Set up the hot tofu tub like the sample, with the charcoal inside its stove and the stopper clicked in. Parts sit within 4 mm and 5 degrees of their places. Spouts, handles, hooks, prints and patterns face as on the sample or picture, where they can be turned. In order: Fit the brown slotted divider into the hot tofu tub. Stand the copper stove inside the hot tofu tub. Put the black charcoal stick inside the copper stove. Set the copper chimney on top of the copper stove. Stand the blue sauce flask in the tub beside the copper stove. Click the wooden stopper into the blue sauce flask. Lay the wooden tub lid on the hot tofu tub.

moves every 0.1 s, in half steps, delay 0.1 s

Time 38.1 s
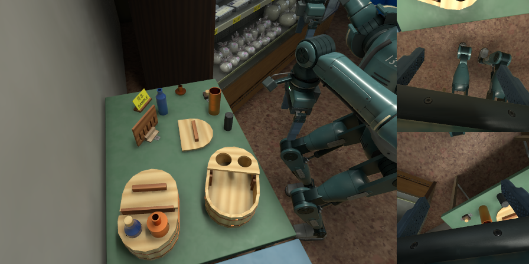C549 R587604446499600500487500401110e619563513 L559622362500600500513500599110e593578297

hold
B504499504
B513497513
B526494526
B538491538
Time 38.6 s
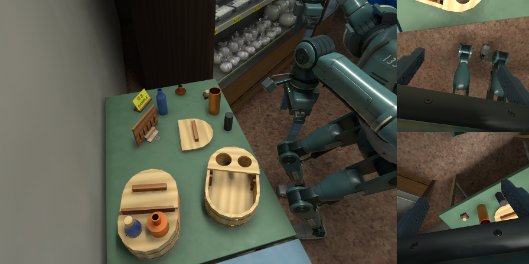C549 R581603444499600500491500400110e609563513 L556621360500600500509500600110e592578296

B548489548
B555488555
B559488560
B560488561
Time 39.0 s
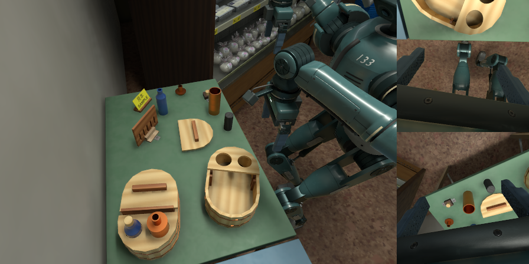C549 R552604437499600499508499400110e569563509 L541622350500600500492500600110e587578293

B558488559
B553489554
B546491547
B536492537
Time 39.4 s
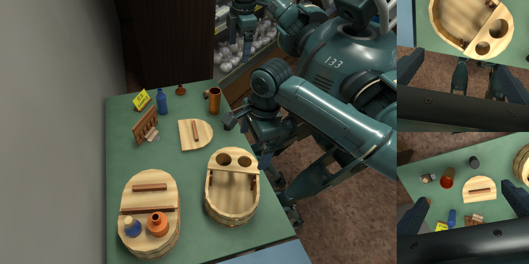C549 R524604425500600499524499403110e530563499 L528622337500600500476500597110e584578288

B523494525
B511497512
hold
hold
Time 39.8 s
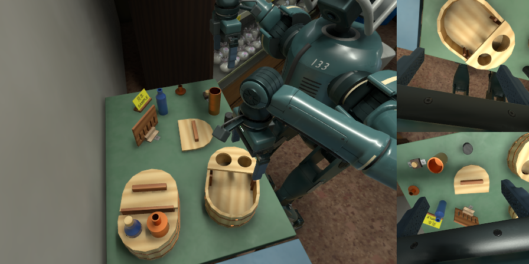C549 R517604421499600499529500404110e519563495 L525622333500600500471500596110e583578287

hold
hold
hold
R486508498500512500460 L512498486
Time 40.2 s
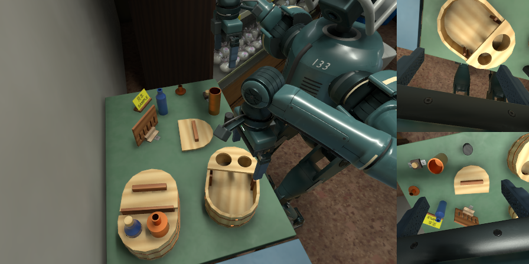C549 R517604421499600499528499404110e519563495 L526622333500600500471500596110e583578287

R471514496500526500460 L526494470
R463520495500534500460 L541492448500498500500
R457522496500536500460 L557488429500496500500
R455524494500536500460 L566486420500496500500
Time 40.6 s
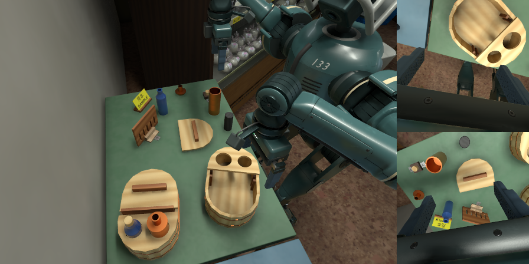C549 R508608420500600499502499400076e517564494 L536620321500600500469500595110e595582282

R455524494500536502460e494500489 L569486418500496498500
R455524494500538502460 L569486416500496498500
R455522494500538500465 L567488418500496498500
R455522494500536500500 L560498427500496498500
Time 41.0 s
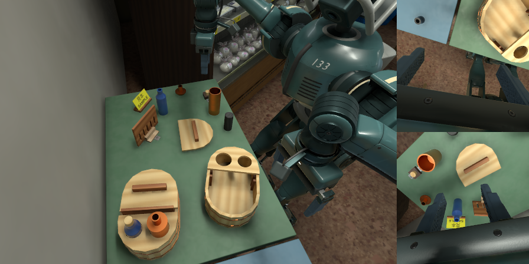C549 R498613418500600500473500404040e516565491 L552617303500600501467499594110e613591278

R455522494500536500500 L548508441
R455524494500536500500 L531520463498498498500
R455524494500536502500 L514528482
R453524496500536502500e491502481 L503520494
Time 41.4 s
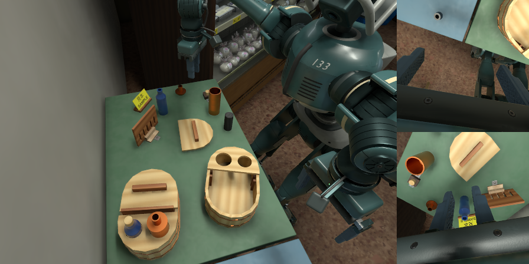C549 R488619417499600500448499415027e513567488 L557622296501600500465500594110e622598278

R455524494500536500500e491502481
R455522494500536500500e491504481
R455522494500536502500
R455522496500538502500
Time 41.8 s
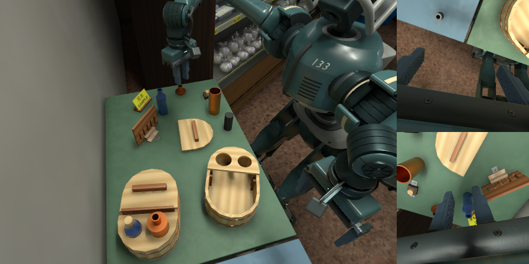C549 R479623415499600500429500430027e511568483 L557622296501600500465501594110e622598278

R455524494500536500500
R455524494500536500500
R455524494500536500500 L500500500
R455522494500536502500
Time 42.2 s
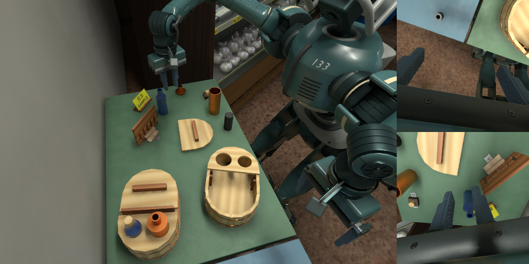C549 R469628414500600500412500453027e508571478 L557622296501600500465501594110e622598278

R455524494500536502500
R455522496500536500500
R455524494500536500500
R457526494500538502500
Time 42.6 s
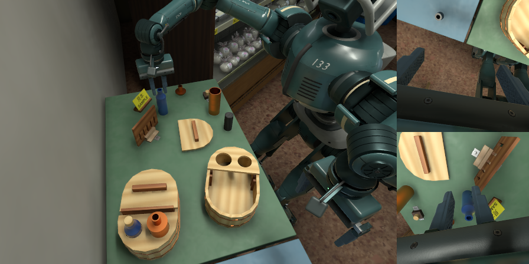C549 R458634412500600501401500483027e505575471 L557622296501600500465501594110e622598278

R457526494500538502500
R459528496500536500500
R461532495500536500500
R463536495500536502500
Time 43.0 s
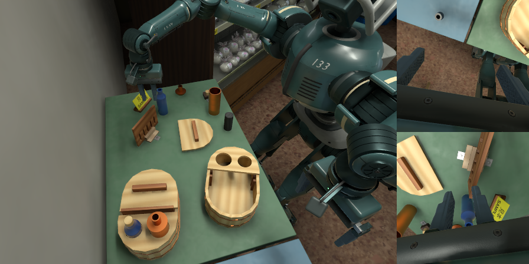C549 R450640411500600501400500508027e503580463 L557622296501600500465501594110e622598278

R467540497500536502500
R473544498500536500500
R479544497500536500500
R488540498500530502500
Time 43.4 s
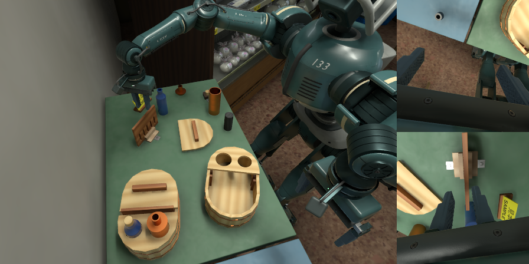C549 R444649410500600501406500535027e501587457 L557622296501600500465501594110e622598278

R494536499500520502500e499510492
R498522500500510500500
hold
hold
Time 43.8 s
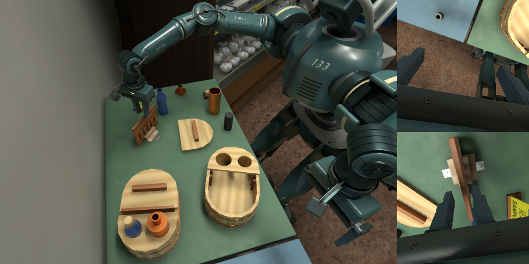C549 R443654410500600501410500544027e501589456 L557622296501600500465501594110e622598278

hold
hold
R498518500498500500500
R498534500496502503500
R498538500
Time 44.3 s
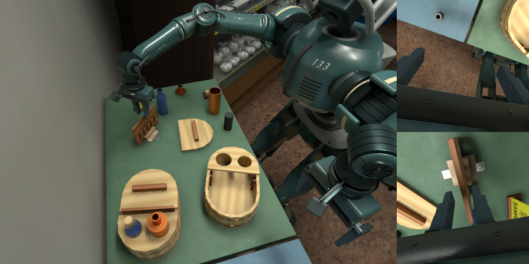C549 R443658410499600499411500545027e501590457 L557622296501600500465501594110e622598278

R500532500
R500520500
R500506500
hold
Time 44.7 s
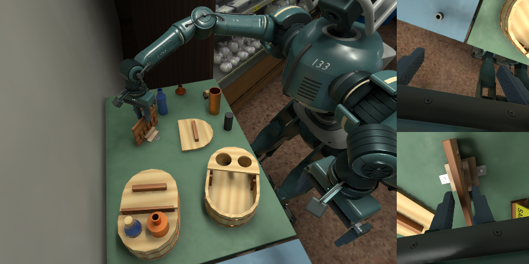C549 R443662410499600499411499545027e500593457 L558622296501600500465501594110e622598278

hold
R500500500500500500472
hold
hold
hold
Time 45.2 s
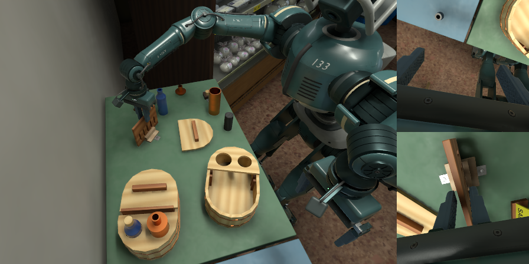C549 R443662410499600499411499545011e500593457 L557622296501600500465501594110e622598278

hold
hold
R500496500
R500482500
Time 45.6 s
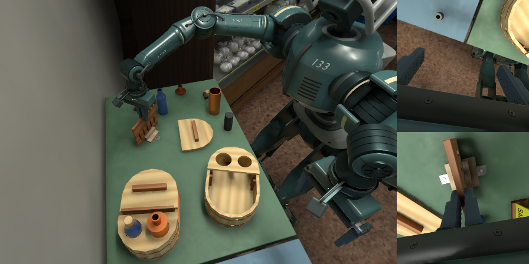C549 R443662410499600499411499545007e500592457 L557622296501600500465501594110e622598278

R500462498
R502438498
R507422493500504500500
R522424483500514500500
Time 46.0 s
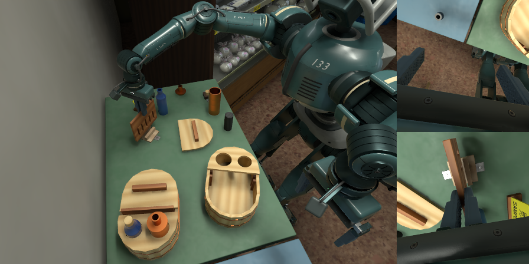C549 R444647409499600499412499547007e502586458 L557622296501600500465501594110e622598278

R538436468502522500500
R556450454502528498500
R570464440500534498500
R580478434500538500500e520454487
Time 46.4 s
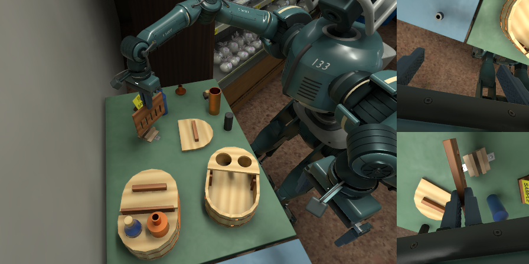C549 R458637398499600500425500566007e505577457 L557622296501600500465501594110e622598278

R584486434500538500500
R585490432500536500500
R583492430498538500500
R583494432500538498500
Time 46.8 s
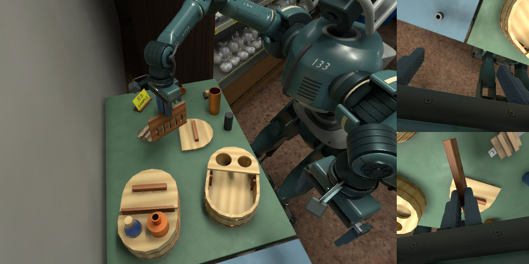C549 R474636385498600499444500583007e509569451 L557622296501600500465501594110e622598278

R583494432500536498500
R583492430500536500500
R585492432500538500500
R583492432500538500500e539474444
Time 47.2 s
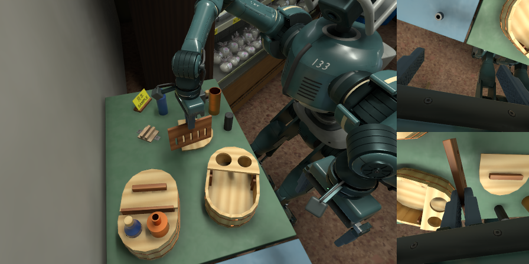C549 R496634369499600500472500596007e515564441 L557622296501600500465501594110e622598278

R583492432500538500500
R583492432500538500500
R581494432498536500500
R570504440498534500500
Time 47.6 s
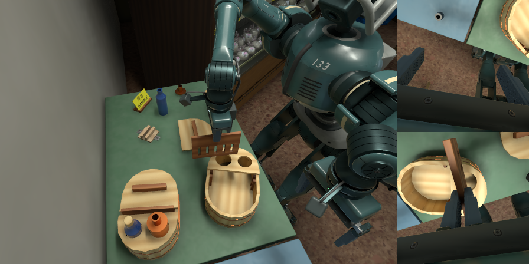C549 R512633356498600500497500600007e525560428 L557622296501600500465501594110e622598278

R560514451500532498500e518514457
R538522468500524498500e502522473
R518528485500514500500e494520487
R505520495e494514497
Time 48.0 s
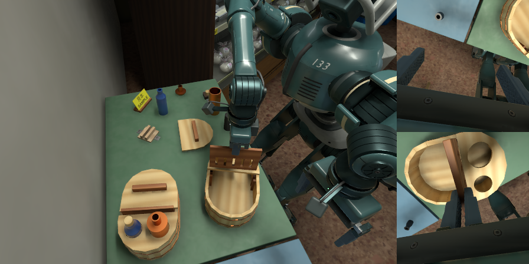C549 R521637348499600500515500599007e527563421 L557622296501600500465501594110e622598278

hold
hold
hold
hold
R500508498
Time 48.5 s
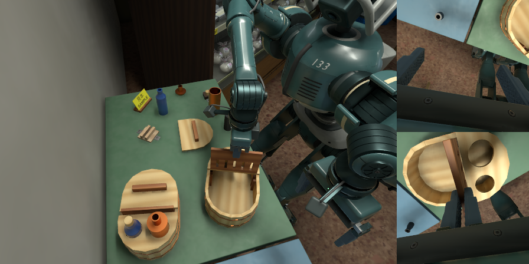C549 R521638348499600500515500599007e527564421 L558622296501600500465501594110e622598278

R502518498e492514497
R502524498e486520500
R500522500e486518500
R500520500
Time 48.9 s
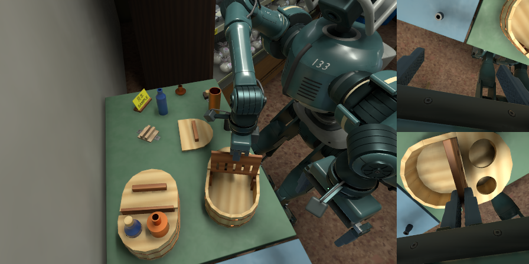C549 R522643348499600500515500599007e525568420 L557622296501600500465501594110e622598278

R500518500
R500516500
R500512500
hold
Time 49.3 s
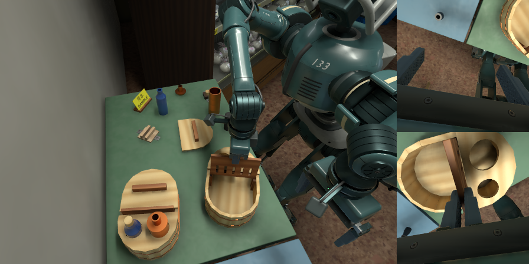C549 R521646348499600500515500599007e524569420 L557622296501600500465501594110e622598278

hold
R500500500
hold
R500504500
R500518500
R500536500e488524498
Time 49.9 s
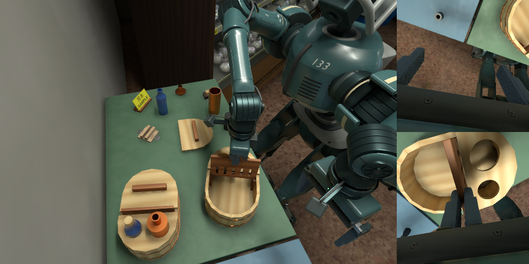C549 R522648348499600500515500599007e524570419 L558622296501600500465501594110e622598278

R500554500e479542497
R500562500e479546497
R500550500e484538498
R500532500e490526499
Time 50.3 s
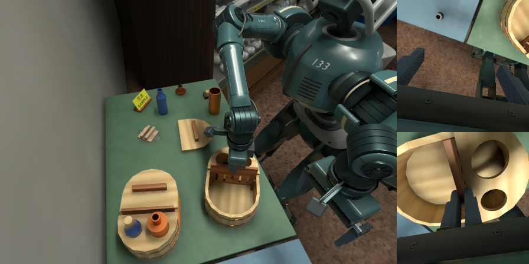C549 R521660348499600500515500599007e520579418 L557622296501600500465501594110e622598278

R500514500e494514501
R500504500
L500500500
hold
R500502502500500500540
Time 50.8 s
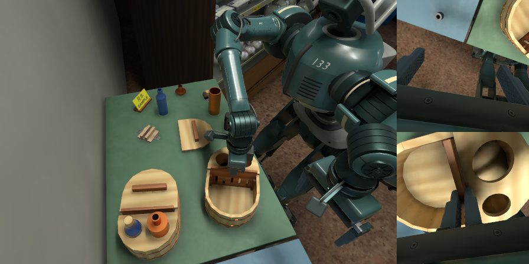C549 R521661348499600500515500599007e519581418 L558622296501600500465501594110e623598278

R500502502500500500540
R500498500500500500540
R500482500500500500540
R500464502500500500540
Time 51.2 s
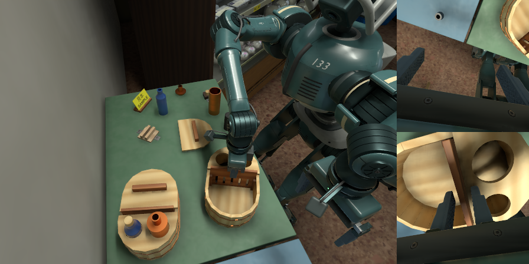C549 R521660348499600500515501599034e519580419 L558622296501600500465501594110e623598278

R499452510500500500537
R497448525
R495458551
R495472579500498500500
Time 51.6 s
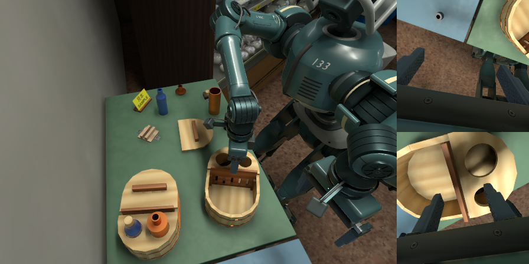C549 R521649356498600499515501599071e517573426 L558622296501600500465500594110e622598278

R493484598500496498500
R493492606502496498500
R493494610502494500500
R493494608500492500500
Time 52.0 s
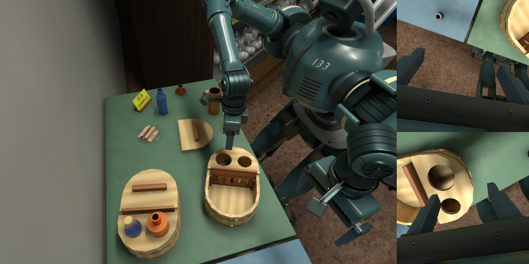C549 R518647380499600499511501599071e512565447 L558622296501600500465500594110e623598278

R493496610502492500500
R493496610502494500500
R493496610502492500500e511492608
R493496608500492498500e517498611
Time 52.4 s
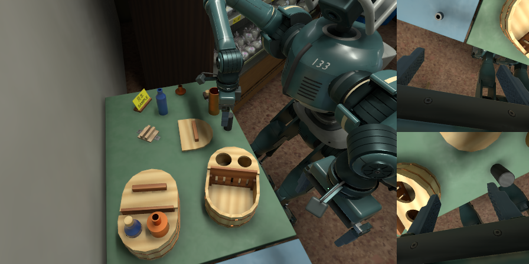C549 R517646401499600499506501600071e512563470 L558622296501600500465500594110e622598278

R493494608500492500500
R491494610502492500500
R491496608502494500500
R493498606502496500500
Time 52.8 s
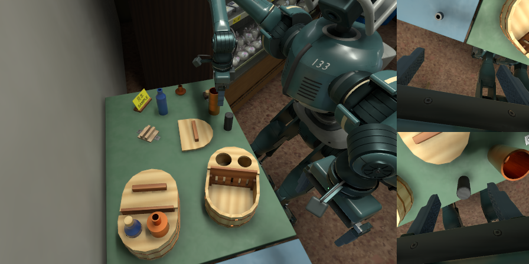C549 R514645425499600499501501600071e517566497 L558622296501600500465500594110e622598278

R493504594502496500500e540552599
R495514577502496500500e533556580
R495526549e517550552
R497530525e501542524
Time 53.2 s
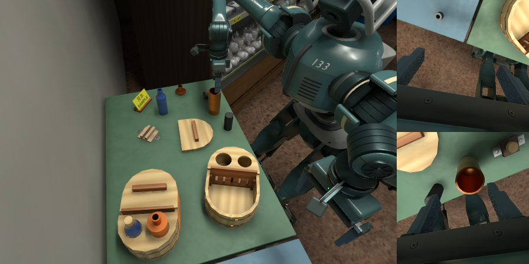C549 R513648442499600499498501600071e524578515 L558622297501600500465500594110e622598278

R499520508e495524507
hold
hold
hold
R498512500
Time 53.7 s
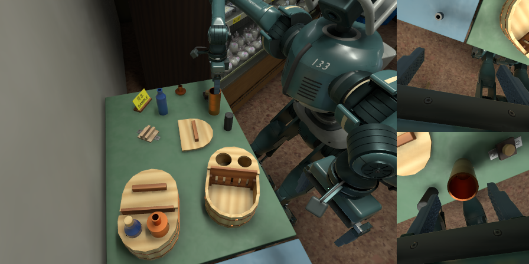C549 R513651443499600500498500600071e524581516 L558622296501600500465501594110e622598278

R498526500
R498536500
R500538500
R500532500e490526499
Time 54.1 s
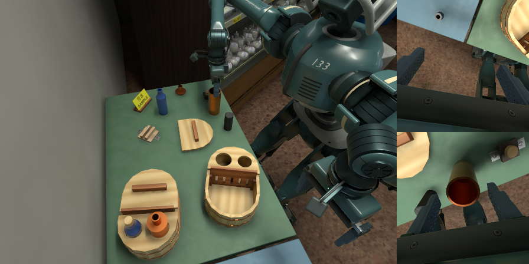C549 R512658443499600500498500600071e522583515 L558622296501600500465501594110e622598278

R500522500e494522503
R500512500500500502500e496514501
R500504500e498506498
hold
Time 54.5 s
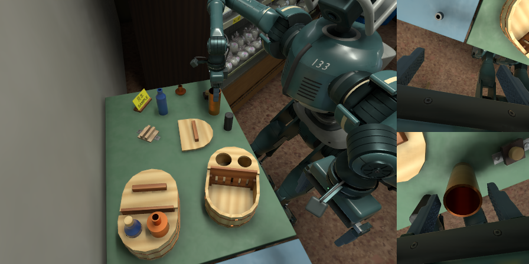C549 R512661443498600500498500600071e521587515 L558622296501600500465501594110e622598278

hold
R500500500500500500460
R500500500500500500460
R500500500500500500460
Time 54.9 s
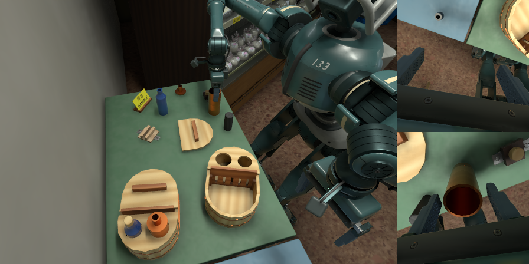C549 R512661443498600500498500600060e521587515 L558622296501600500465501594110e622598278

R500500500500500500460
R500500500500500500460
R500500500500500500490
R500496500500500500490
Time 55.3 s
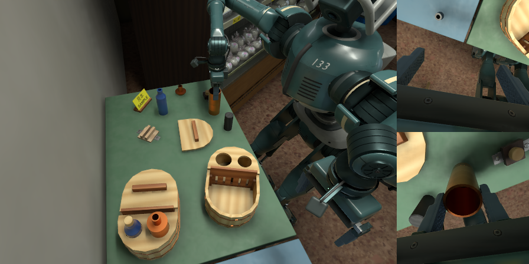C549 R512661443498600500498500600051e521587515 L558622296501600500465501594110e622598278

R500482500500500500490
R500466500500498500500
R500444498500494500500
R499426492500488500500
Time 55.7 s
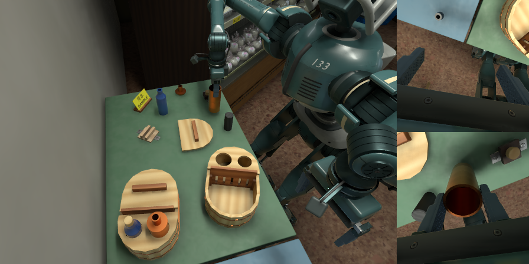C549 R512654443498600500496500600051e522585516 L558622296501600500465501594110e622598278

R499426476500482500500e499460482
R500436456500474500500
R499448434500470500500
R499460417500468500500
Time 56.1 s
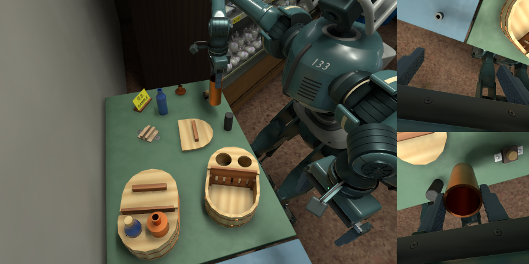C549 R513638431498600500475500597051e519576508 L558622296501600500465501594110e622598278

R499472405500466500500
R500482399500464500500e462468400
R502486397500464498500
R500488397498466500500
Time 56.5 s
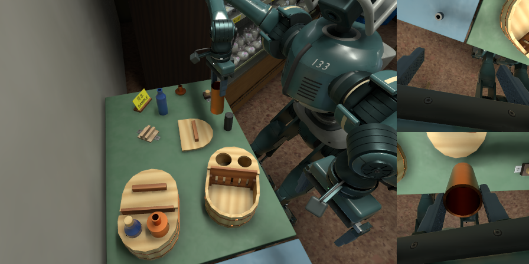C549 R513634411499600501452499588051e511569485 L558622296501600500465501594110e622598278

R500490397498466500500
R500490397498466500500
R500490397498466500500
R500490397500466500500
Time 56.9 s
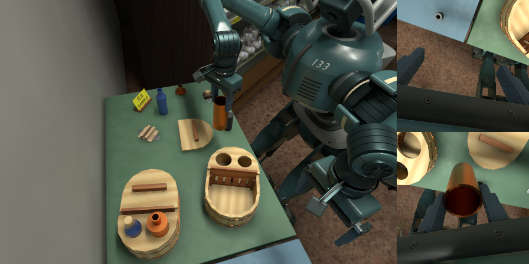C549 R514631386499600500429500570051e508569463 L558622296501600500465501594110e622598278

R500488397500466500500e506504400
R498490401498468500500
R498500415498472500500
R499514434498478502500
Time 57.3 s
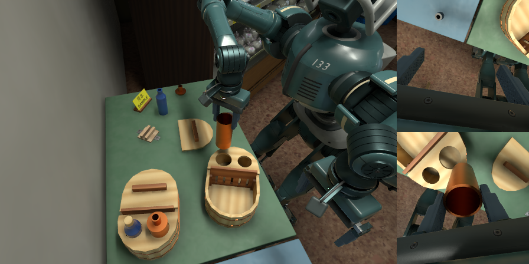C549 R515630367500600500416500554051e510572442 L558622296501600500465501594110e622598278

R498522458498486502500
R497526480500492500500
R497518494500496500500
hold
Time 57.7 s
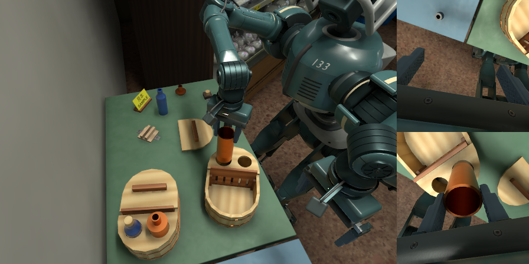C549 R515635361500600500412500547051e511575436 L557622296501600500465501594110e622598278

hold
hold
R500506502
R500516502
R500520502
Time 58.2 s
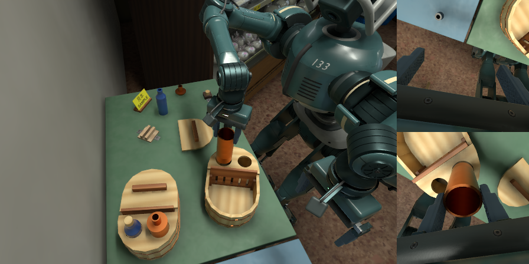C549 R515636361499600500412500547051e510576436 L558622296501600500465501594110e622598278

R500518500
R500522500
R502532500
R500544500
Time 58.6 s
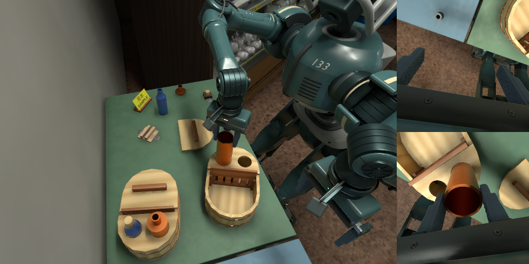C549 R515642361499600500412500547051e509578436 L558622296501600500465501594110e622598278

R500554500
R500556500
R500552500
R500540500
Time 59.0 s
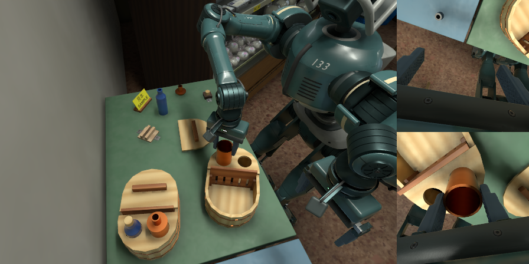C549 R515653361499600500412500547051e508584434 L558622296501600500465501594110e622598278

R500526500
R500512500
hold
hold
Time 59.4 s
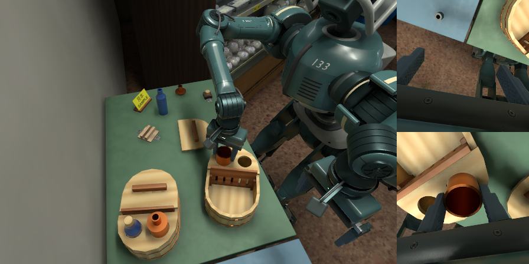C549 R515658361499600500412499547051e508586434 L558622296501600500465501594110e622598278

R500500500498500500516
hold
hold
hold
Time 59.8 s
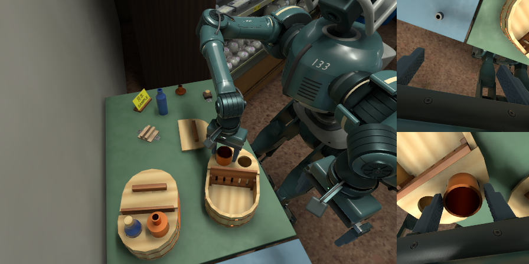C549 R515658361499600499412500547067e508586434 L558622296501600500465501594110e622598278

hold
hold
R500490500
R498474500
R501458504
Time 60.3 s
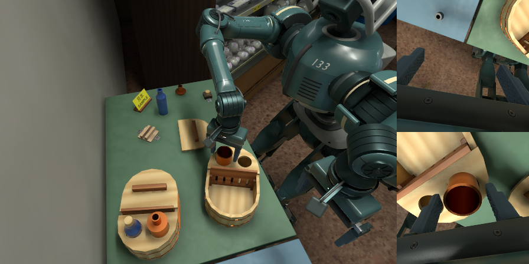C549 R515655361499600499412500547067e508584435 L558622296501600500465501594110e622598278

R502448512
R506454529502504500500
R511472553502508500500
R517494576500512500500e491472568
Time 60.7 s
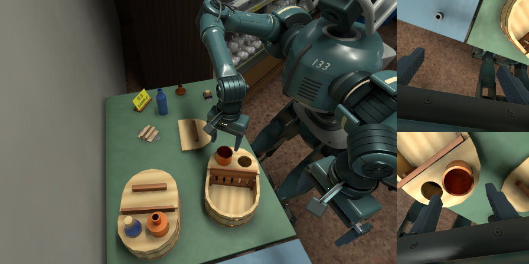C549 R516646368499600499413499550067e507579442 L558622296501600500465500594110e622598278

R521512594500516500500
R523518604500520500500
R523522608502522500500
R523522606502524498500
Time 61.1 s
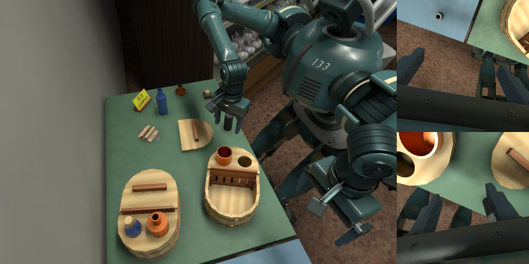C549 R521650393498600499423499563067e505575461 L558622296501600500465500594110e622598278

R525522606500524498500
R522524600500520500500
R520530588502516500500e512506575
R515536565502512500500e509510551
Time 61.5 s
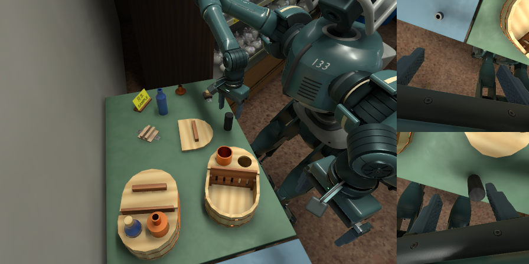C549 R525657414499600499433500574067e507576481 L558622296501600500465500594110e622598278

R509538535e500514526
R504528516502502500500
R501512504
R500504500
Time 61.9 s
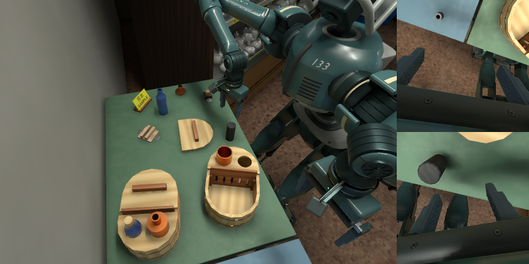C549 R525661417499600499434499575067e506578484 L557622296501600500465501594110e622598278

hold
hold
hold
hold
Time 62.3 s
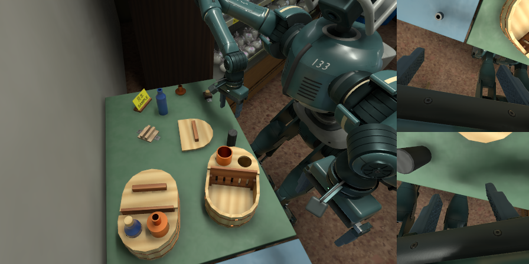C549 R525662417499600500434499575067e506578484 L558622296501600500465501594110e622598278

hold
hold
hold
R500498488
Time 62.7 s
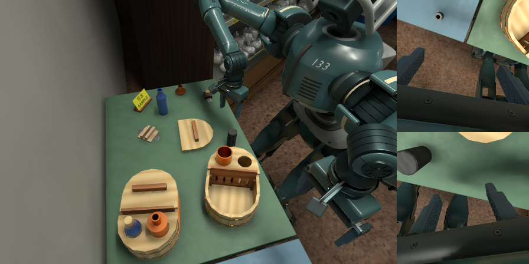C549 R525662417498600500434499575067e506578484 L558622296501600500465501594110e622598278

R500496472
R501494451
R501494435
R500498427
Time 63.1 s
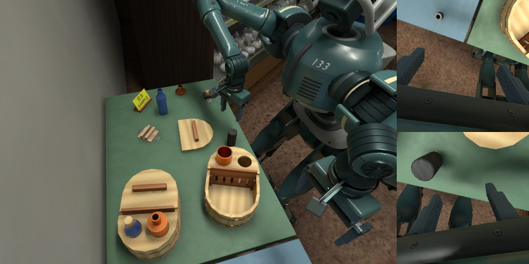C549 R526660407498600500434499575067e504578473 L558622296501600500465501594110e622598278

R500502429
R500514445e496504442
R501526465
R502530484
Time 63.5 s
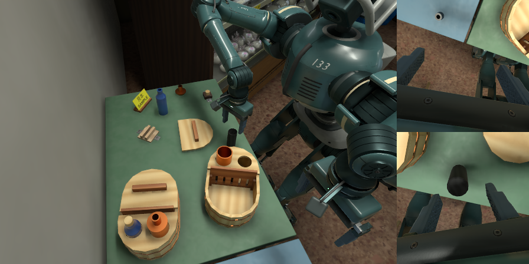C549 R526664394499600500434499575067e503579460 L558622296501600500465501594110e622598278

R499528496
R500516500
hold
R500500500
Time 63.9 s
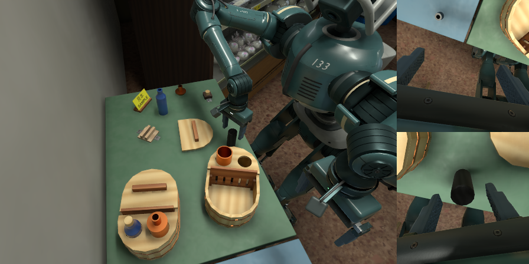C549 R526667394499600500434499575067e503582458 L558622296501600500465501594110e622598278

hold
R500500500500500500460
R500500500500500500460
R500500500500500500460
R500500500500500500460
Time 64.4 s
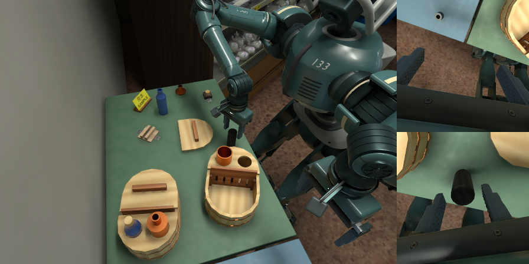C549 R526667394499600500434499575042e503582458 L558622296501600500465501594110e622598278

R500500500500500500460
R500500500500500500463
hold
hold
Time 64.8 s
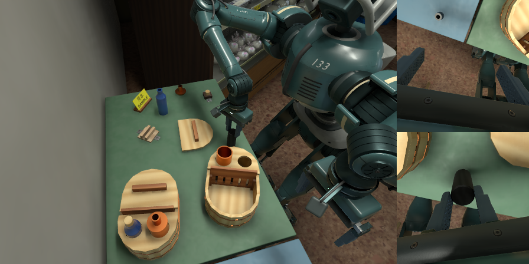C549 R526667394499600500434499575033e503582458 L558622296501600500465501594110e622598278

R500498500
R500484500
R498466500
R498442498
R497420494
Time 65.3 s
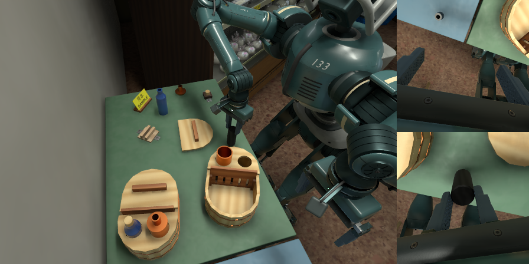C549 R526660394499600499434499575033e504578460 L558622296501600500465501594110e622598278

R491410481
R487412465
R481418450
R478424441
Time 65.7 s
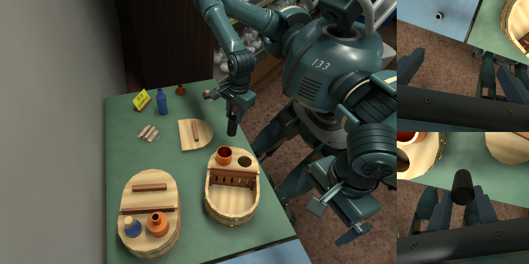C549 R523638385499600500434500575033e507571459 L558622296501600500465501594110e622598278

R474432431
R471442425
R471454425
R474468431498500500500
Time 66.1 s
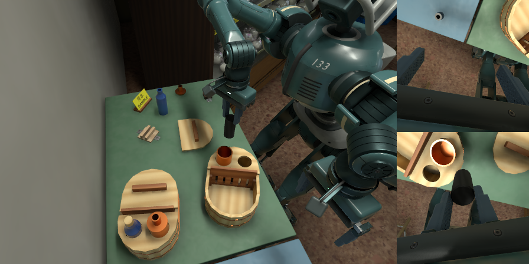C549 R518627371499600500434500575033e511568446 L558622296501600500465501594110e622598278

R480492444
R484514460
R491528479
R497532490e499508490
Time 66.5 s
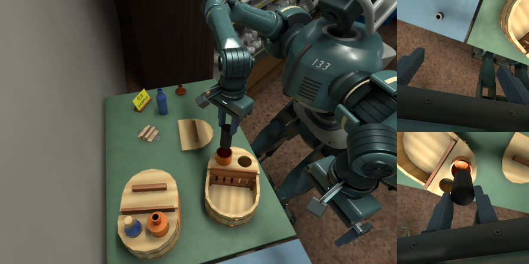C549 R515629362499600499434500575033e512571437 L558622296501600500465501594110e622598278

R500520498
R500506500
hold
R500500500
hold
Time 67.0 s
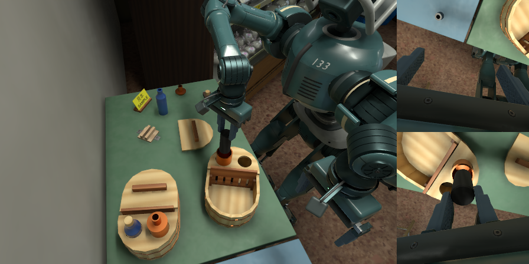C549 R515631362499600499434500575033e512571437 L558622296501600500465501594110e622598278

hold
R500516500
R502534500
R502552500
R500562500
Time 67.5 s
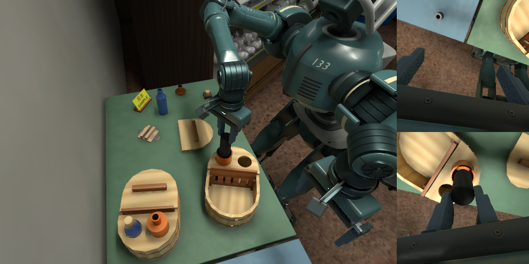C549 R515638362499600499434500575033e511574436 L558622296501600500465501594110e622598278

R500564500
R500558500
R502544500
R500528500
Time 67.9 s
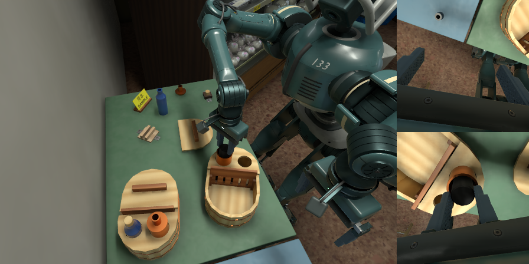C549 R515651361499600499434500575033e509580435 L558622296501600500465501594110e622598278

R500512500
hold
hold
R500500500500500500516
hold
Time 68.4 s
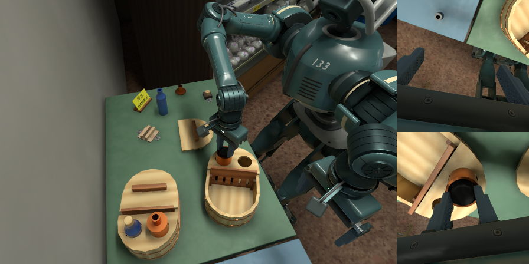C549 R515653361499600499434500575037e509581435 L558622296501600500465501594110e622598278

hold
hold
R500496500
R498484500
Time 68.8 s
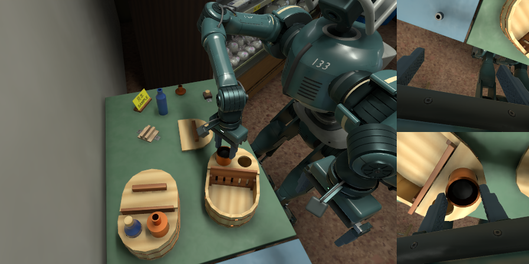C549 R515652361499600499434500575049e509581435 L558622296501600500465501594110e622598278

R497470505
R494464517
R490466532
R481482555
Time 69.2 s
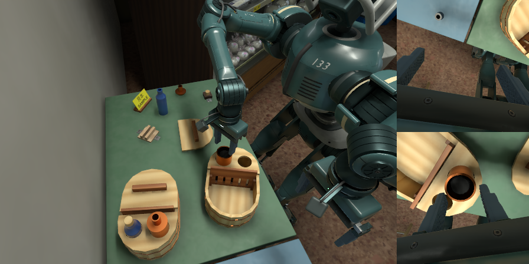C549 R514646364499600499434500575049e508577439 L558622296501600500465501594110e622598278

R474498576
R472510591
R471516595
R469518595e496498589
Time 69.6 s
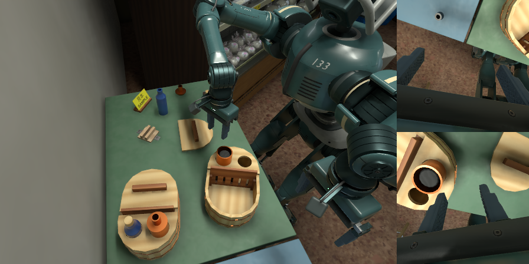C549 R508646381499600499434500575049e504577458 L558622296501600500465500594110e623598278

R469518595e501504591
R469516595e505510590
R469518595
R469518595
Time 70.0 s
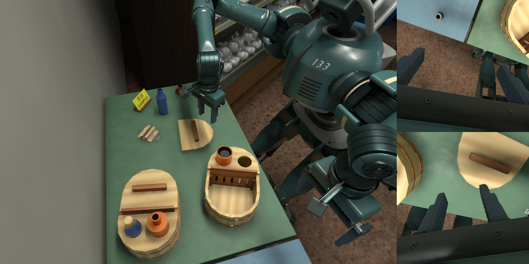C549 R501650402499600499434500575049e505578478 L558622296501600500465500594110e622598278

R469518595
R469518595
R471518595
R469518597e535520576
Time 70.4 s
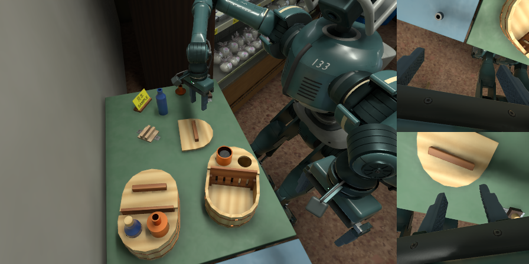C549 R493654423499600499434500575049e510584498 L558622296501600500465500594110e622598278

R469518597e538518569
R469518595e542520567
R469518593
R467518594
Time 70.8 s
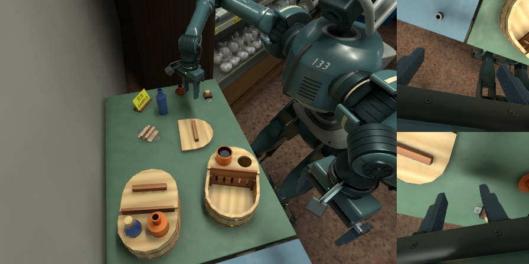C549 R485659447499600499434500575049e519588513 L558622296501600500465500594110e622598278

R467518595
R467518597
R469520593
R473526581
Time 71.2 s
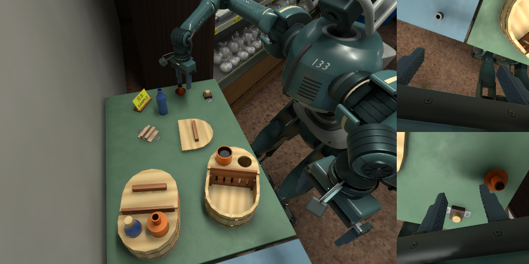C549 R478662466499600499434500575049e528595523 L558622296501600500465500594110e622598278

R479532566
R485534540
R495532519
R499518506
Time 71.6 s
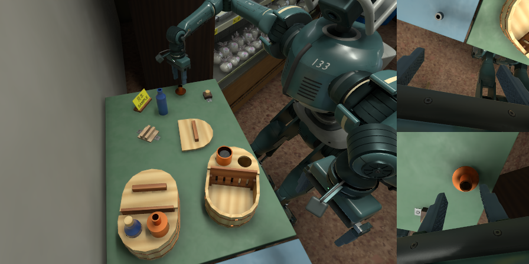C549 R474670478499600499434500575049e530598526 L558622296501600500465501594110e622598278

hold
hold
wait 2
R500512498500500500488
R500524498
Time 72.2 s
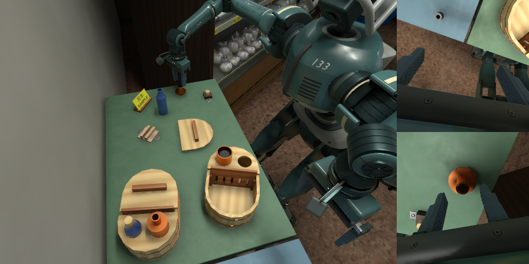C549 R474671478499600499434500575049e530598526 L558622296501600500465501594110e622598278

R498532500
R498536500
R500530500
R502522500
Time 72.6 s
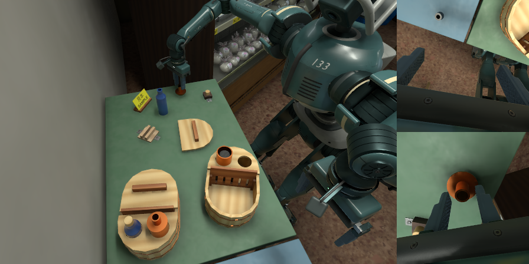C549 R474679478499600500434500575037e528600525 L558622296501600500465501594110e622598278

hold
R500504500
hold
hold
R500498500500500500462
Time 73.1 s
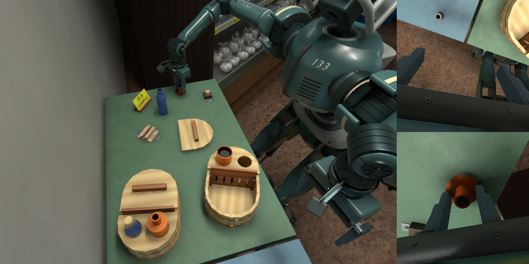C549 R474680478499600500434500575037e528600524 L558622296501600500465501594110e622598278

hold
R500500500
hold
hold
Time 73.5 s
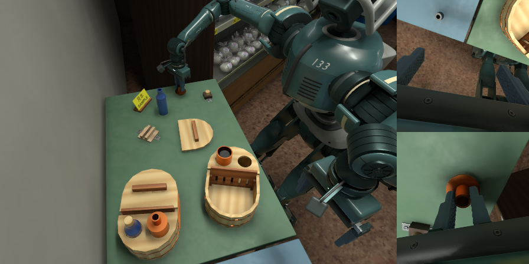C549 R474680478499600500434500575021e528600524 L558622296501600500465501594110e622598278

hold
R500498500
R500484500
R501466496
R506446483
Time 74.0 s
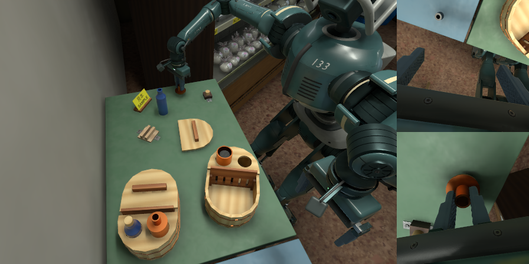C549 R474676478499600499434500575021e529599525 L558622296501600500465501594110e622598278

R509434466
R517436445
R522446428
R529458415
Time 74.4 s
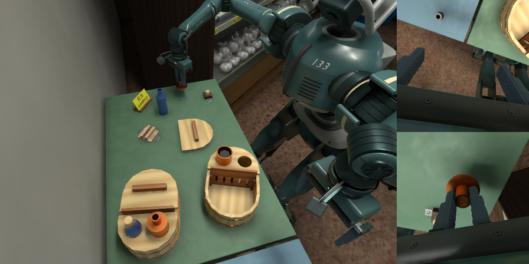C549 R479662464499600500434500575021e527596523 L558622296501600500465501594110e622598278

R531468407e460468457
R531474403e457468451
R531476403e456474446
R533480405e458476443
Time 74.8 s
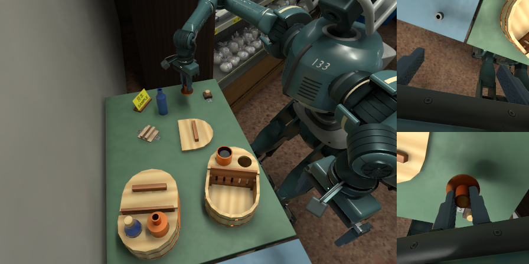C549 R485657446499600500434500575021e518590512 L558622296501600500465501594110e622598278

R531478403
R533478403
R531480405
R531480405
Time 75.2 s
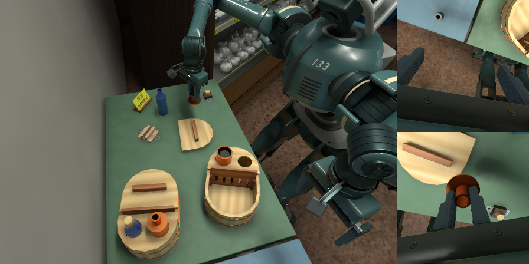C549 R494652422499600500434500575021e509584497 L558622296501600500465501594110e622598278

R531478403e472474413
R531478403e477474408
R531478403e483480407
R531478403e489482407
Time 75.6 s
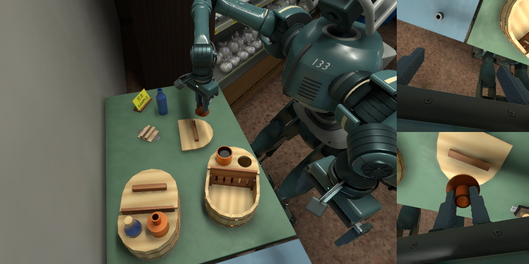C549 R501647400499600500434500575021e504579477 L558622296501600500465501594110e622598278

R531478403
R531478403
R531480403500498500500
R531480405
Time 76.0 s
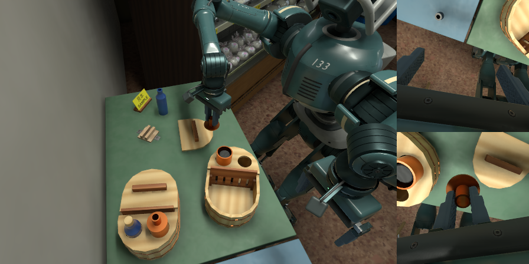C549 R508643381499600500434500575021e505577456 L558622296501600500465501594110e622598278

R529482407
R525492420
R519504437
R513518462
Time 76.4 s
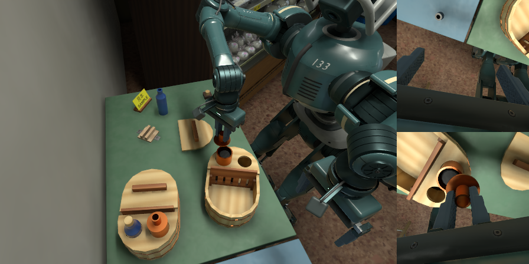C549 R514641364500600500433500575021e509578438 L558622296501600500465501594110e622598278

R505524481
R501518494
hold
hold
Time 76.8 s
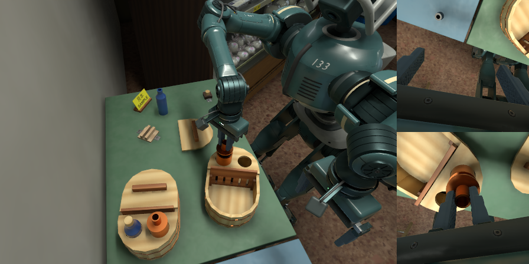C549 R515645361499600500433500575021e509580436 L558622296501600500465501594110e622598278

hold
R500504500
R500510500
R500514500
R500514500
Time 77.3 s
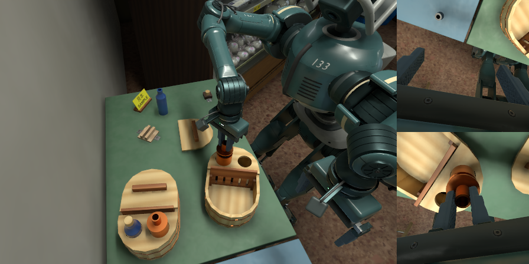C549 R515646361499600499433500575021e509580435 L558622296501600500465501594110e622598278

R500514500
R500512500
hold
R500502500
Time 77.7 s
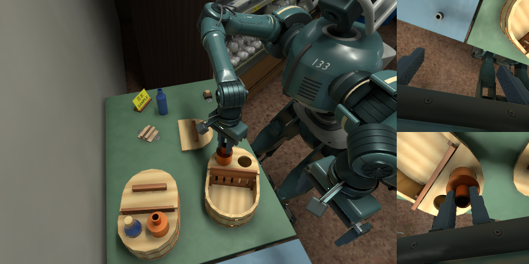C549 R515649361499600499433500575021e509582435 L558622296501600500465501594110e622598278

hold
hold
R500502500500500500522
hold
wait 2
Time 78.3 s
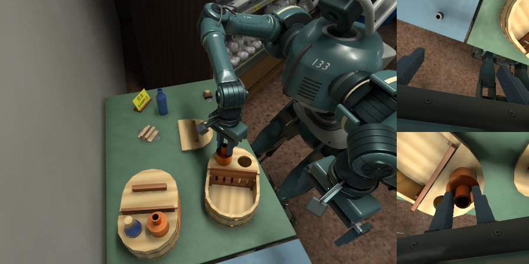C549 R515649361499600499433500575037e508582435 L558622296501600500465501594110e622598278

hold
hold
R500490500
R500474500
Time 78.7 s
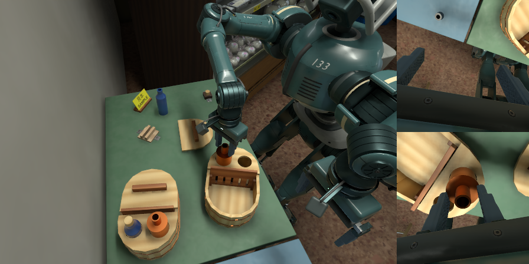C549 R515649361499600499433500575043e509581435 L558622296501600500465501594110e622598278

R497458505
R493448509
R483452523
R468468545
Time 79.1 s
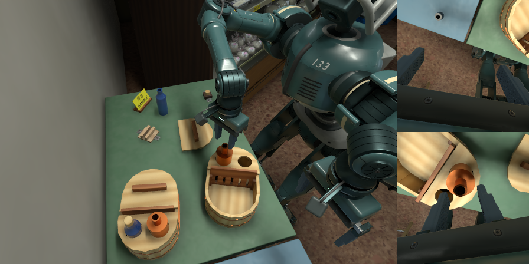C549 R512638365499600499433500575043e509577439 L558622296501600500465500594110e622598278

R457484565
R446498578e484496577
R441504585e487500583
R440506589e490506584
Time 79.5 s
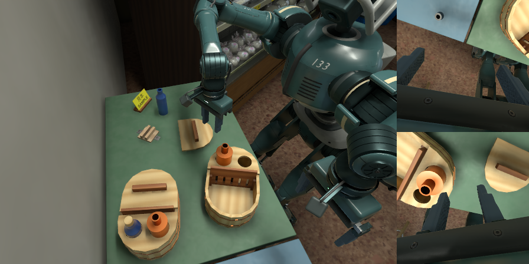C549 R501637380499600499433500575043e505576455 L558622296501600500465500594110e622598278

R442508589e493510582
R441508587e499510577
R441508587500502500500
R439506587
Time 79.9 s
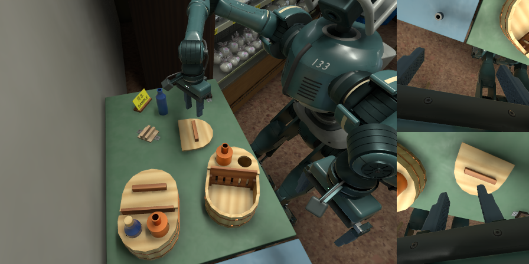C549 R488638399499600499434500575043e504578473 L558622296501600500465500594110e622598278

R439508587
R441508585
R441508587
R439506587
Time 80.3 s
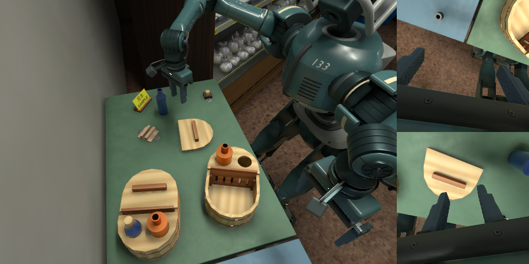C549 R474640418500600499434501575043e506582487 L558622296501600500465500594110e622598278

R439506587
R439508587e513508537
R445512580
R453518567
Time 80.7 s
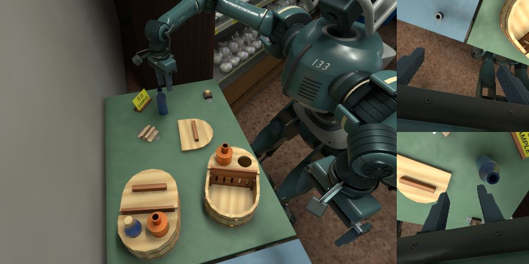C549 R460642439500600499434501575043e508585495 L558622296501600500465500594110e622598278

R466528549
R482532527
R493526511
hold
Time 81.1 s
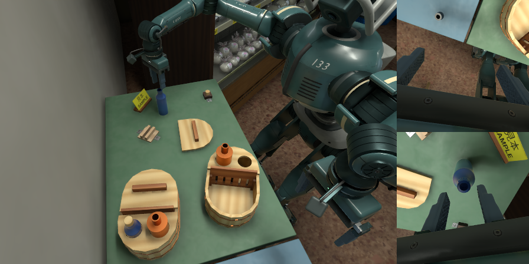C549 R456648444500600499434500575043e509589498 L558622296501600500465501594110e622598278

hold
hold
hold
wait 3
R500518498
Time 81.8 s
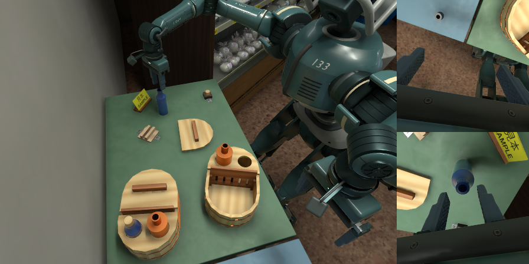C549 R456648444499600499434500575043e509589498 L558622296501600500465501594110e622598278

R500536498
R500540500
R500532500
R500518500
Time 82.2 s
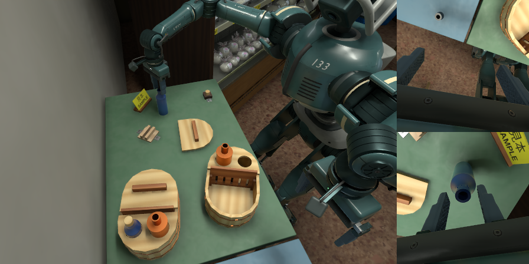C549 R456656444499600499434500575043e508592498 L558622296501600500465501594110e622598278

hold
hold
hold
R500500500500500500460
R500500500500500500460
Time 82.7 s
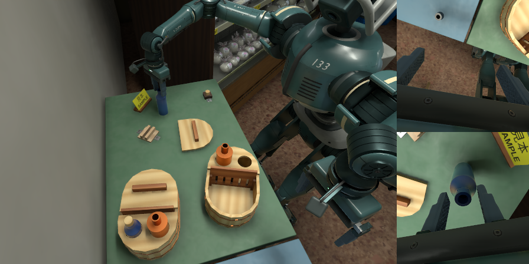C549 R456657444499600499434500575038e508592498 L558622296501600500465501594110e622598278

R500500500500500500461
hold
hold
hold
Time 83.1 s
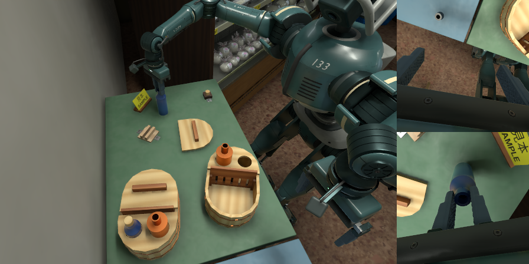C549 R456657444499600499434500575022e508592498 L558622296501600500465501594110e622598278

R502490500
R502474498
R510456484
R528444466
R543440450
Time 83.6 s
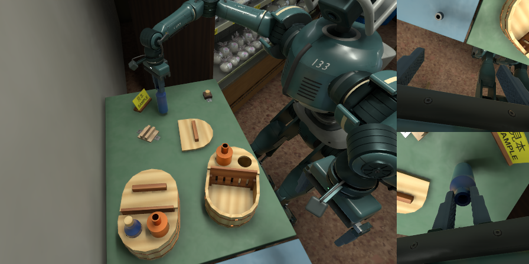C549 R458650442499600499434500575022e508589497 L557622296501600500465501594110e622598278

R556446436502500500500e499464480
R562456427e496464470
R564460424e496468468
R564458424
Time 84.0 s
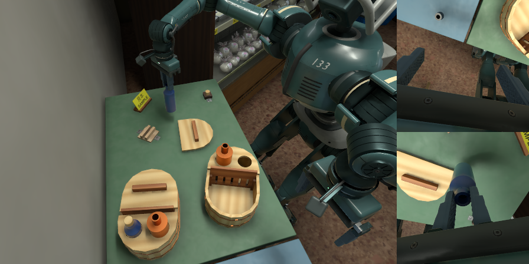C549 R472638425499600500434499575022e508581491 L558622296501600500465501594110e622598278

R564456424
R566458424
R564458426
R564458426
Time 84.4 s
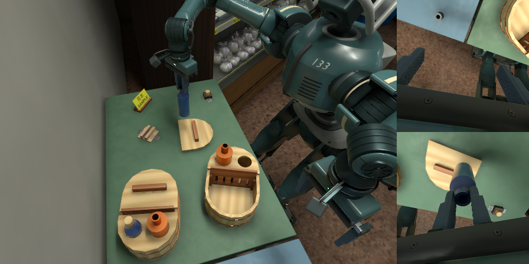C549 R485630411499600500434499575022e507575481 L558622296501600500465501594110e622598278

R562458425
R564458424e507464436
R564458424e513462434
R564458424
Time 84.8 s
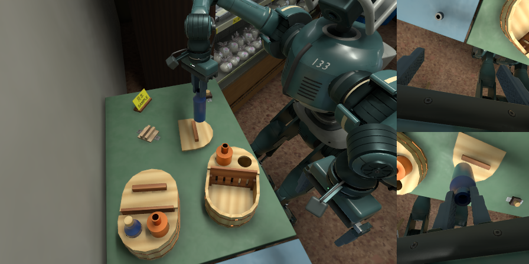C549 R500620394499600500434500575022e509567467 L557622296501600500465501594110e622598278

R562458425
R562458425
R564458424
R564462424
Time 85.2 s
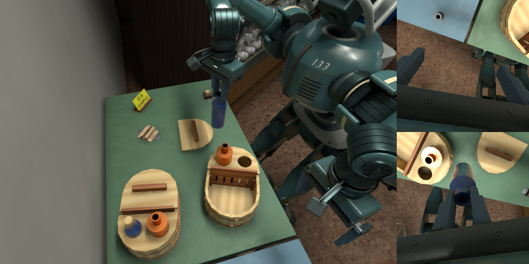C549 R515611378500600500434500575022e514561451 L557622296501600500465501594110e622598278

R564466424
R559482431
R549504445500498500500
R531530461
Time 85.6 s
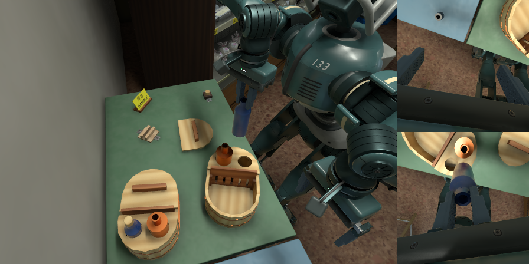C549 R529606363499600500434500575022e521559435 L558622296501600500465501594110e622598278

R517558479
R509580491
R504590497e483526496
R500582502e486522498
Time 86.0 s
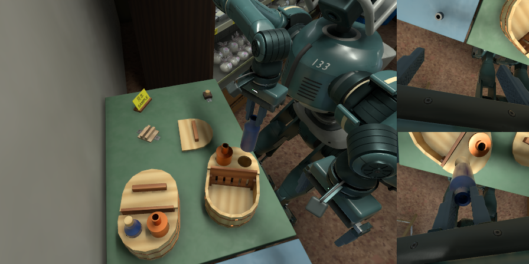C549 R532622358499600500433500575022e519564432 L557622296501600500465501594110e622598278

R500560502
R500534502
R500514500
R500502500
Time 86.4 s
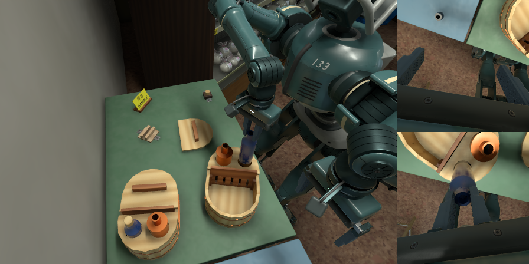C549 R532632358499600500433500575022e517567431 L558622296501600500465501594110e622598278

hold
hold
R500506500
R500514500498500498500
R500518500
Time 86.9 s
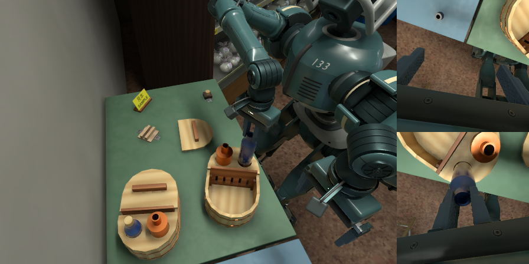C549 R532633358500600499433500575022e517568431 L558622296501600500465501594110e622598278

R500518500500500500500
R500526500
R500534500
R500544500
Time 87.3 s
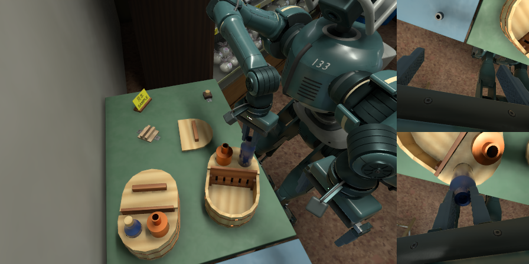C549 R532640358500600499433500575022e516570431 L558622296501600500465501594110e622598278

R500552500
R500554500
R500550500
R500538500
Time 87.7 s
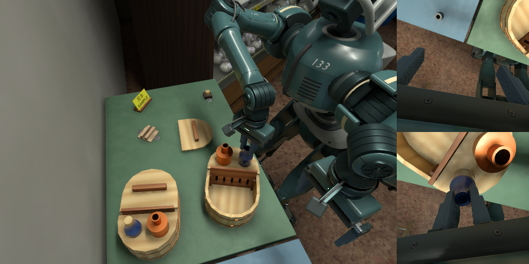C549 R532651358500600500433500575022e514576428 L558622296501600500465501594110e622598278

R500524500
R500512502
hold
R500500500
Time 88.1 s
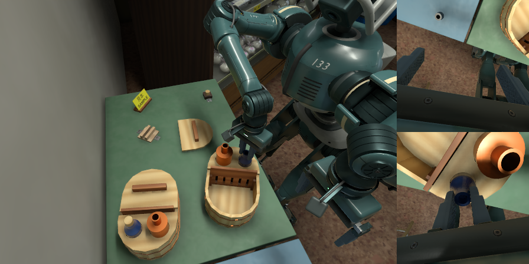C549 R532654358499600499433500575022e514577428 L558622296501600500465501594110e622598278

hold
hold
hold
R500500500500500500519
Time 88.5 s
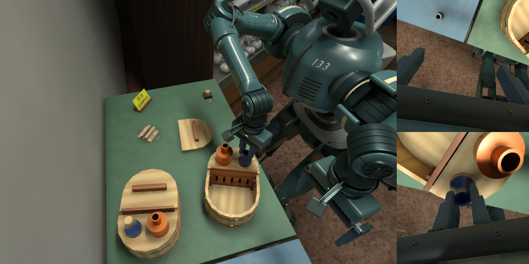C549 R532654358500600499433500575022e514577428 L558622296501600500465501594110e622598278

hold
hold
hold
hold
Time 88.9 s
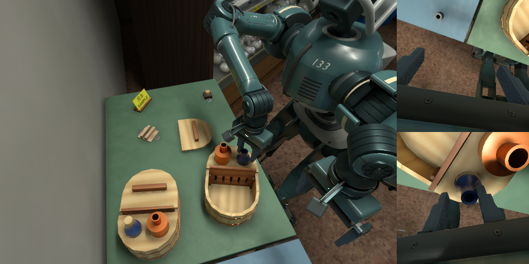C549 R532654358500600499433501575041e514577428 L558622296501600500465501594110e622598278

hold
R498492500
R498476500
R497460506
R498454514
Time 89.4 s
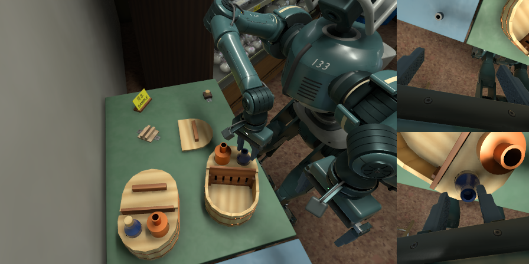C549 R532649359500600499433500575041e514575429 L558622296501600500465501594110e622598278

R495462533
R488482560
R483502583
R481514596
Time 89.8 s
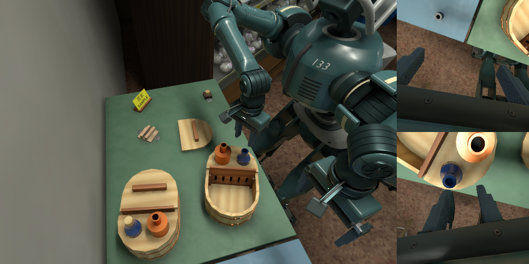C549 R529645371499600499433500575041e511571442 L558622296501600500465500594110e622598278

R480520602
R480524604e487498595
R480524602e493502596
R480522602e500506599
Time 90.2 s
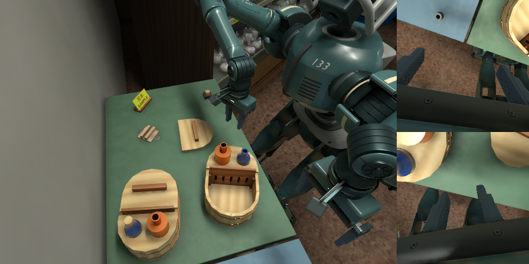C549 R524650393499600499433500575041e507571463 L558622296501600500465500594110e622598278

R480522602
R480522602502502500500
R480522604
R480522602
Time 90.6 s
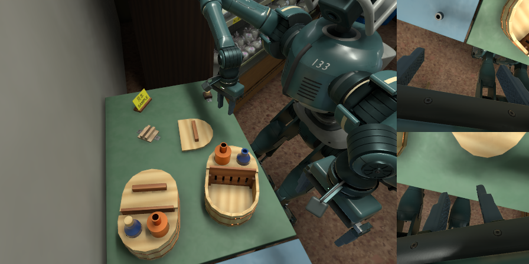C549 R519655416500600499434500575041e509575486 L558622296501600500465500594110e622598278

R480524602e537526606
R480524602e547532605
R480522600e555548607
R478522602e565566604
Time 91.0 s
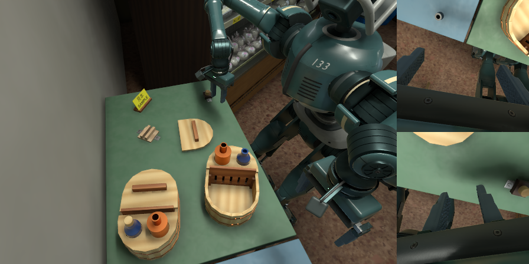C549 R514660439500600499434500575041e518583511 L558622296501600500465500594110e622598278

R478522602e576576598
R478522602500500502500
R479526596
R481532583
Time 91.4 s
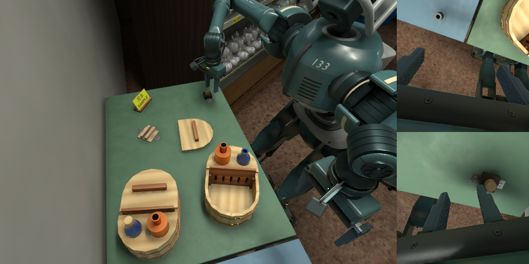C549 R509665461499600499434500575041e537598530 L558622296501600500465500594110e622598278

R486536560
R491538534
R496528515
R499512504
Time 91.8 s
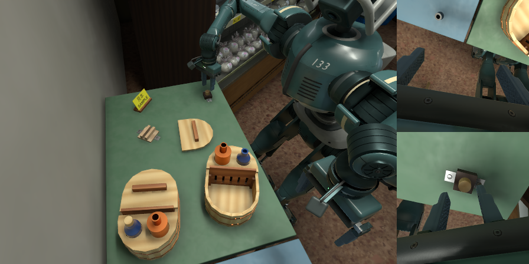C549 R507673470499600500434500575041e543603534 L558622296501600500465501594110e622598278

hold
hold
R498516500
R498532500
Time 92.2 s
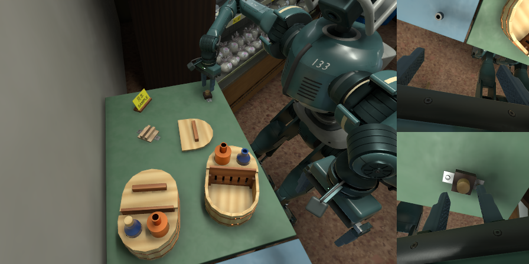C549 R506674470499600500434500575041e543603534 L558622296501600500465501594110e622598278

R498534500
R498528498e492508497
R500516500 Le504496501
R500504500e498502500
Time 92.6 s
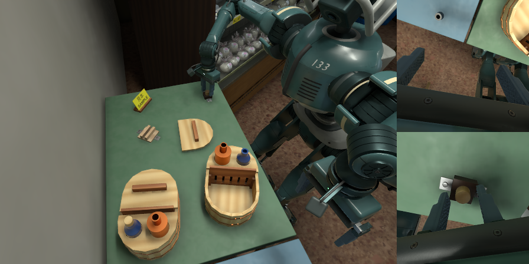C549 R506680470499600500434500575041e541604533 L557622296501600500466500594110e622598278

R500500500e498502500
Re498504500
hold
hold
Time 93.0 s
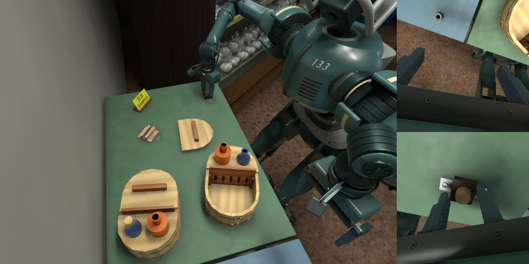C549 R506681470499600500434500575041e541604533 L558622296501600500465500594110e623598278

R500500500500500500460
hold
hold
hold
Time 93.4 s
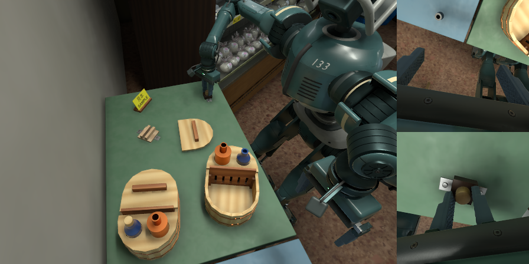C549 R506681470499600500434500575021e541604533 L558622296501600500465501594110e623598278

hold
hold
R500498500
R500482500
R500466498
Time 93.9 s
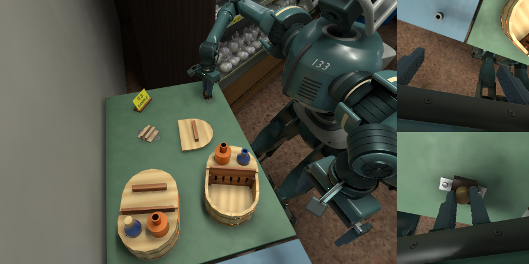C549 R506679470499600500434499575020e541604533 L557622296501600500465501594110e623598278

R504452483
R507446467
R514452440
R516460415
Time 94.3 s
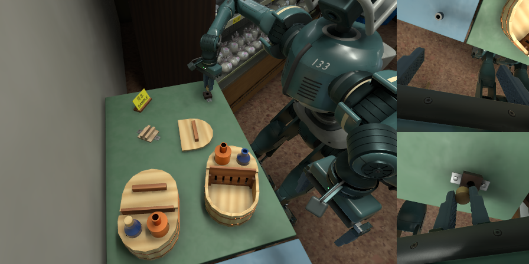C549 R508668462499600500434499575020e537601531 L558622296501600500465501594110e623598278

R519468404
R523472402500500500500
R522472400e417462413
R520472400e426458405
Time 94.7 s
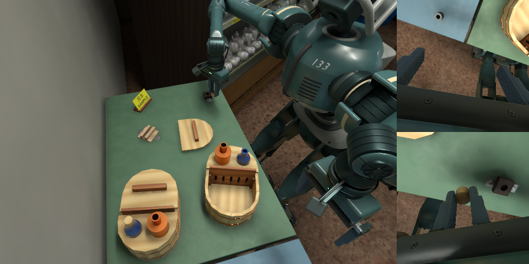C549 R514660438499600501434499575020e518593514 L557622296501600500465501594110e623597278

R518472400
R520472400
R520472400
R520474400
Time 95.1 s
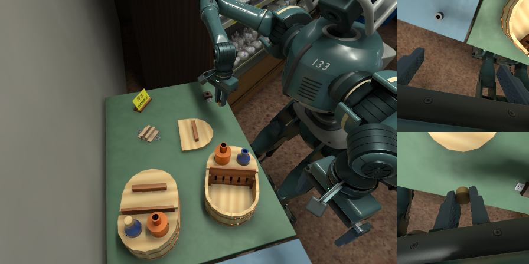C549 R519654416499600500434499575020e506586491 L558622296501600500465501594110e623598278

R520474398e475472392
R520472398
R518472400
R518472400
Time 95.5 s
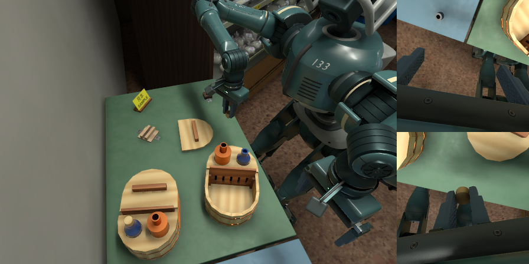C549 R523649396499600500434499575020e503581467 L558622296501600500465501594110e623598278

R520472400
R520472400
R520472400498498500500
R519476402
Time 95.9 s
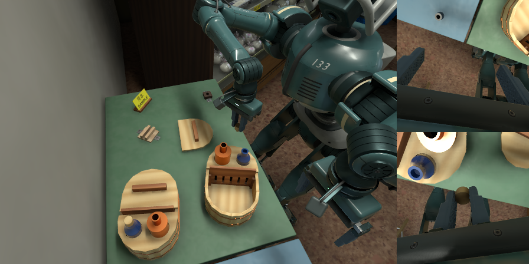C549 R528642374499600500434499575020e506579445 L558622296501600500465501594110e623598278

R516486415
R513500434
R508516458
R503526481
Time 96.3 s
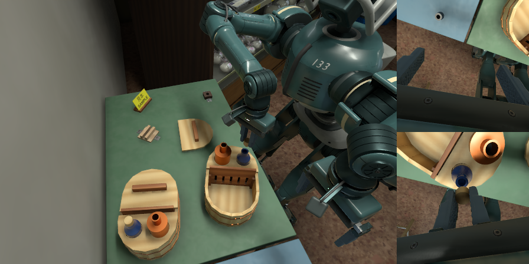C549 R532643359499600500434500575020e511580431 L558622296501600500465501594110e623598278

R499518494
hold
R500500500
hold
R500500502
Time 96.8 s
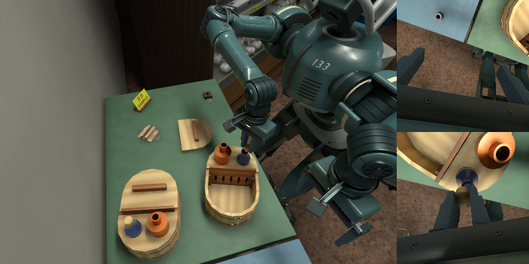C549 R532644358499600499434500575020e511581430 L558622296501600500465501594110e623598278

R497504506
R494508513
R495512511
R498516502
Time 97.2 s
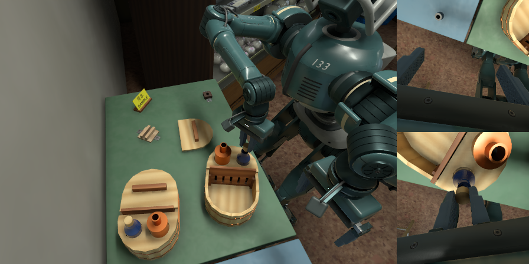C549 R531646360499600499434500575020e510582432 L558622296501600500465501594110e623598278

R498516500
R500514500
R500508500
hold
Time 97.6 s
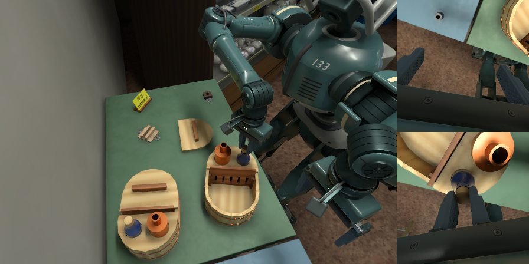C549 R531649360499600499434500575020e510583431 L558622296501600500465500594110e623598278

hold
R500508500
R500516500
R500522500
R500526500
hold
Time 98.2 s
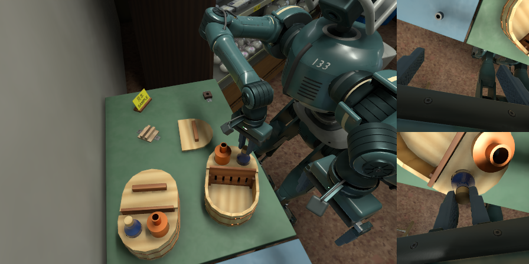C549 R531649360499600499434500575020e510583431 L558622297501600500465501594110e623597278

hold
R500514502
R500504502
R500502500
hold
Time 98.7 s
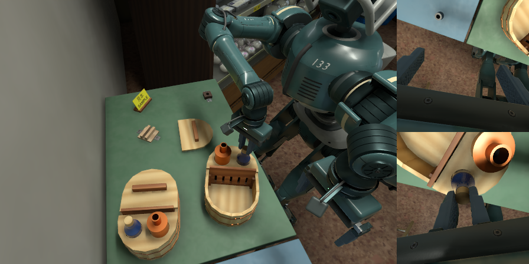C549 R531649360499600499434500575020e510583431 L558622296501600500465500594110e623598278

hold
hold
R500502500500500500520 L500500500500500500460
L500500500500500500460
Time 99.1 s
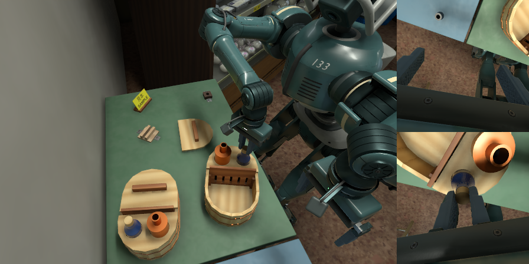C549 R531649360499600499434500575030e510583431 L558622296501600500465501594099e623598278

L500500500500500500460
L500500500500500500460
L500500500500500500460
L500502500500500500460
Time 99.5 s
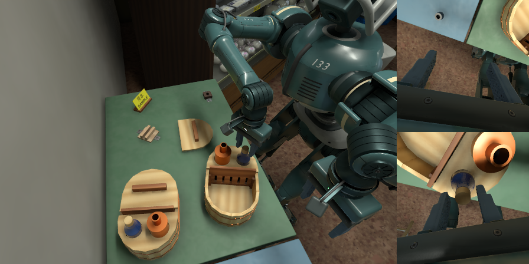C549 R531649360499600499434500575040e510584431 L558622296501600500465500594063e623598278

L500502500500500500466
hold
hold
hold
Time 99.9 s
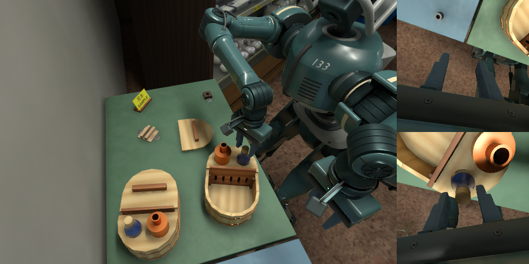C549 R531649360499600499434500575040e510583431 L558622296501600500465501594034e623598278

R500498500 L498500502
R500484500e504484501 L492502513500498500500
R498468502 L484508530500496500500
R495456511 L471514553500492500500
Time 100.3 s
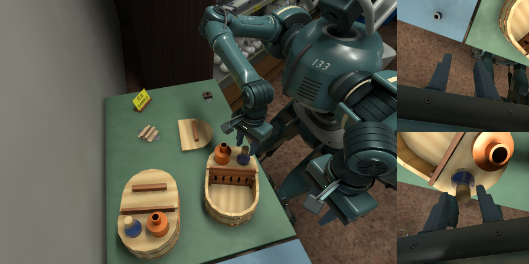C549 R531645360499600499434500575040e510581432 L555623301501600500463501593034e621596278

R493450525 L460518572500488500500
R487456552 L455518585502486500500
R484468577 L454520589502482502500
R480478592 L450522592500478502500
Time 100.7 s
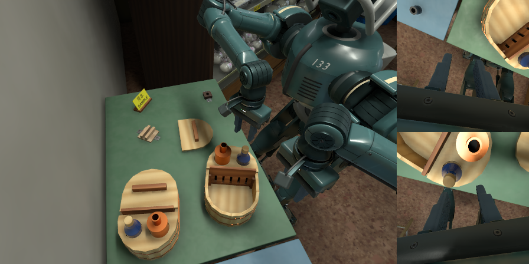C549 R528636371499600499434500575040e508576443 L546627317501600500454501589034e607589279

R479482598 L450522590500476500500e416458522
R478486600 L452520590502472500500
R478486602 L452520590500468502500
R478486602 L450522590500466502500
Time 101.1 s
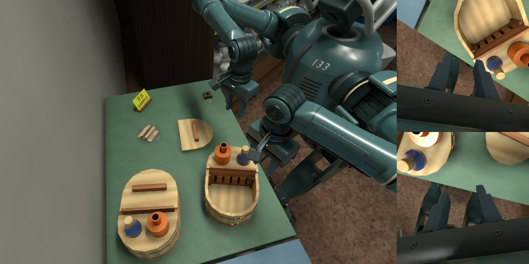C549 R523633393499600499434500575040e505575466 L535632336501600500436501577034e587581284

R478486600 L450522590502466502500e412472551
R480486600 L450520590502464502500
R480486600 L452520590500464500500
R478486600 L452520590500466500500
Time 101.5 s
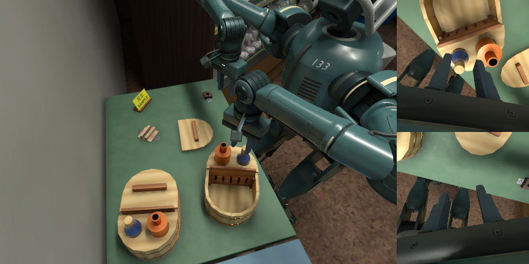C549 R518630415499600499434500575040e509578490 L523636356501600500418501557034e568576296

R477486598502502500500e544516597 L452520588500466502500e427488573
R480486600e551518592 L452522588500464502500e434490578
R478486600 L452522588500464500500e439498581
R478486600 L450522590502466500500e443504585
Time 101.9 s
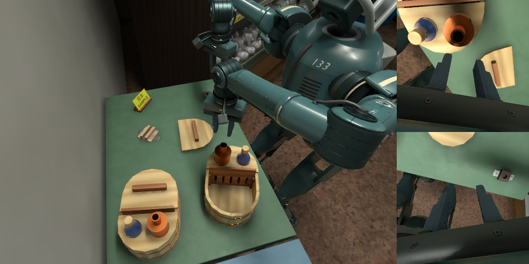C549 R512626440499600499434500575040e519583512 L511642378502600500405502530034e552575313

R477484598 L450520590500466502500
R477484598 L452520588500466502500
R477488596 L453524585500468502500
R481498583 L453534581500472502500
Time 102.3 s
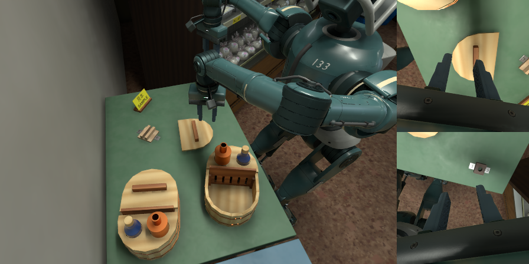C549 R507624459499600499434500575040e533591527 L501646394501600500400501508034e541577333

R485510565 L458544575500476502500
R489522540 L466556559500480502500
R495526519 L475566540500482502500
R499518506 L486576518500486500500
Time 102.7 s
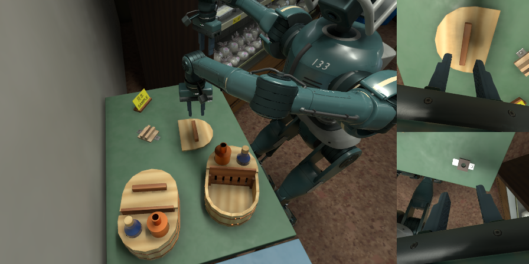C549 R504627469499600499434500575040e539597532 L493658408501600500400501492034e535586349

L497580505500490500500
L500564500500494502500
L500544500
L500522500
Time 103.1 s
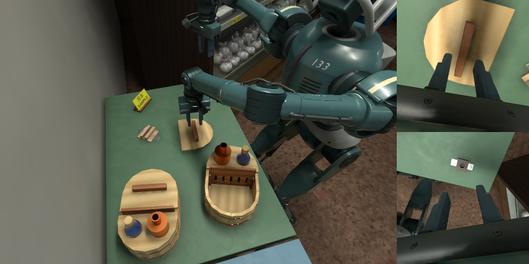C549 R504628469499600500434500575040e539597532 L493672409501600500401501486034e533594351

hold
hold
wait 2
L500518498500498500500e499506504
L498534498e499516504
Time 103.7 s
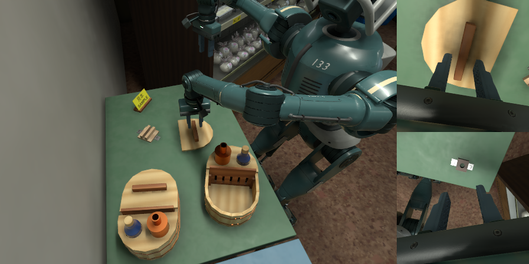C549 R504628469499600500434500575040e539597532 L492673408500600500401500486034e533595351

L498538500e497520508
L500532500
L502518500
hold
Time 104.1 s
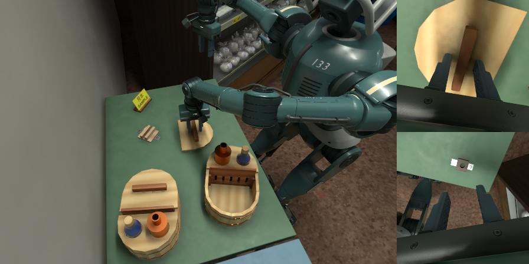C549 R504628469499600500434500575040e539597532 L492681408501600500401501486034e533598352

hold
L500500500500500500466
hold
hold
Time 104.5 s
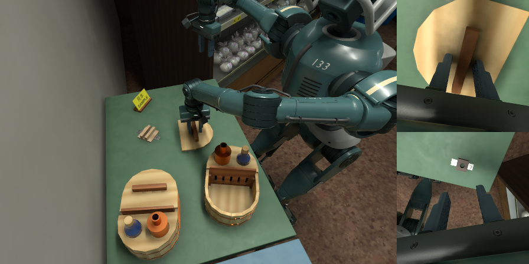C549 R504628469499600500434500575040e539597532 L492681408501600500401501486023e533598352

hold
hold
hold
L500496500
L500482500500502500500
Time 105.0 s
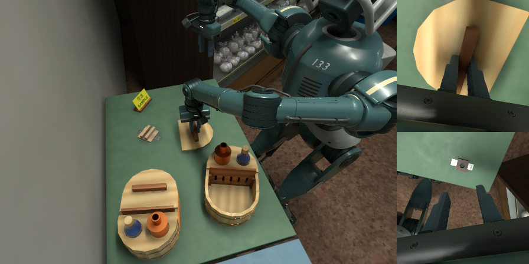C549 R504628469499600500434500575040e539597532 L492681408501600500401501486014e533598352

L498462500500506500500
L498432500500518500500
L500408500500532500500
L500396500500536500500
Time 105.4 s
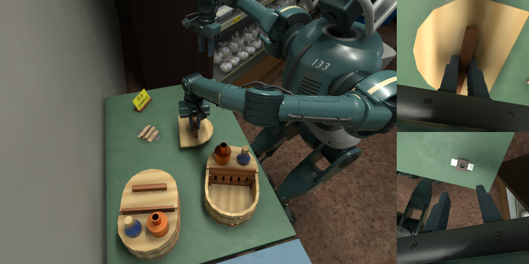C549 R504628469499600500434500575040e539597532 L492667408500600500400500500014e534591350

L500394500500536500500
L499398496500536500500
L503406490500538500500
L508422473500538500500
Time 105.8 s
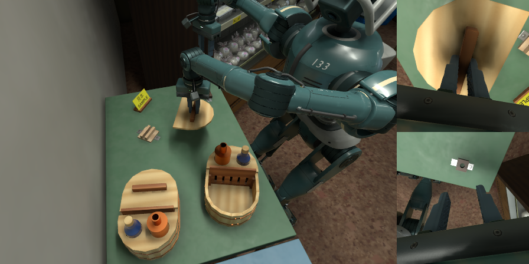C549 R504628469499600500434500575040e539597532 L493645407500600500404500528014e536581347

L516438453500536500500
L523456432500536498500e521472432
L529468415500536498500e527478417
L531482405500536500500e533490406
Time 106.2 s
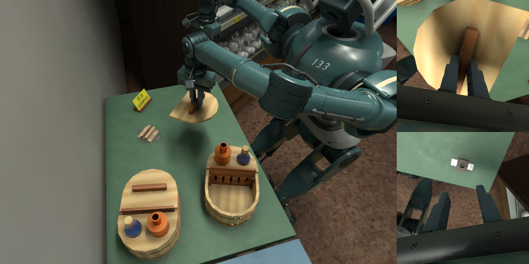C549 R504628469499600499434500575040e539597532 L497635396501600500414501551014e541575333

L532492399500536500500e539500402
L534498398500536498500e544504407
L534500398500538498500
L534500398500538500500
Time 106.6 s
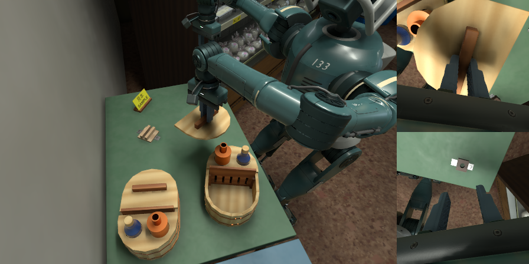C549 R504628469499600499434500575040e539597532 L506633371501600500435500576014e552576312

L534498398500536500500
L534498396498536500500
L534498398498536500500e567514432
L533500401500536498500e568516440
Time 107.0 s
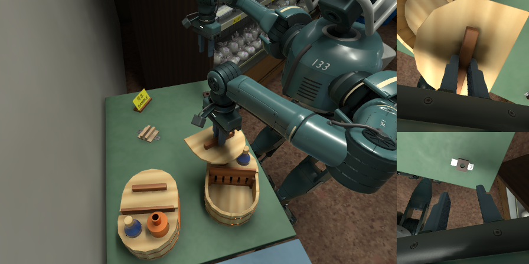C549 R504628469499600499434500575040e539597532 L513633352500600500455500589014e566580295

L531504407500538498500e565522448
L526518428500538500500e553524460
L517532451500536500500
L509552475498538500500
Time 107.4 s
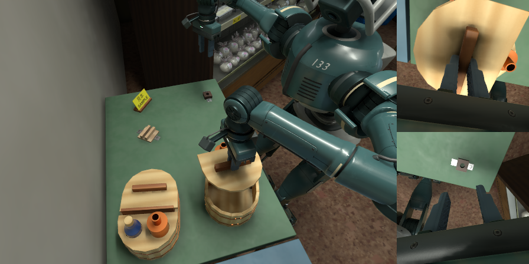C549 R504628469499600500434500575040e539597532 L520636334501600501482499598014e578586286

L503566492498536500500
L500560500500530500500
L500544500502524500500
L500522500500514500500
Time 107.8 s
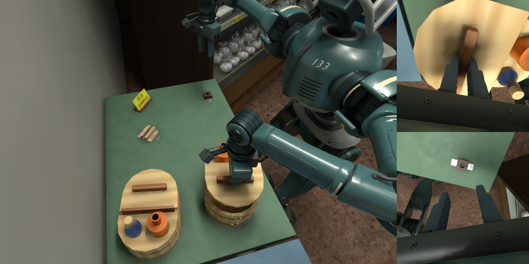C549 R504628469499600500434500575040e539597532 L520650332501600500509500600014e578592285

hold
hold
hold
L498506500
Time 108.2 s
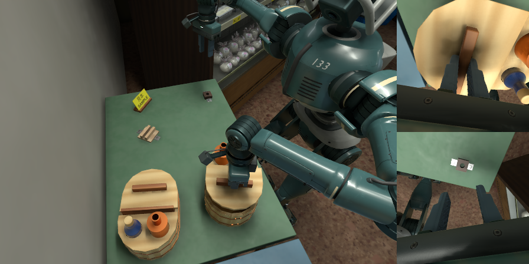C549 R504628469499600500434500575040e539597532 L520651332501600500511500599014e578592285

L498512500
L498516500
L500516502
L500518502
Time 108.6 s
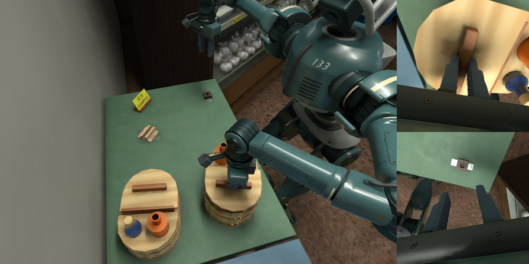C549 R504628469499600500434500575040e539597532 L520655332501600500511500599014e578593285

L500522502
L500524500
L500524502
L502520502
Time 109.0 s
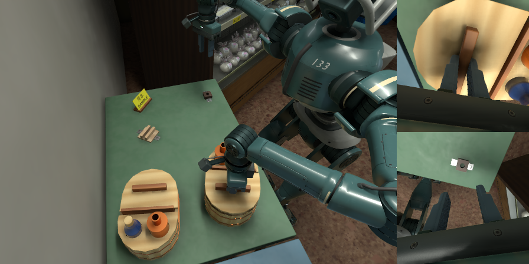C549 R504628469499600500434500575040e539597532 L520660332501600500511500599014e577596285

L502514500
L500506500
hold
hold
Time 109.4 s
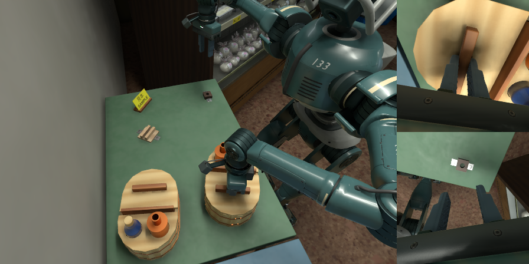C549 R504628469499600500434500575040e539597532 L520662332501600500511500599014e577597285

L500502500500500500525
Le498492502
hold
hold
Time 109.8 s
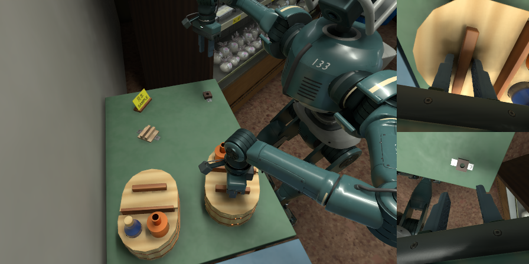C549 R504628469499600500434500575040e539597532 L520662332501600500511500599037e577596285

hold
hold
L500492500
L500476500
L504450499
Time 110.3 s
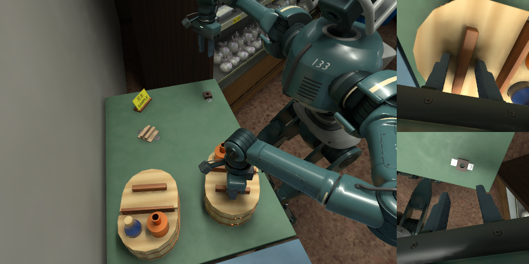C549 R504628469499600500434500575040e539597532 L520660332501600500511500599039e577595285

L510426499
L524414499
L540410498
L557418500
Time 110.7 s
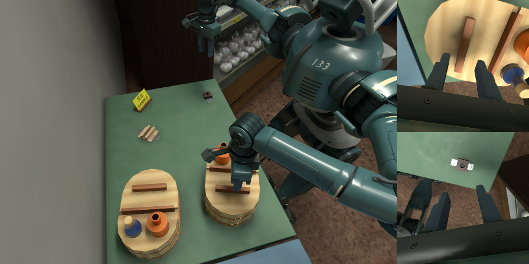C549 R504628469499600500434500575040e539597532 L524644332500600500511500599039e582589284

L570426498e553476487
L579434499e559480486
L583442499e559488488
L577456499
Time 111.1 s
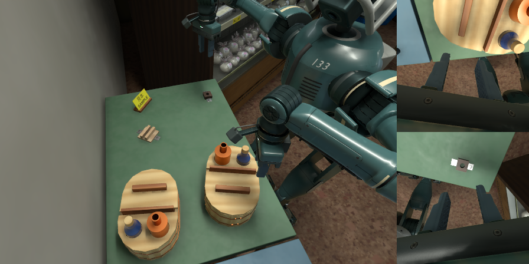C549 R505628469499600500434500575040e539597532 L540628332500600500511500599039e595585281

L563472499
L542494500
L524514499
L510518501502500498500
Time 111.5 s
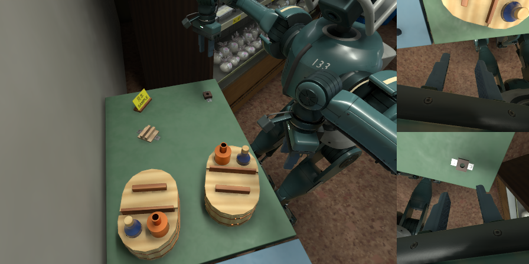C549 R505628469499600500434500575040e539597532 L552624332500600499511501599039e602587279

L502510500
L500504500
hold
L500500500
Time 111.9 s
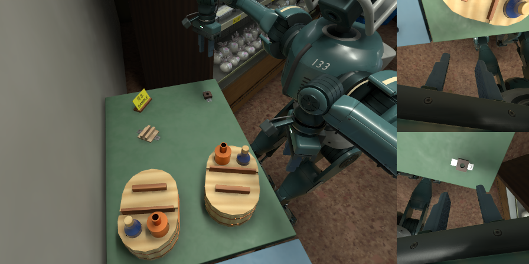C549 R504628469499600500434500575040e539597532 L553626332501600500511500599039e603587279

hold
hold
hold
hold
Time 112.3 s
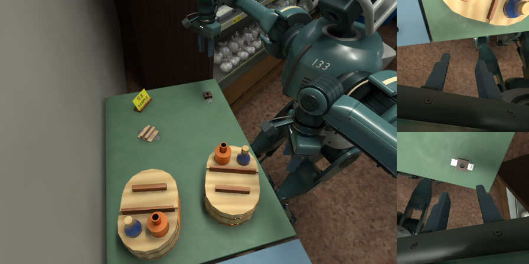C549 R504628469499600500434500575040e539597532 L553626332501600500511500599039e603587279

hold
hold
hold
hold
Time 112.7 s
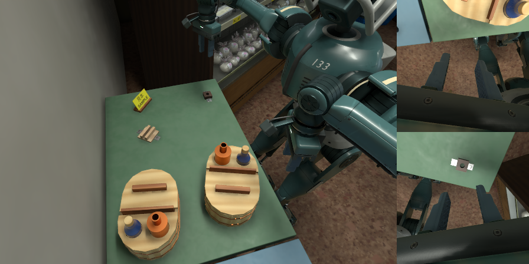C549 R504628469499600500434500575040e539597532 L553626332501600500511500599039e603587279

done
